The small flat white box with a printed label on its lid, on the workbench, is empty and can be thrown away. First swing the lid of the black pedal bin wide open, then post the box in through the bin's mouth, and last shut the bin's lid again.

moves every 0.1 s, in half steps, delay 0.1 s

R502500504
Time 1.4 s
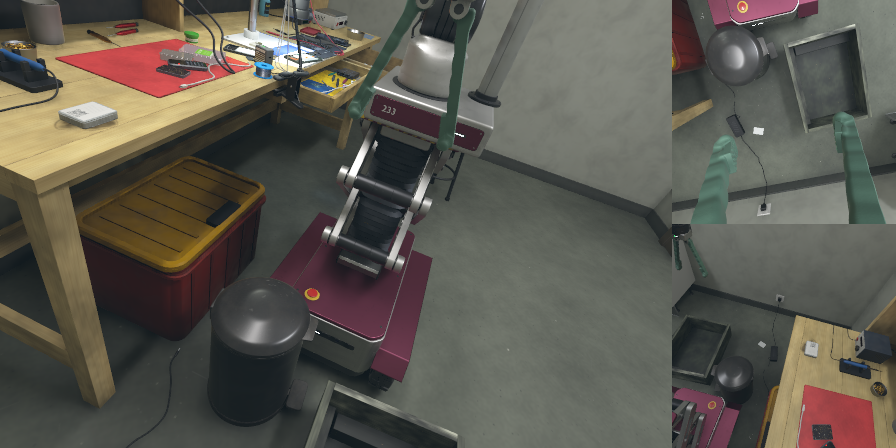C536 R528542358500600500594500466096e556436435

Re479528471
Re465526476
Re453526480
Re451528482
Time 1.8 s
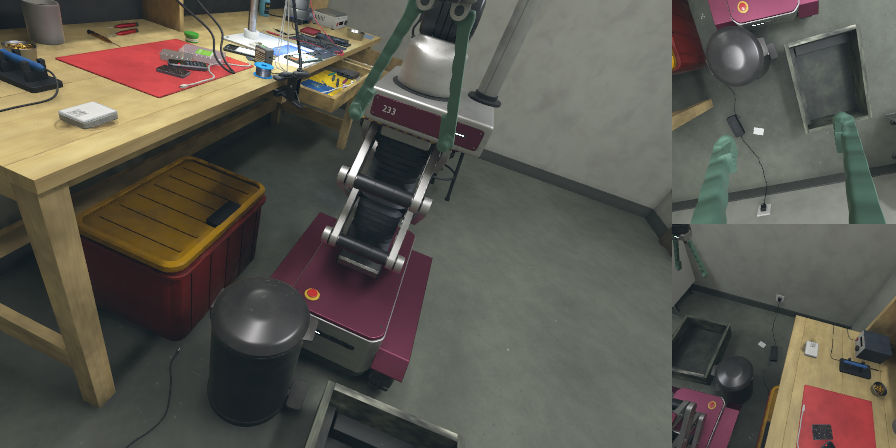C536 R528542358500600501594500466096e553436435

Re449532482
Re449532480
Re449532480
Re449534480
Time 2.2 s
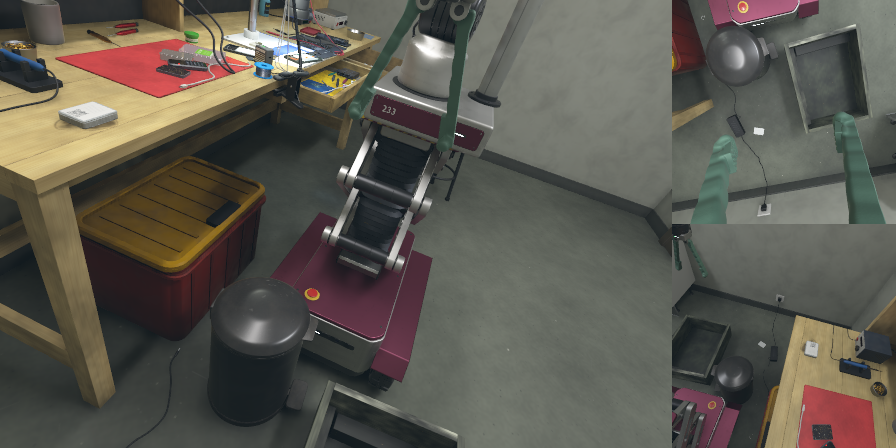C536 R528542358500600501594500466096e545436438

Re449538480
Re449540480
Re447542480
R502504504500500500478e453542476
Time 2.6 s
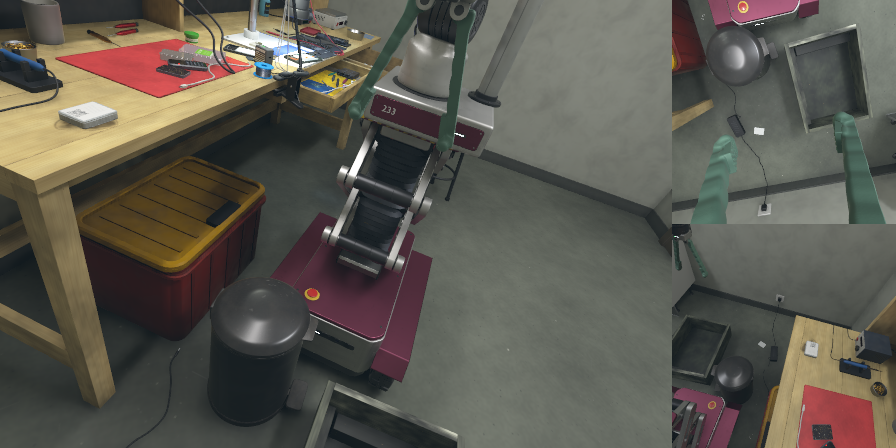C536 R528542358500600501594500466096e536438440

R502518508500500502500e471536473
R503540516500498506500e487532465
R503564522499496512500
R503584526499496514500
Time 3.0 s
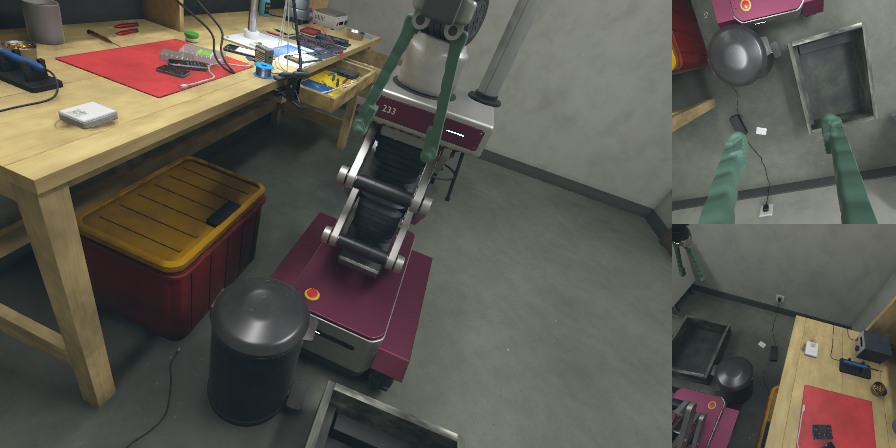C536 R528548360497600501594503467074e532440440

R503594528499496516500
R503598532499496516500
R505598532499496516500
R505598532499496516500
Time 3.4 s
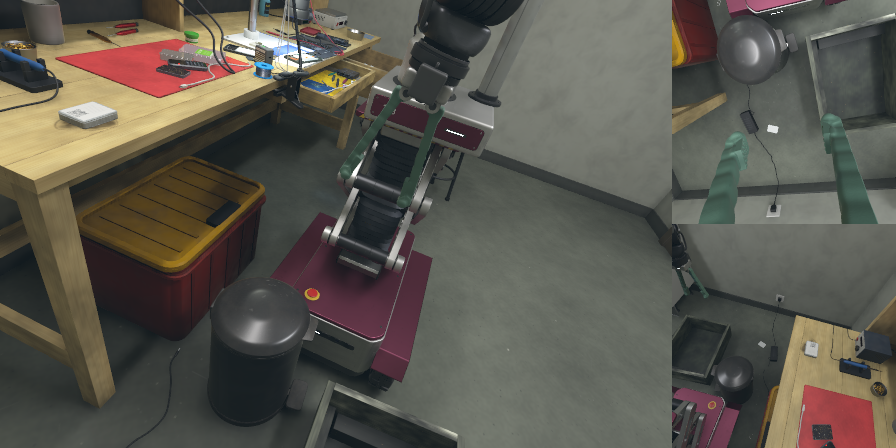C536 R528569366485599501594514470074e535442434

R505598530501494516500e523562429
R503598530501494518500e531568425
R503598532499496518500e543572424
R505596532499496516500
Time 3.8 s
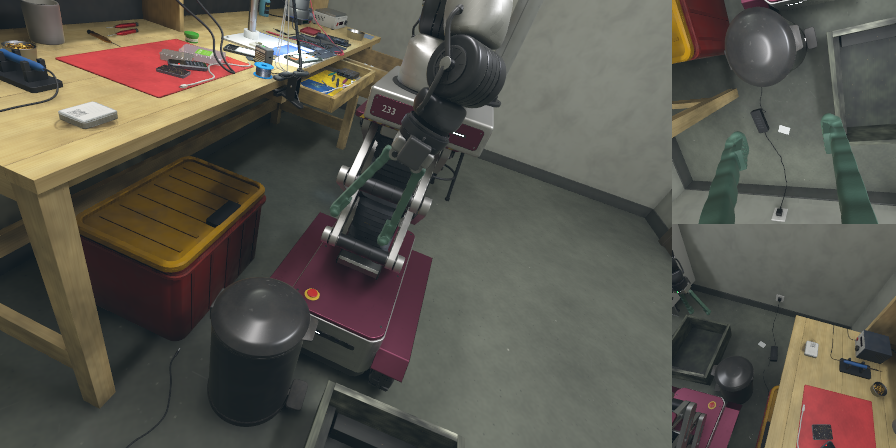C536 R528592372473596501593526473074e543451423

R505596532499496516500
R503598532499496518500
R505600534499496518500
R505600534501496518500e589622440
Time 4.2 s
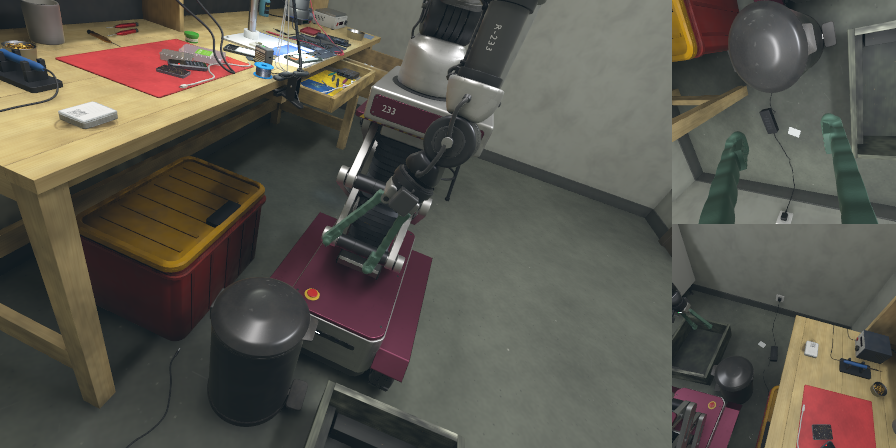C536 R529613378462593500590537476074e561465408

R502600536501496518500e586634450
R502600536499496518500e572638461
R502598536499496518500
R500600536499496518500
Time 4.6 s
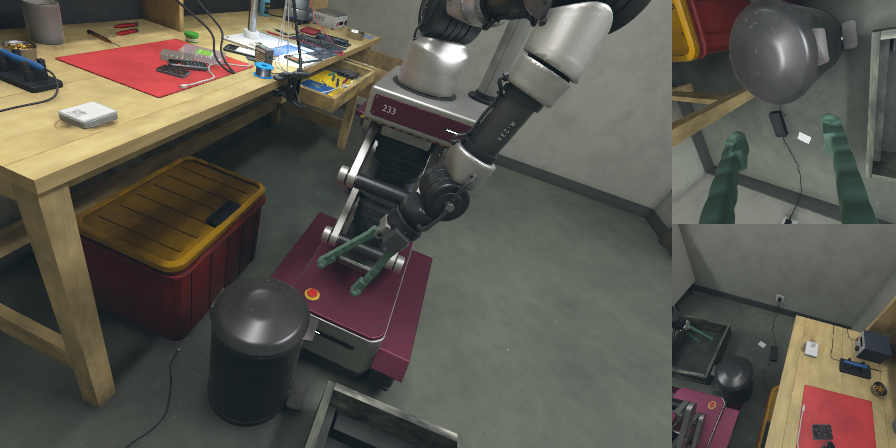C536 R529635385451587500585548480074e585489399

R502598536497496516500
R503596534497496516500
R503596534497496516500
R503598532499494516500
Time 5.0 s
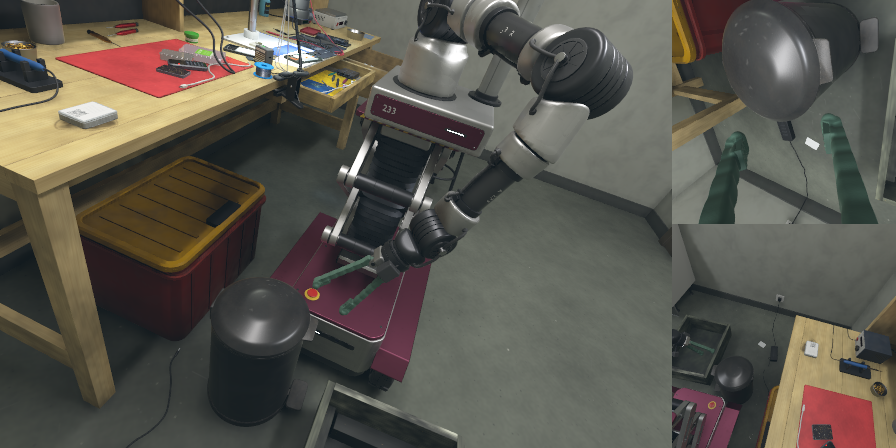C536 R530657391440580498579559482074e597517398

R505598530499494516500
R505596530499496514500
R503586528497496514500
R503574526497496512500
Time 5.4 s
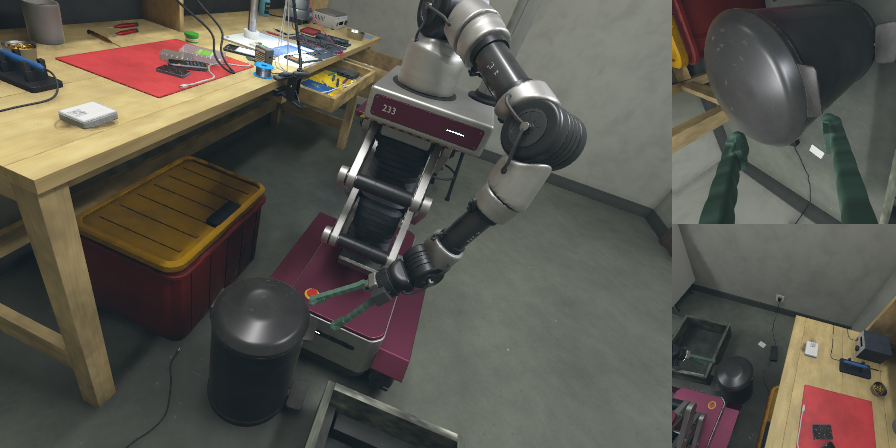C536 R530678397431572497572568484074e600543403

R503554520500496508500
R502530510500496504500
R500510506
hold
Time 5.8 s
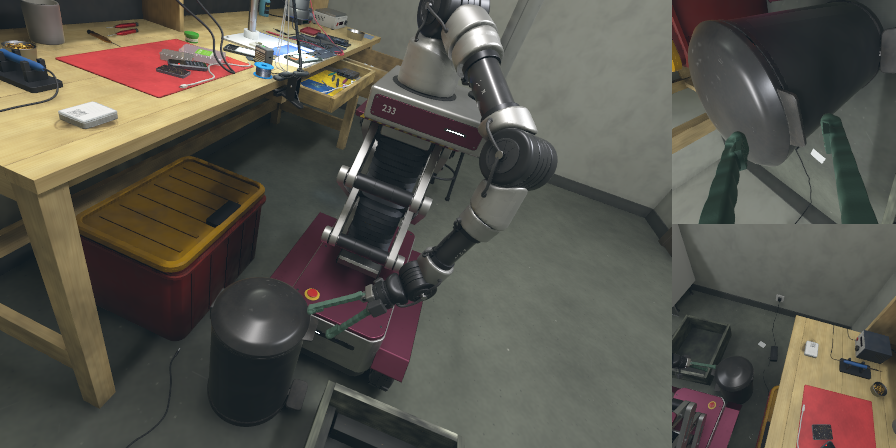C536 R531689400427568495568572486074e599558409

hold
R500498502
hold
R488504503
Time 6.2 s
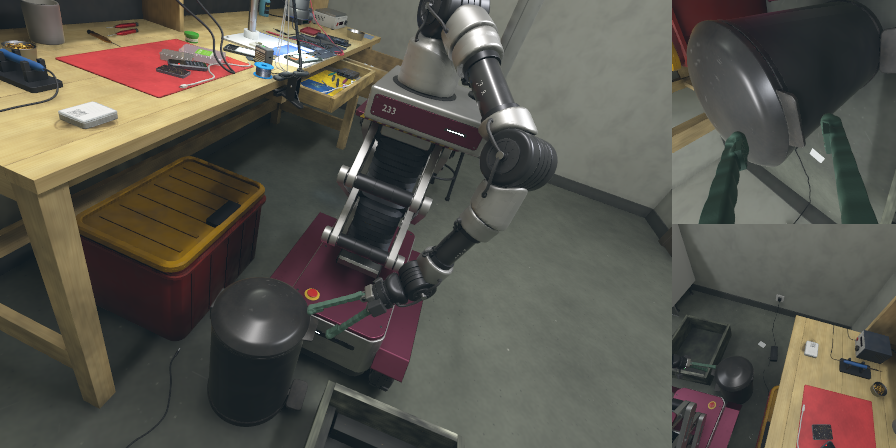C536 R531689400427568494568572486074e600558409

R472512505
R462518504
R462516504
R472498505498502498500
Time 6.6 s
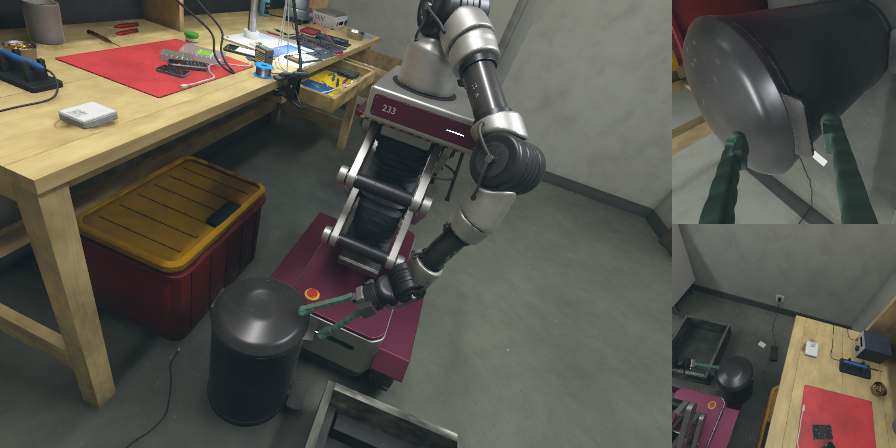C536 R524692400427568494568572486074e596561410

R486474505498502496500
R490446504498500494500
R484424507498498492496e517442477
R476412509498500490500e511432472
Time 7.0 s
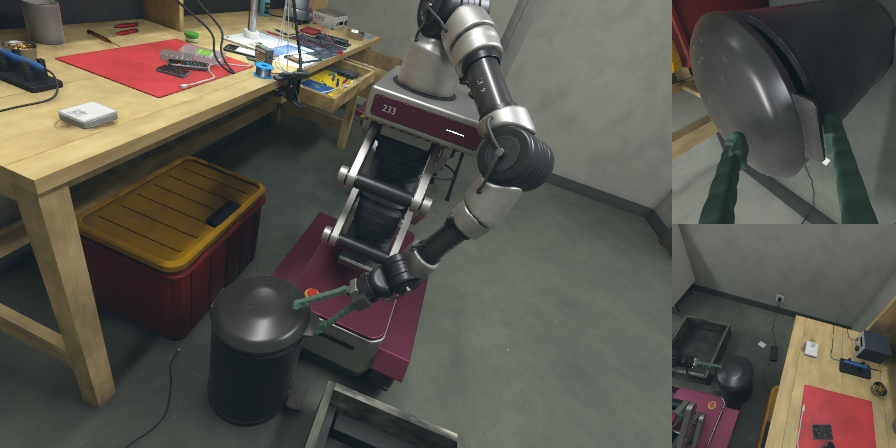C536 R521685401430571494571569485075e598558408

R471408513498502490500e464414456
R467408513497500488493e402392442
R459406512497500486500
R451406516497502486485e361386468
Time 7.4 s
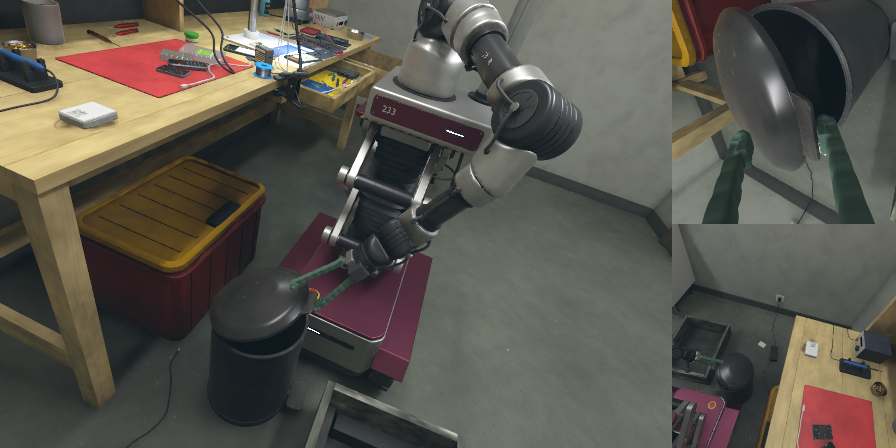C536 R516667402438578492578561484064e591536399

R445410518497502486500e340386487
R435416519497500486492
R429424519497500486500e328404533
R423428521497500484487e328406553
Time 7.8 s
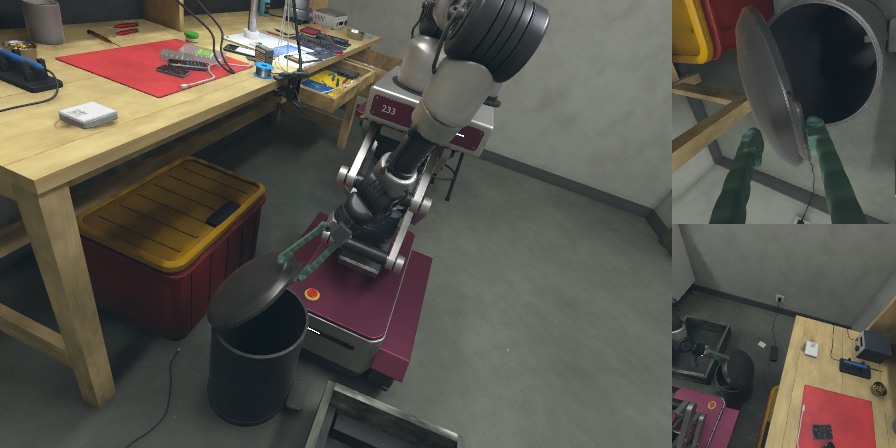C536 R505648404447584490584551482043e558510395

R417436523497500484500e337418573
R415446524497500484500e348432588
R409454522497500486500e360446600
R403462524497500486500e375462607
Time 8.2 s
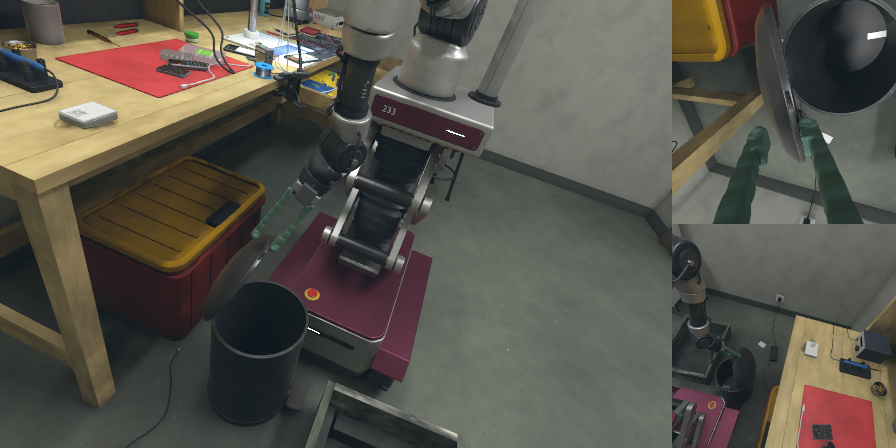C536 R487636408457590488590540481030e521490411

R403472524497500484500e398476604
R407480524497500484500e420490591
R413486522495500488500e441506570
R433492517496498490500e460514546
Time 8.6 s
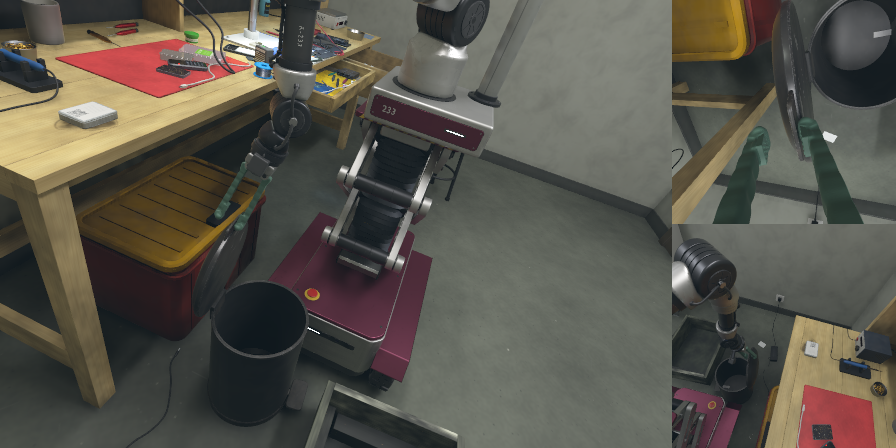C536 R467630413467594487593530480030e496482436

R455498512498498494500
R476500509498500496500
R492500506
hold
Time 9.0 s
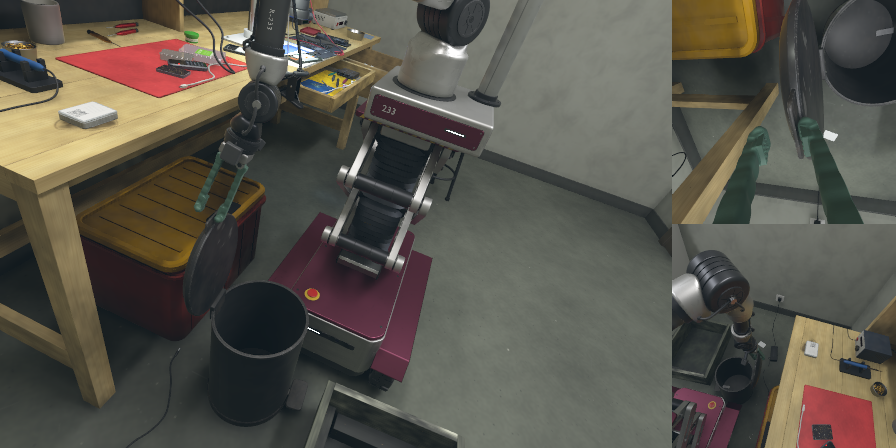C536 R458630414472595485595525480030e488482447

hold
hold
hold
R504500508
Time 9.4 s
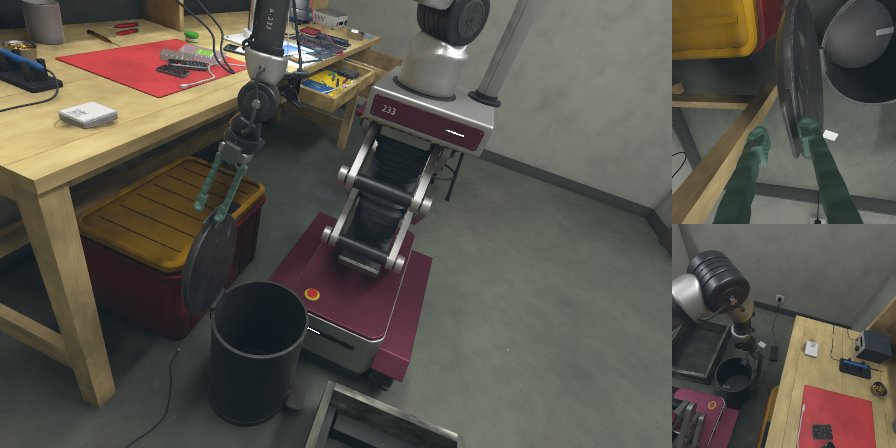C536 R458630414472595485595525480030e488482448

hold
R504500506
hold
hold
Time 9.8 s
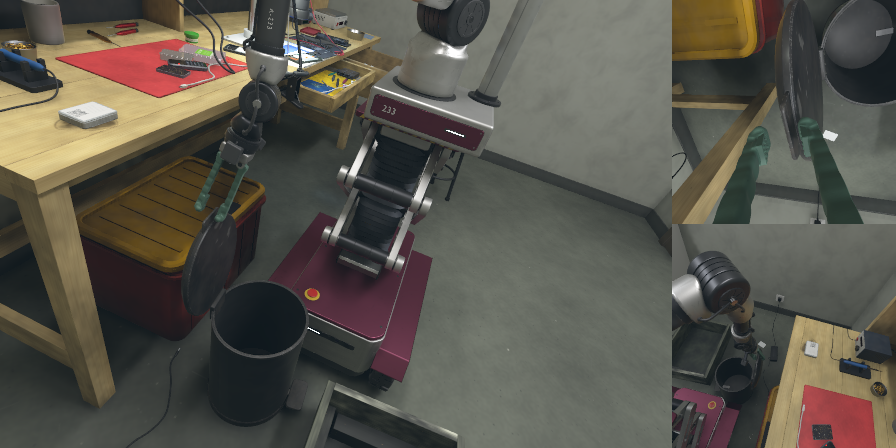C536 R458630415472595485595525480030e488482448

R506482504e513498481
R510460502
R512432501498502498500
R514412499498502496520
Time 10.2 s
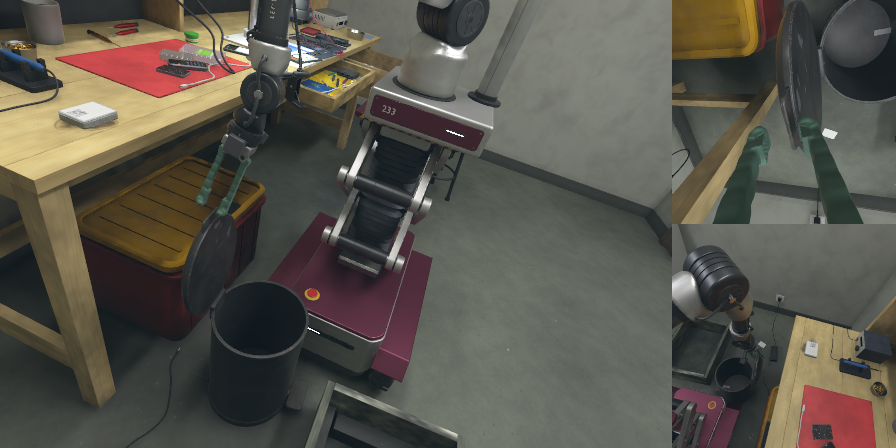C536 R459624415472595485595525480030e489478450

R508398500498502494500
R502394500498502492500
R494394502498504492500
R486394503498504492500e593448438
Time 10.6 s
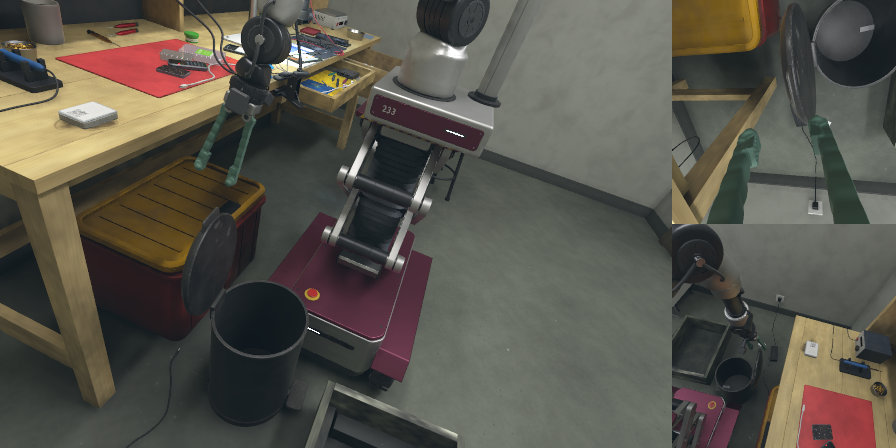C536 R460602414475596484595521478050e500459450

R470398507498504490500e574468447
R451408514498506490500
R431430523498506490500
R415448526498504490536
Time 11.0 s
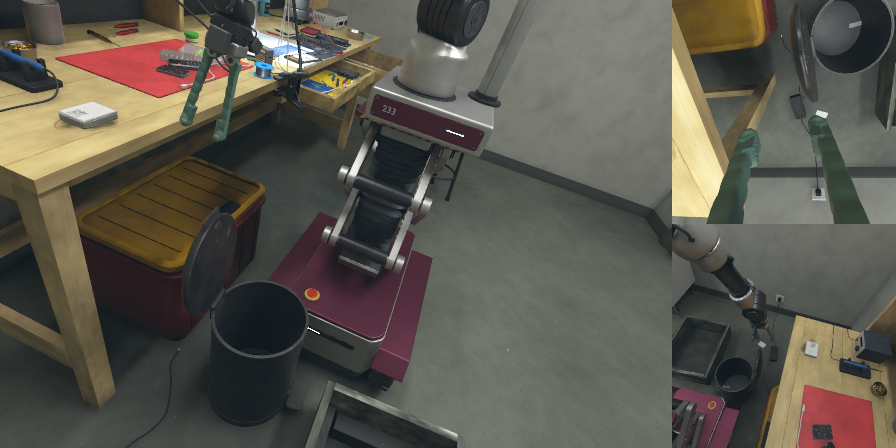C536 R452581415481597483596514474050e515446447

R405470532498504492500e452552488
R400486534498504492500e436566495
R396496536498504494500e428578497
R396502534498502496500
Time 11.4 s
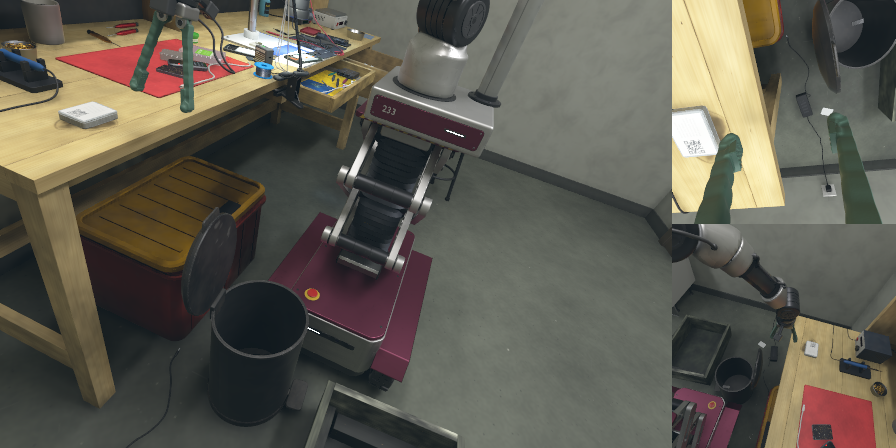C536 R430575421488598482595507471086e507452449

R398504534496502496500
R398504534496504496500
R401504532496504496500
R411502528498502496500
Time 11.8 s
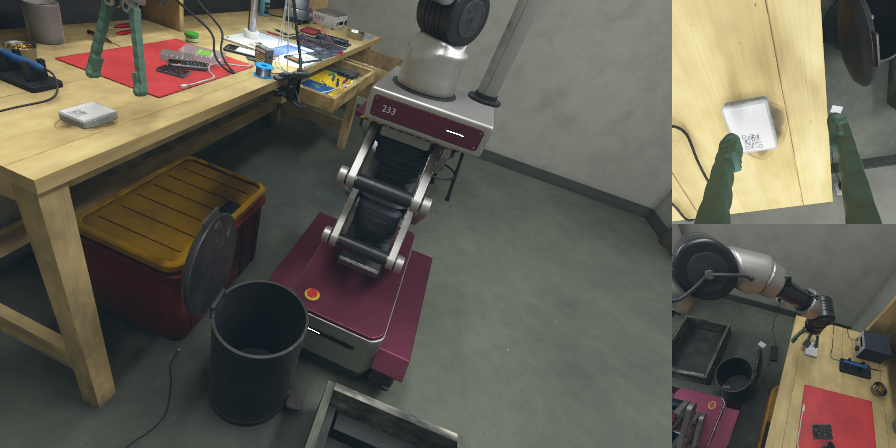C536 R408576427492598481595502469086e492467453

R435500523498502498500
R461500516
R482498507
hold
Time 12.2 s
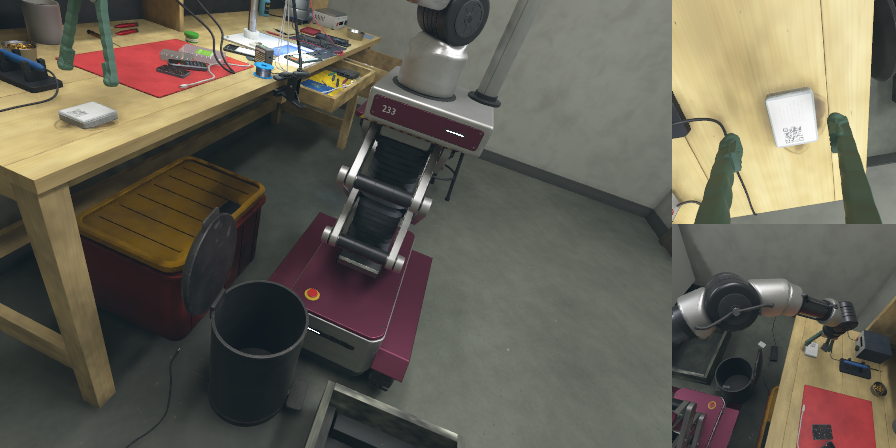C536 R395576431494598481595500468086e482484459

hold
hold
R504498504
hold
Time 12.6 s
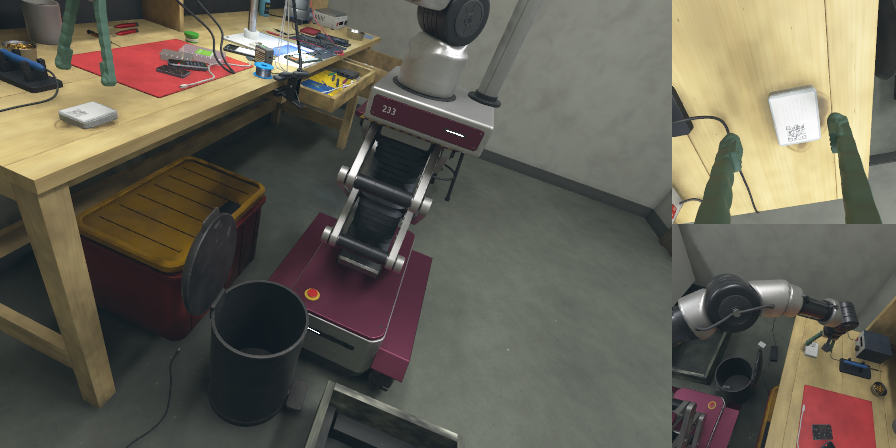C536 R395576431493598481595500468086e482484459

R506504498
R508516490502502498500
R511534484504504498500
R513550481504502498500
R513550487504502498500
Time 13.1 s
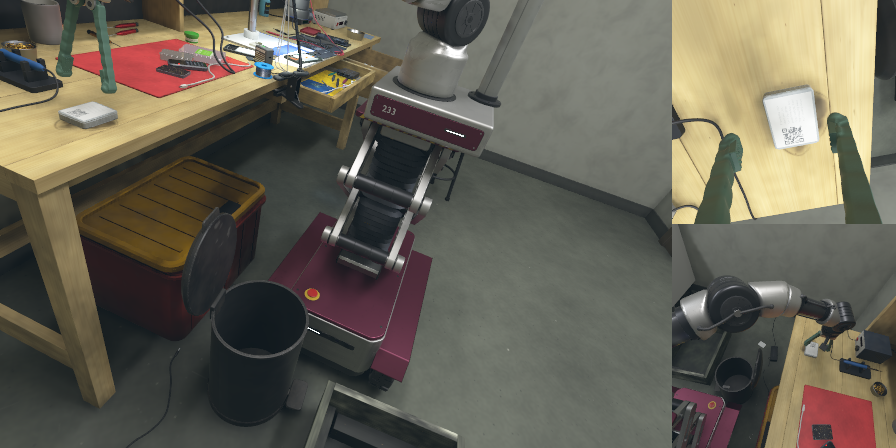C536 R396580429494598482594500467086e482487457

R508544494
R504534500
R502522502
R504512502
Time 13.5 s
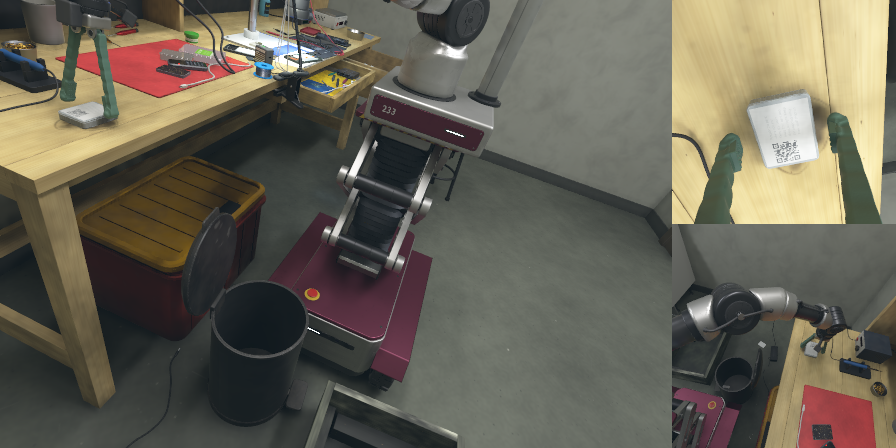C536 R397590426495599484594499466086e481494455

hold
hold
hold
R504498504498500500471
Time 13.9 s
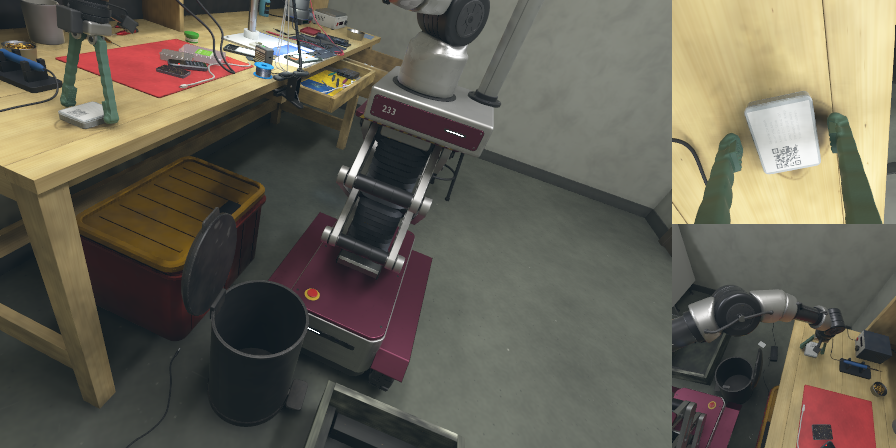C536 R397592426495599484594499466086e481495454

hold
hold
hold
hold
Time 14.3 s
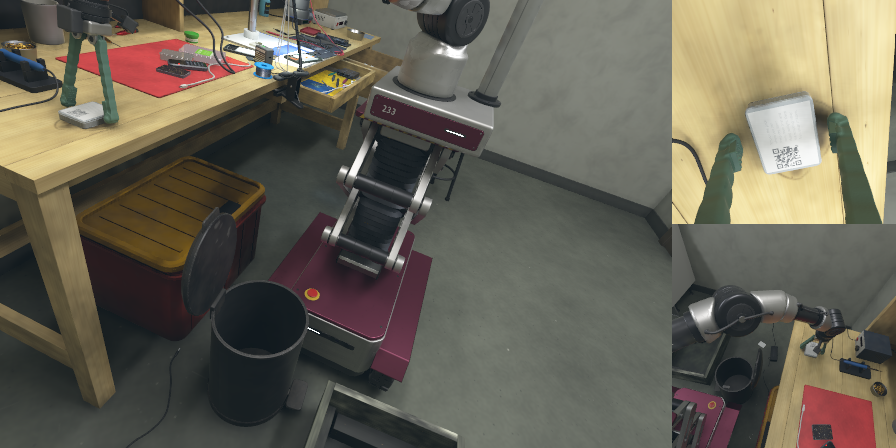C536 R397592426495599484594499466086e480495455

R504498504
hold
hold
hold
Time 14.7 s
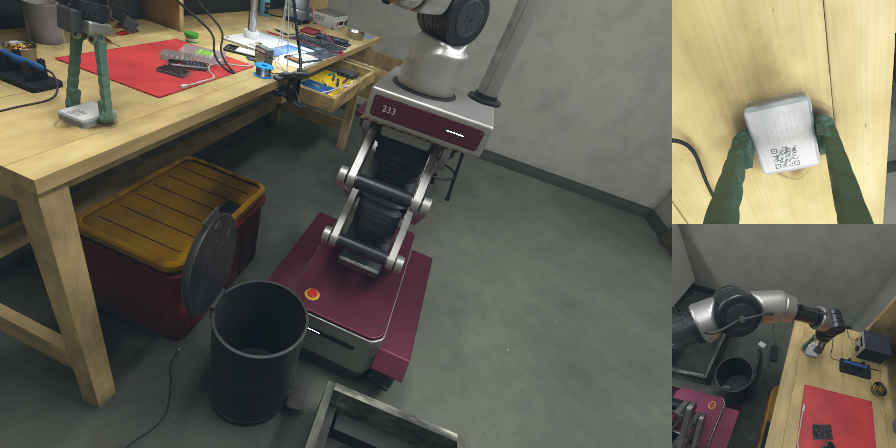C536 R397592426495599484594499466061e480495455

hold
hold
hold
hold
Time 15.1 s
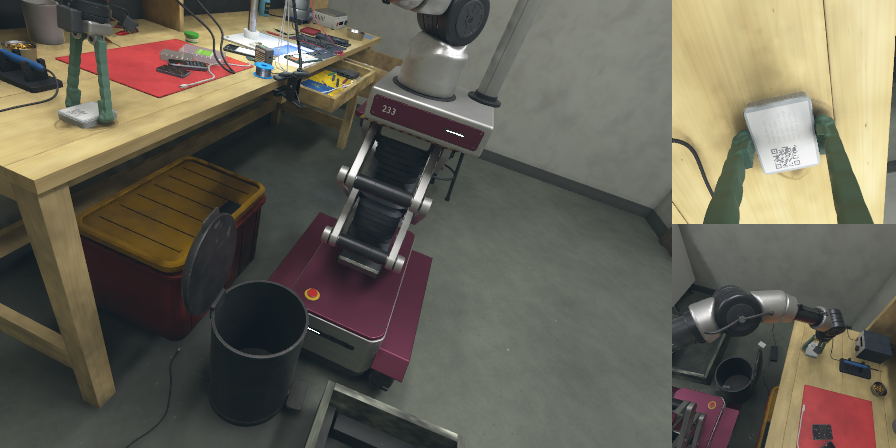C536 R397592426495599484594499466061e480495455

hold
R504496502
hold
hold
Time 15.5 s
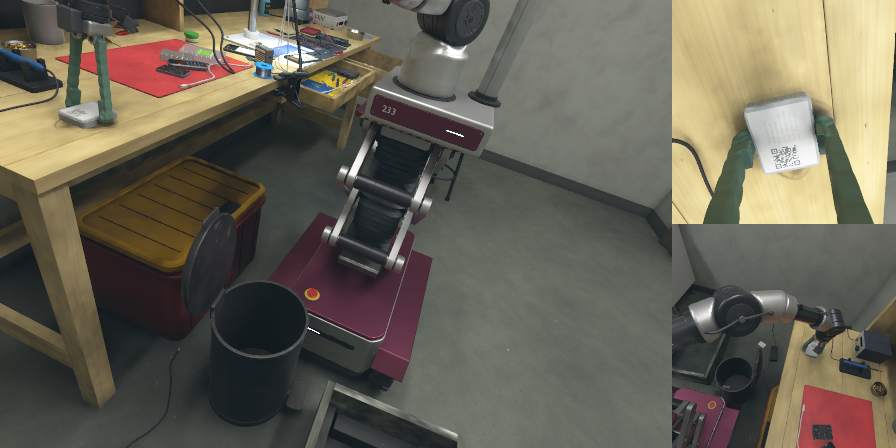C536 R397592426495599483594499466061e480495455

hold
R504480504
R508458504500500502500
R528438503
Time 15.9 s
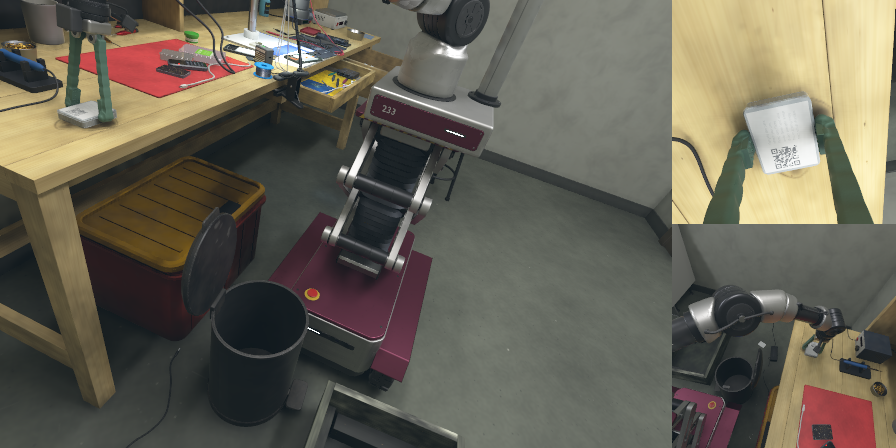C536 R397591426495599483594499466061e481494455

R552436500
R580456493502498498500
R603482488
R613496485502496498500e560440456
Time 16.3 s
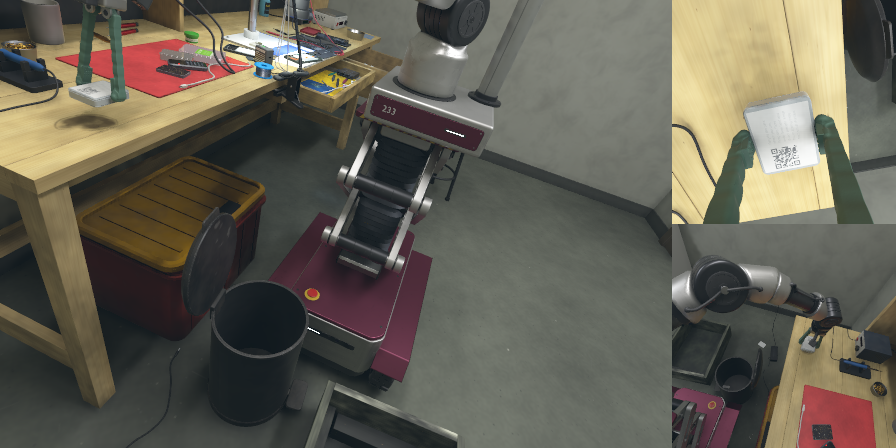C536 R407579425494598483594500466061e489476450

R613498485e556448464
R611498487e553458466
R611502485500498498500e553466466
R613504485502496498500e551474466
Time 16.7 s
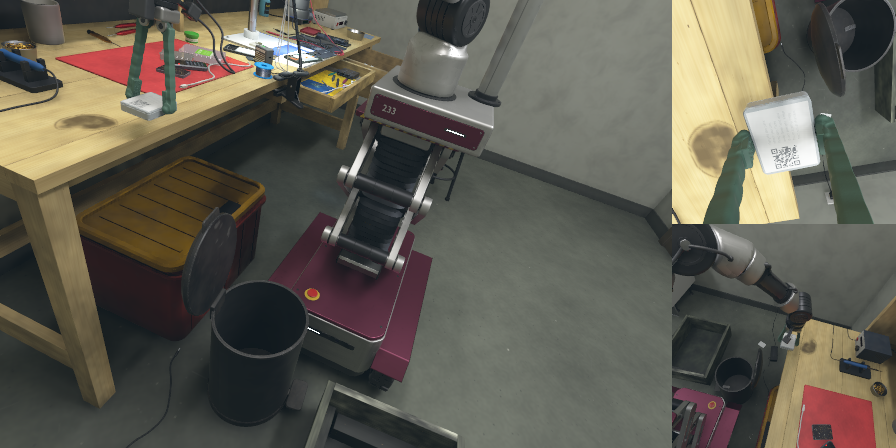C536 R431579421494599484595501468061e503459445

R611510485502496498500
R609518485
R609526485500498498500
R603534486500496498500
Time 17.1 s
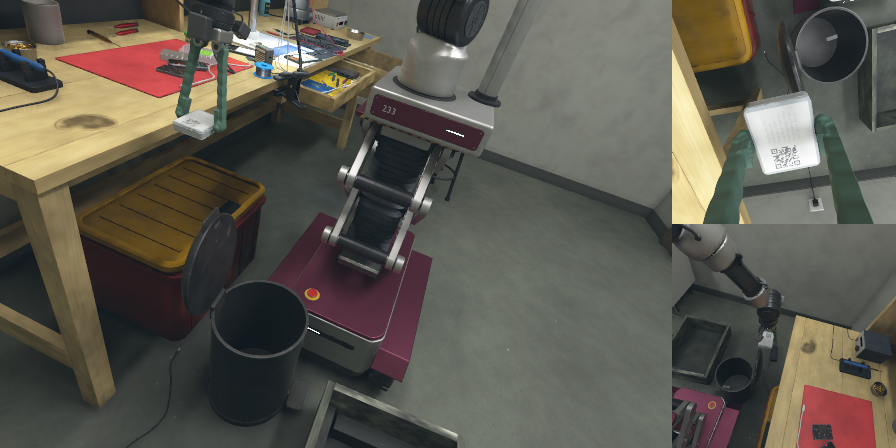C536 R455582417494599485595501470061e515449443

R601546486500496498500e513514471
R595556486500496498500e497526472
R587568490
R576580493500498498500
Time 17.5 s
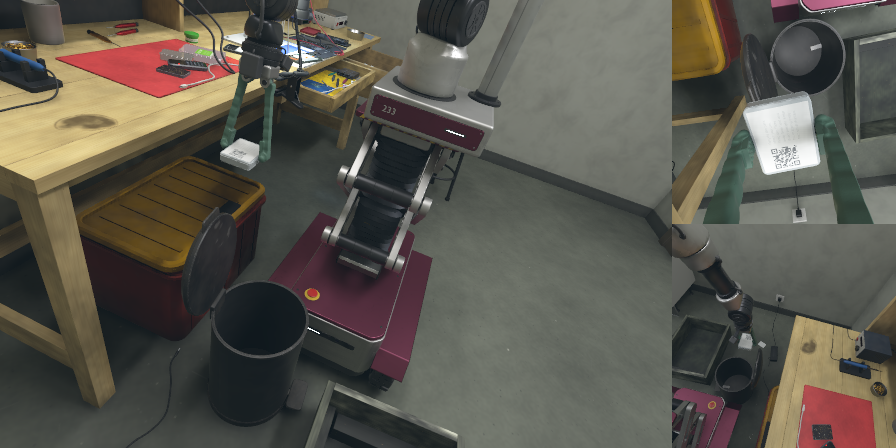C536 R476591414495599485596501473061e518447442

R568590495500496498500
R558598498
R548602500498498498500e412606502
R538606500498498498500e422620495
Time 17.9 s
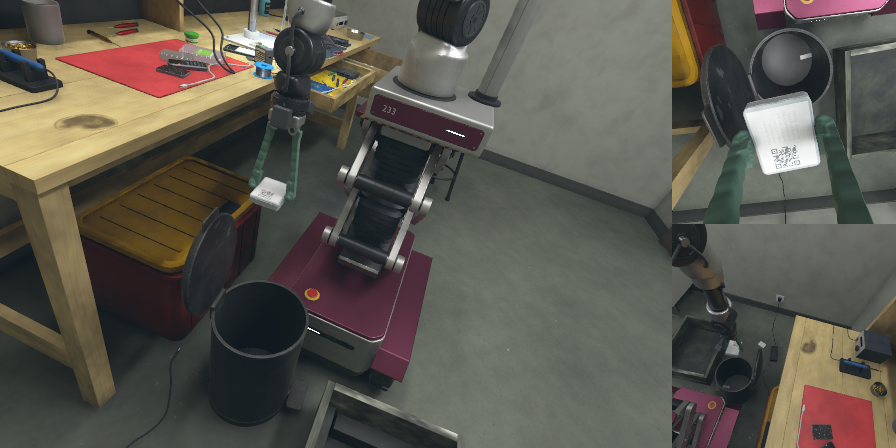C536 R491610412496599487597501475061e504459444

R530606497e439626485
R520608499500498500500e457628476
R512608501e471626473
R508610504498498502500e481626473
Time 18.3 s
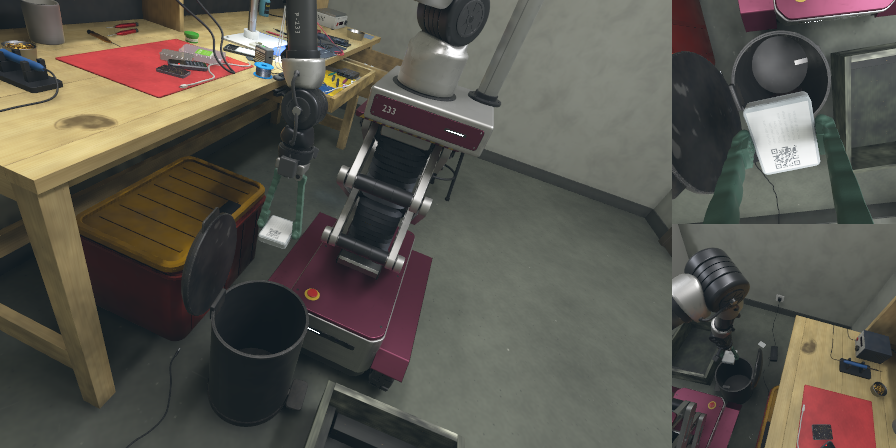C536 R497633411497599487597499476061e487484448

R502608504498498502500e491620474
R500610504e501622472
R502608504500498500500
R504610506
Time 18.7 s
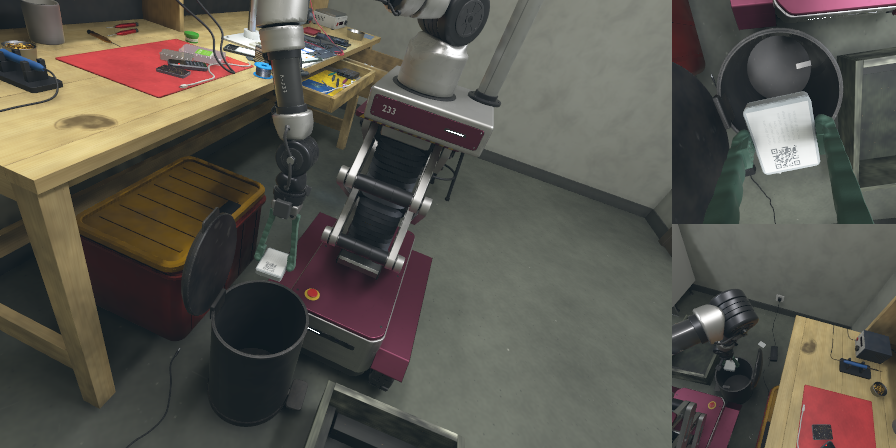C536 R497657411497599486597499477061e482509448

R500606504500498502500e527610469
R502608504e535610469
R502608502e543608470
R502610506e551610468
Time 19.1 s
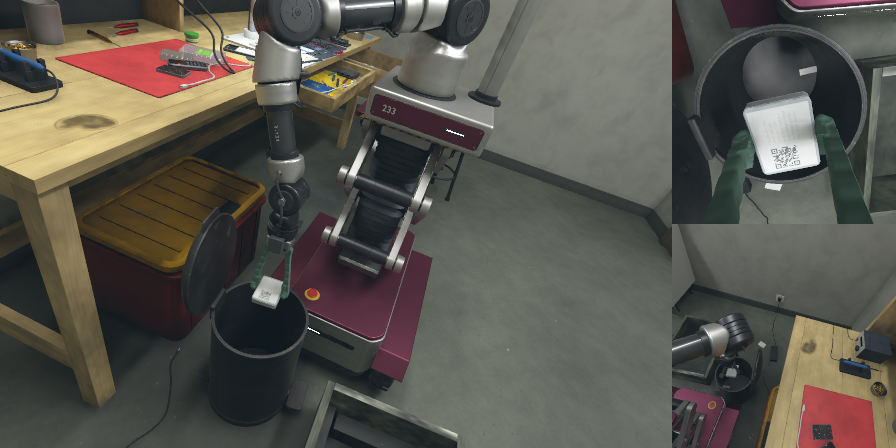C536 R497682411498599487598500479061e484533447

R502604504e559604466
R504600506e570602465
R504588508
R504566506500500500500
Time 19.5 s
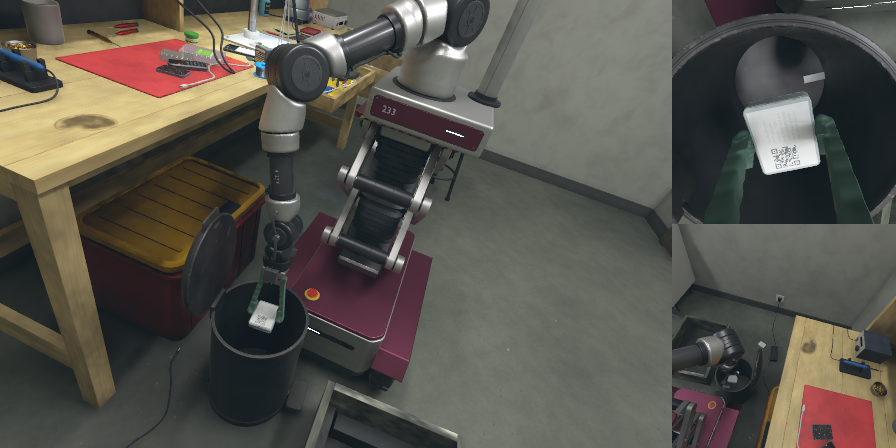C536 R498706411498599487598500479061e493555444

R504542504500500500519
R504518506
hold
hold
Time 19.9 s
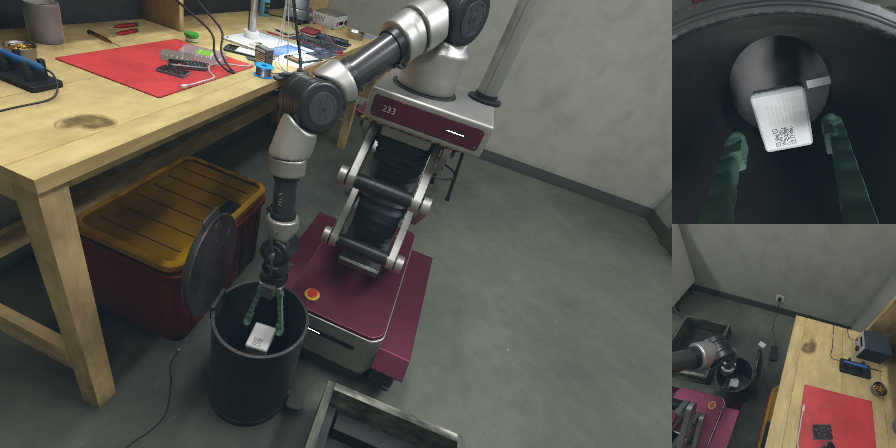C536 R498717411498599487598499479080e501565442

hold
hold
R504480508
R502458504500500502500
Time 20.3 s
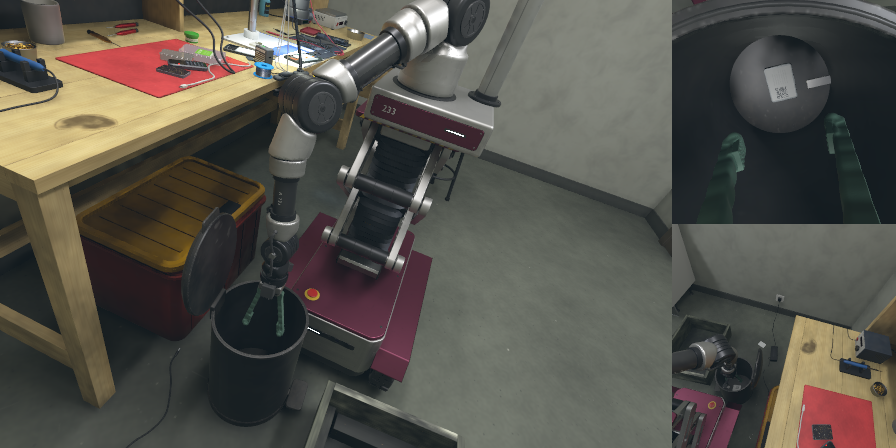C536 R498717411498599487598499479080e501565442

R496430500500500504500
R496408500500500504500e471424481
R496398500500500502500e475412473
R496392500500500502500e481406469
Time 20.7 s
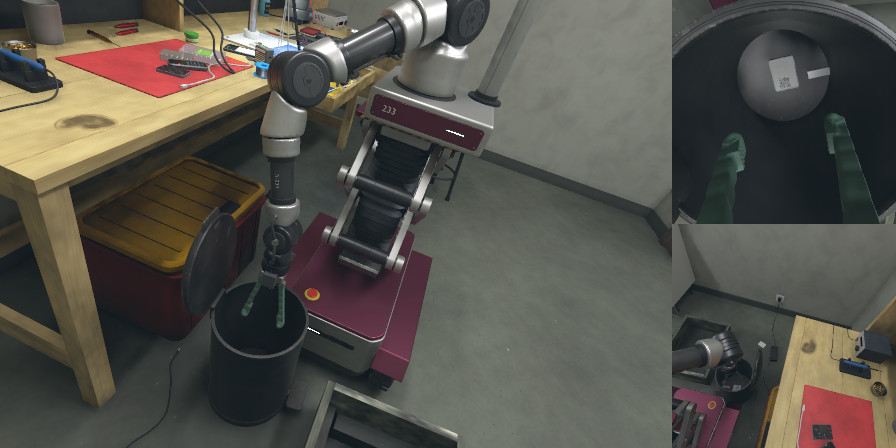C536 R496703409495599486598502479080e492553445

R494392500500500504500
R490392502502500504500
R488392503502500506500
R484390505502500508464e505400470
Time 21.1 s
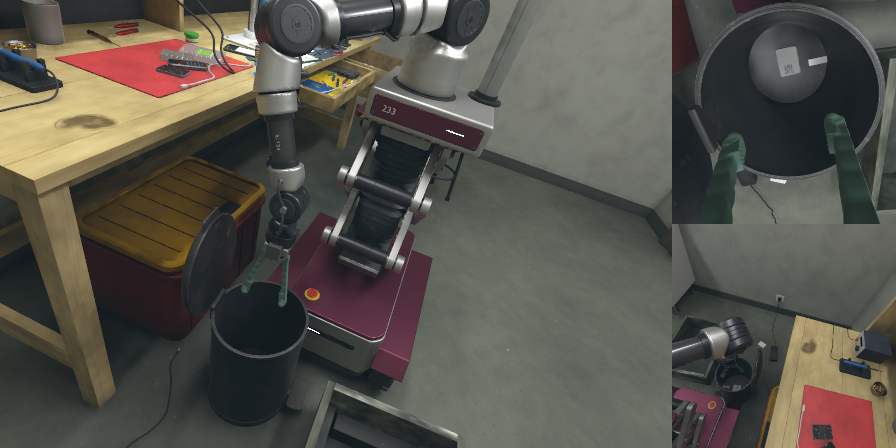C536 R494679408492599485598505479080e484531447

R482394509502498508500
R480394509500498508500
R480392511500500510500e519402479
R477392513502500510500e527398475
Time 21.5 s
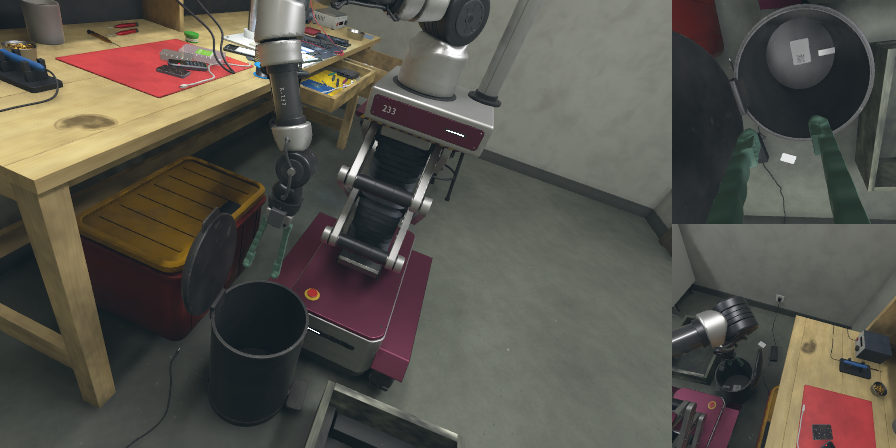C536 R490656408485598485597512480044e481510449

R476392511502500510500e533400477
R467398513502500510500
R449410516502500510500
R431424519500500508500
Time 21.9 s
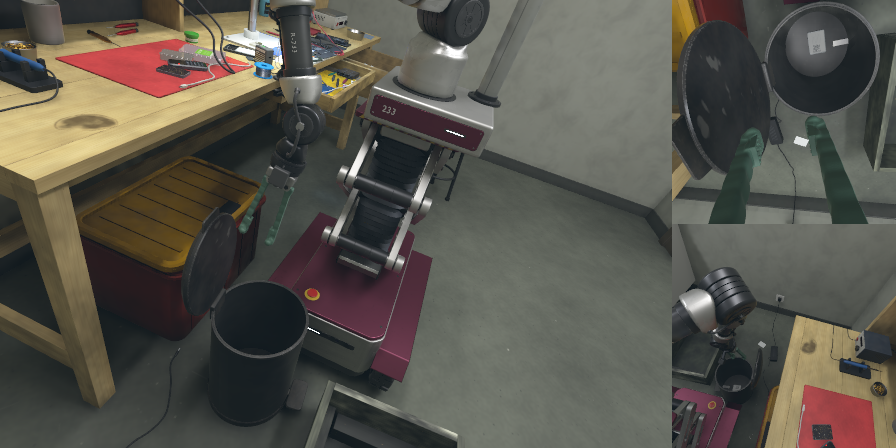C536 R484633410477596485596519480044e485487451

R419454523500500506500
R417480523e515488481
R433496517
R457502514
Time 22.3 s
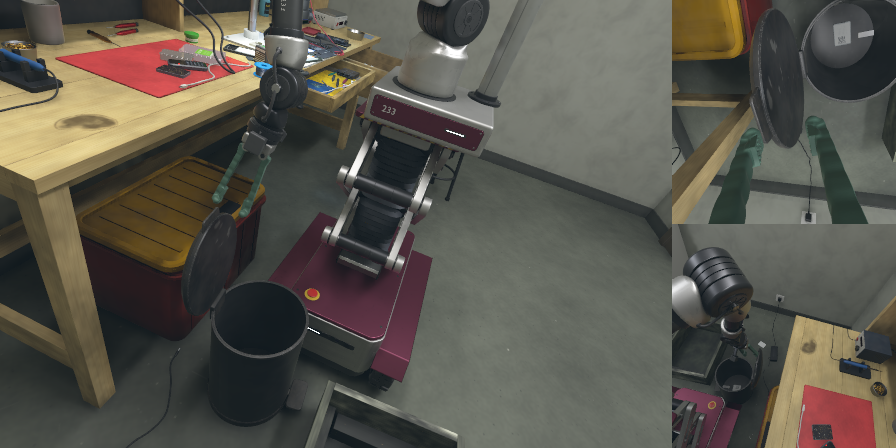C536 R467622413473595485595524480044e487475456

R482502511
hold
R502500504
hold
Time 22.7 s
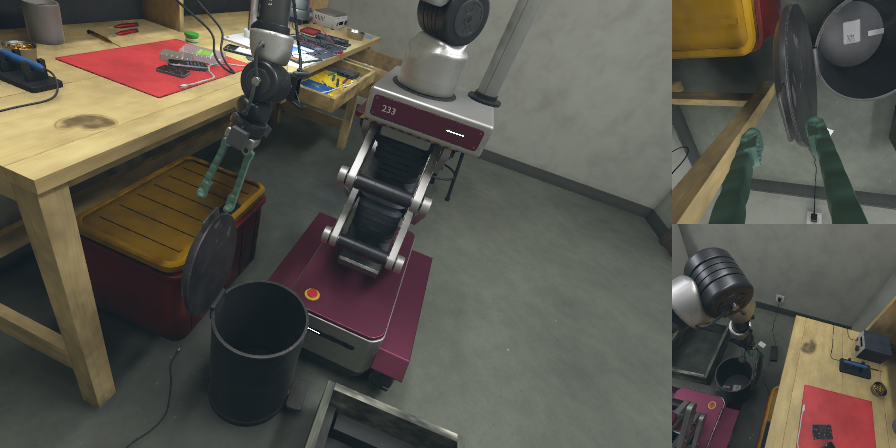C536 R461622415473595484595524480044e486475457

hold
hold
R504502506
R506504508
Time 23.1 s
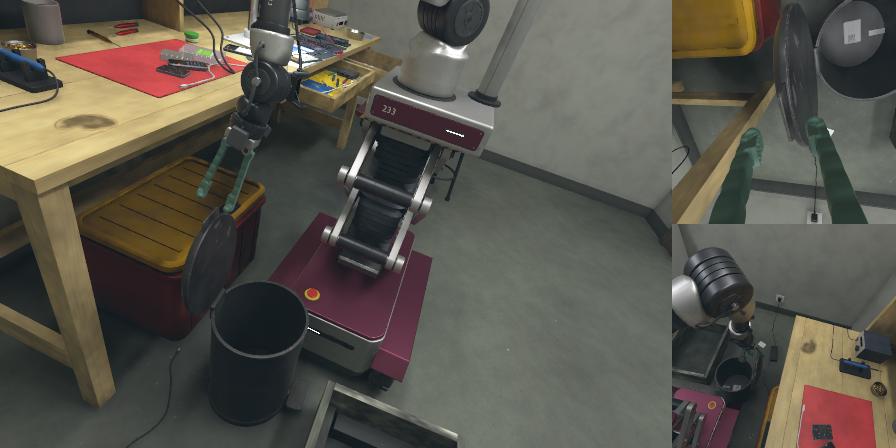C536 R461622414473595485595524480044e486475456

hold
hold
R502500504
hold
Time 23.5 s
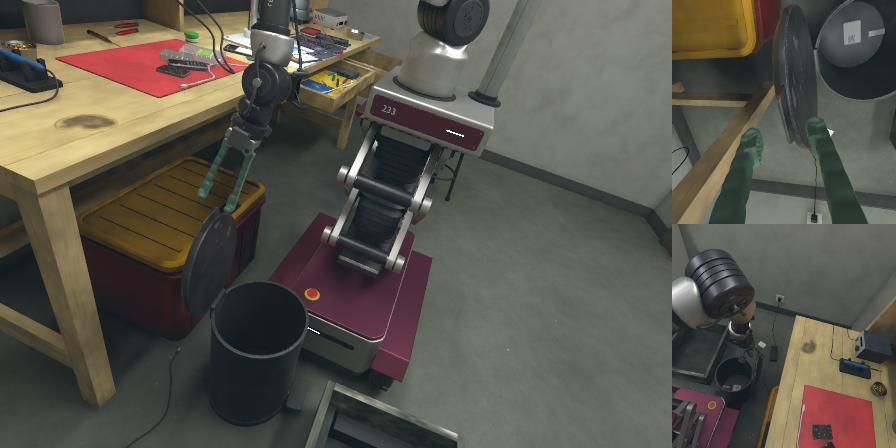C536 R461622415473595485595524480044e486476457

R502506504
R500514506
R496524506
R494532506500498500500
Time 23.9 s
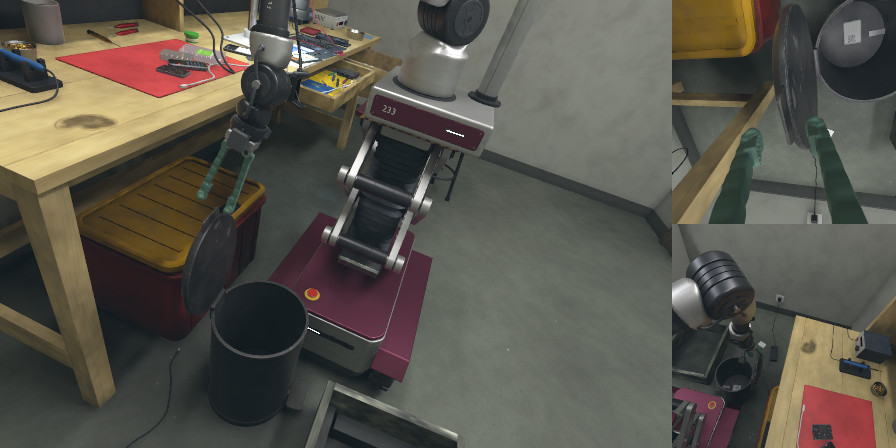C536 R461624415473595485595524480044e485477457

R494534504
R494530504
R506520502500500502486
R526506499500500504500
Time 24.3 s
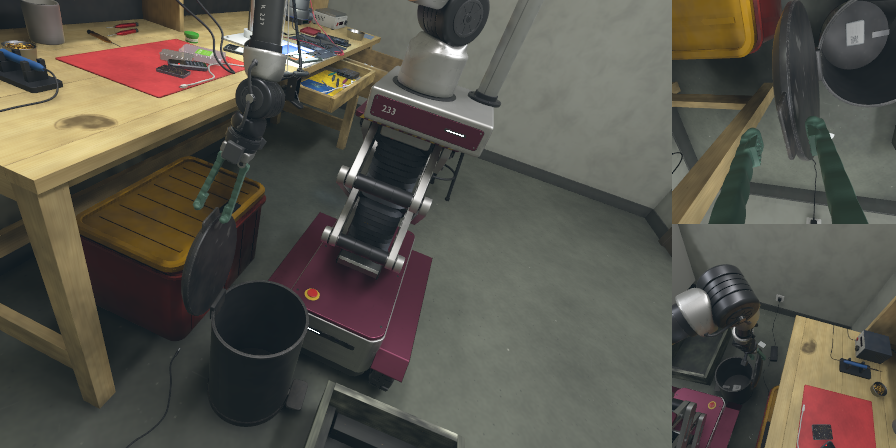C536 R459631415473595485595524481044e483484457

R554502496502500508500e514518457
R579504489501500512500e521524441
R597512484503500514500
R603520482503500514500
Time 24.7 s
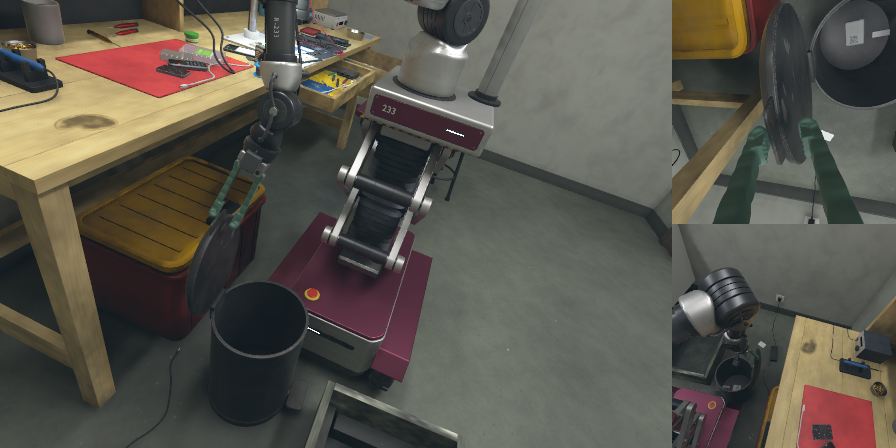C536 R469632413468593485594529481030e483487454

R599528482503502516504
R597536482503502516500
R593546482505500518507
R585556484505500518500
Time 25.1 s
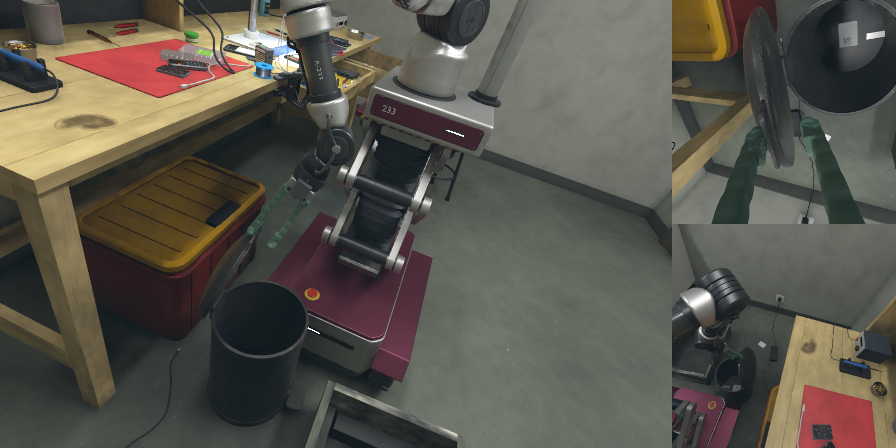C536 R490638408457589487589540481034e489498439

R579568485503500518515
R571576487503500518500
R561580487503500518516
R553586488503502518500
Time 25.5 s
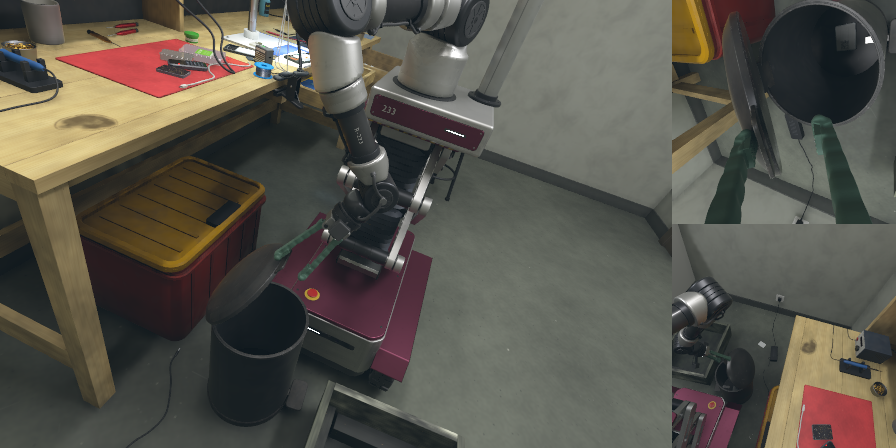C536 R507652405445583490583553483056e504521420

R548592490503502516504
R538592492503500516500
R528586495503500514500
R520574497501500512500
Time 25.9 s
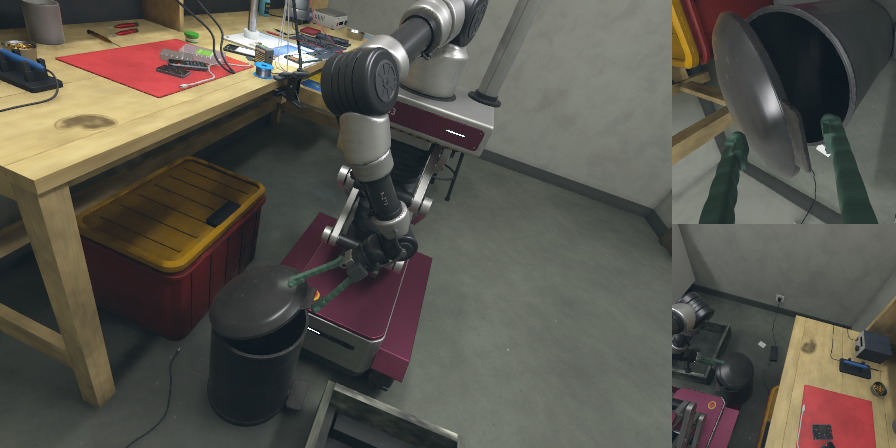C536 R517672402434575493575564484074e522545412

R512556499500498508500
R508544500500498504500
R504534500500500504500e538538504
R502524502e538526498
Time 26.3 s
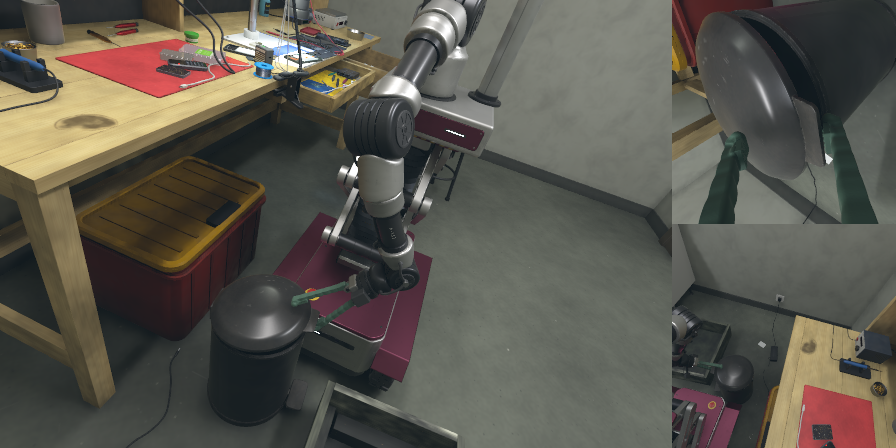C536 R521686401429570494570570485074e534560413

R502514502500498502500
R500510502
R500508502
R500504500500500502500
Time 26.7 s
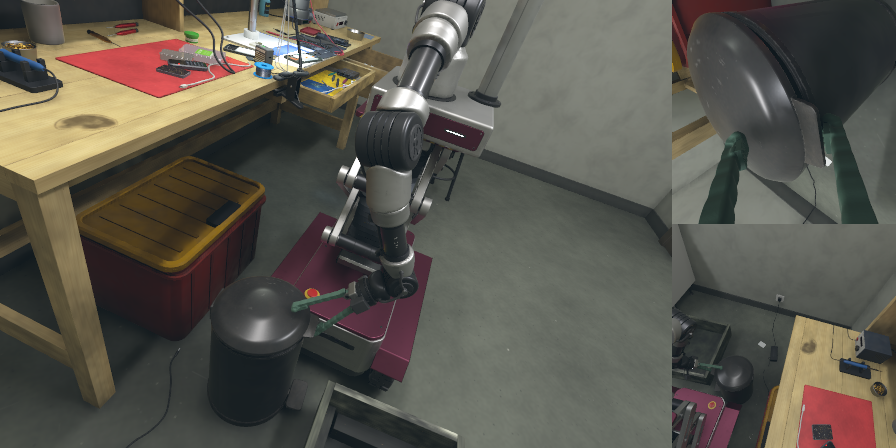C536 R521691401427569494569571485074e540564413

R500504500
R500504502
R500504502
R500504502
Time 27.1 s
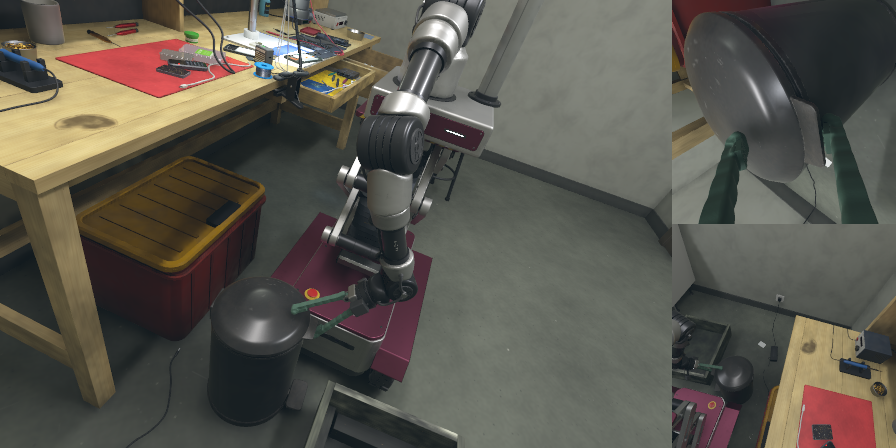C536 R521692401427568494568572485074e541565413

R500506502
R500506502
hold
R500500504
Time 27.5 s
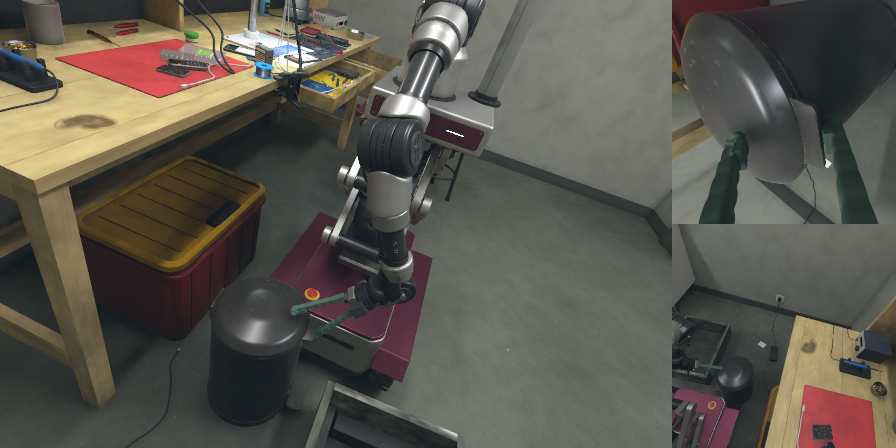C536 R521694401427568494568572485074e542567414

hold
hold
R502498502
hold
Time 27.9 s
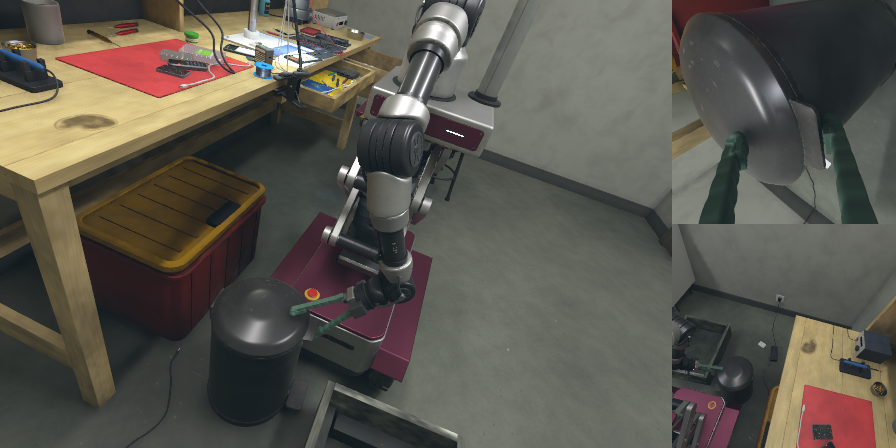C536 R521694401427568494568572485074e541567414

hold
R500496500
hold
R500496500
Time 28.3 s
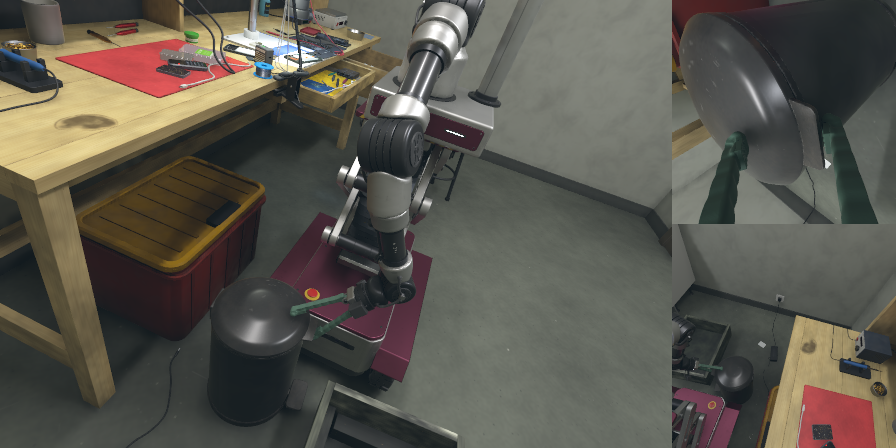C536 R521694401427568494568572485074e541567414

hold
hold
R512486503500500500522
R524474505
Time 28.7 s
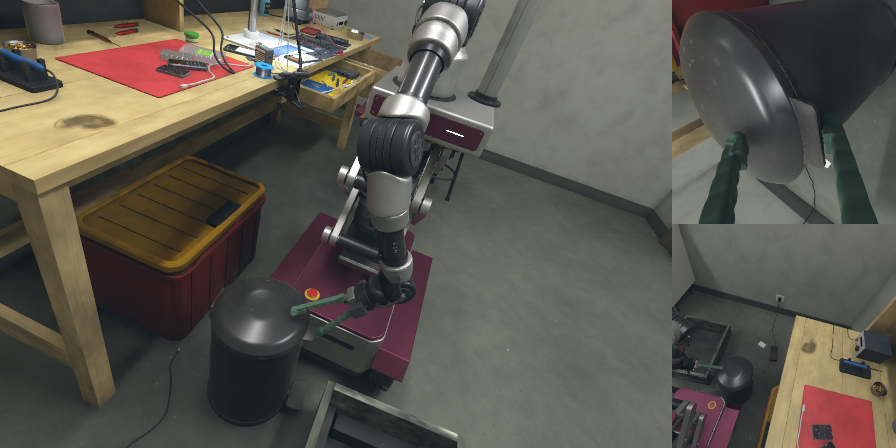C536 R521694401427568494568572485074e541567414

R536456504
R542438506
R534420503e495448476
R524408503e487438475
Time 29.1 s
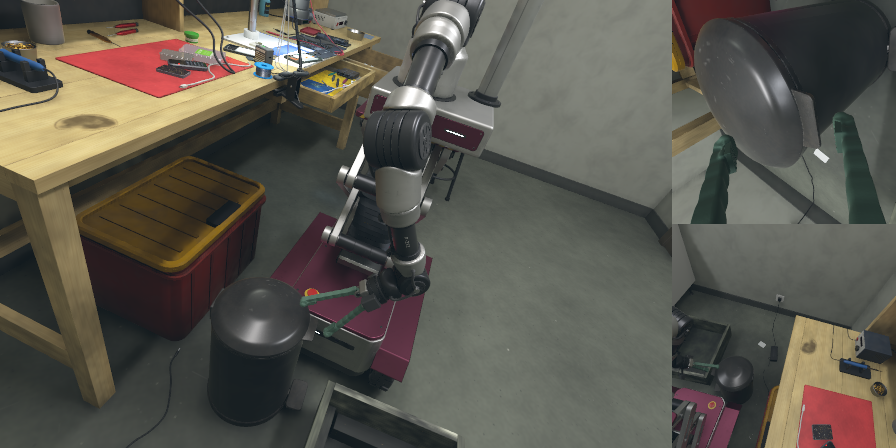C536 R528685402427568494568572485096e543560409

R514410503e485438479
R512420505e487446483
R508440502
R504462502
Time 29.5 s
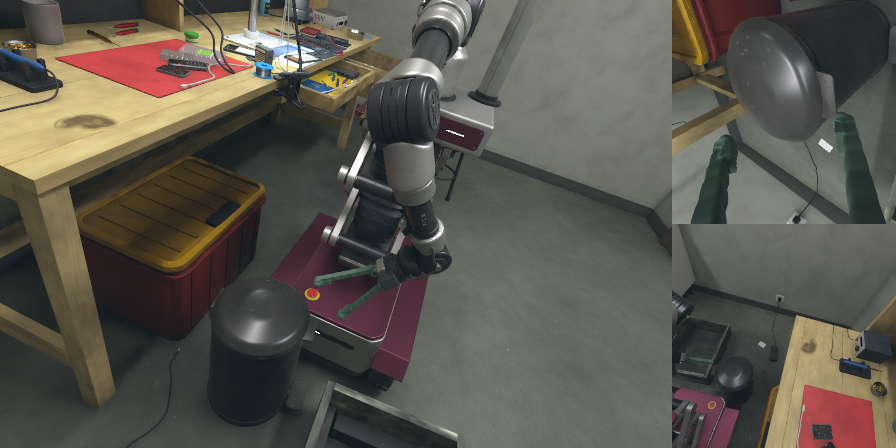C536 R532666402428569494569571485096e539545404

R502480502
hold
hold
hold
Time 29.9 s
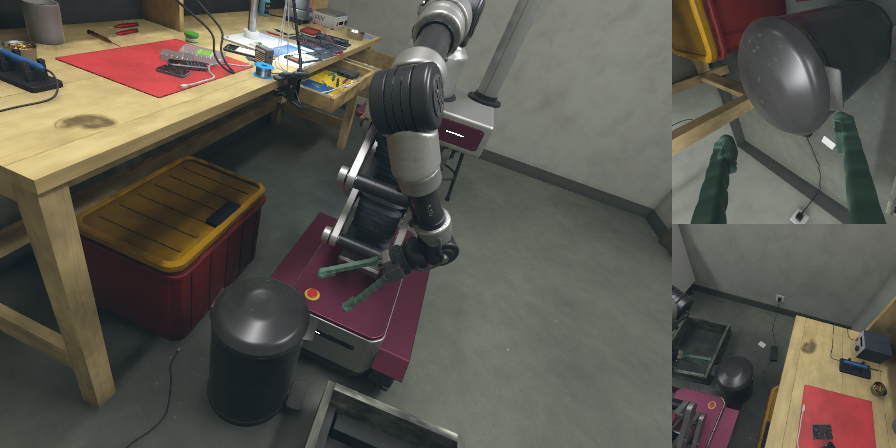C536 R533661402427568494568572485096e539541403

hold
hold
hold
hold
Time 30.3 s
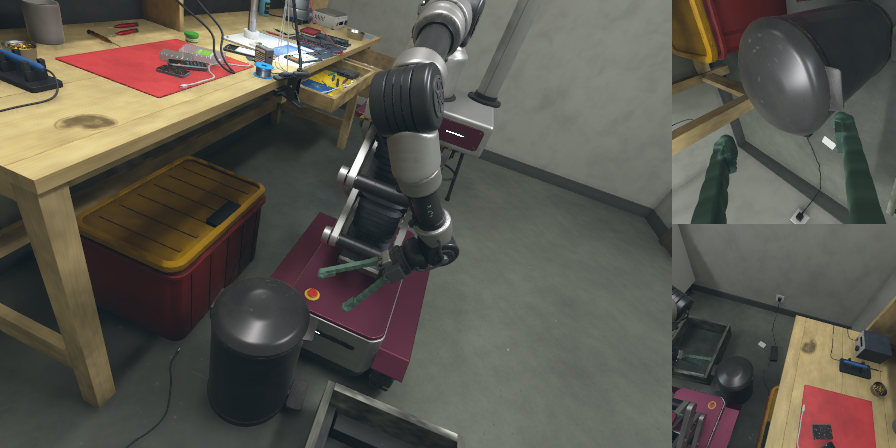C536 R533661402427568494568572485096e539541403

hold
hold
hold
hold
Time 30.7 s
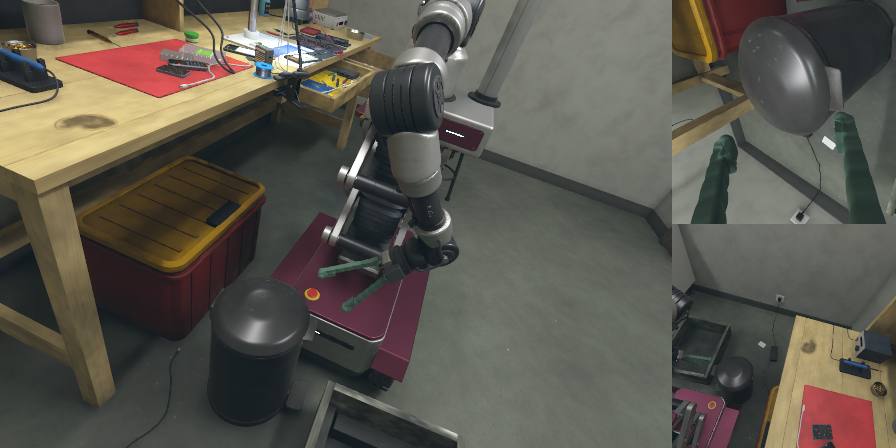C536 R533661402427568494568572485096e539541403

hold
hold
hold
hold
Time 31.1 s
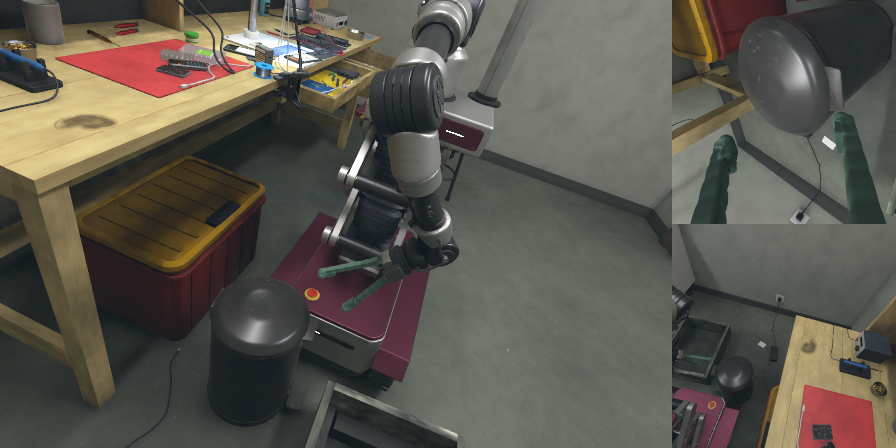C536 R533661402427568494568572485096e539541403

hold
hold
hold
hold
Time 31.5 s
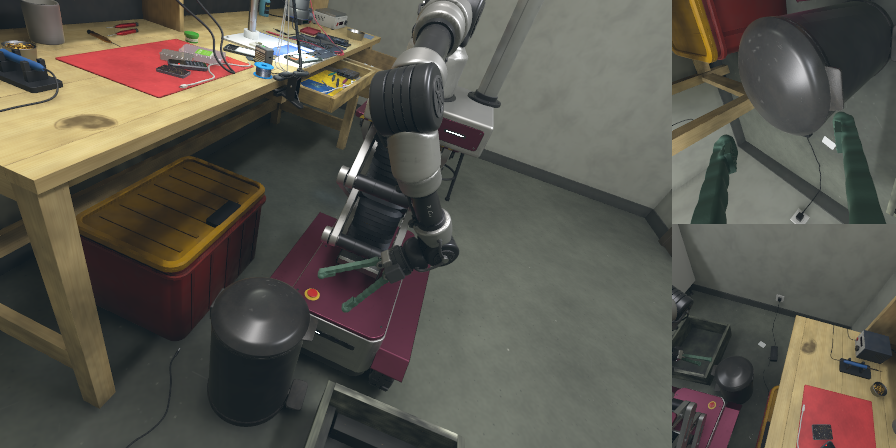C536 R533661402427568494568572485096e539541403

done
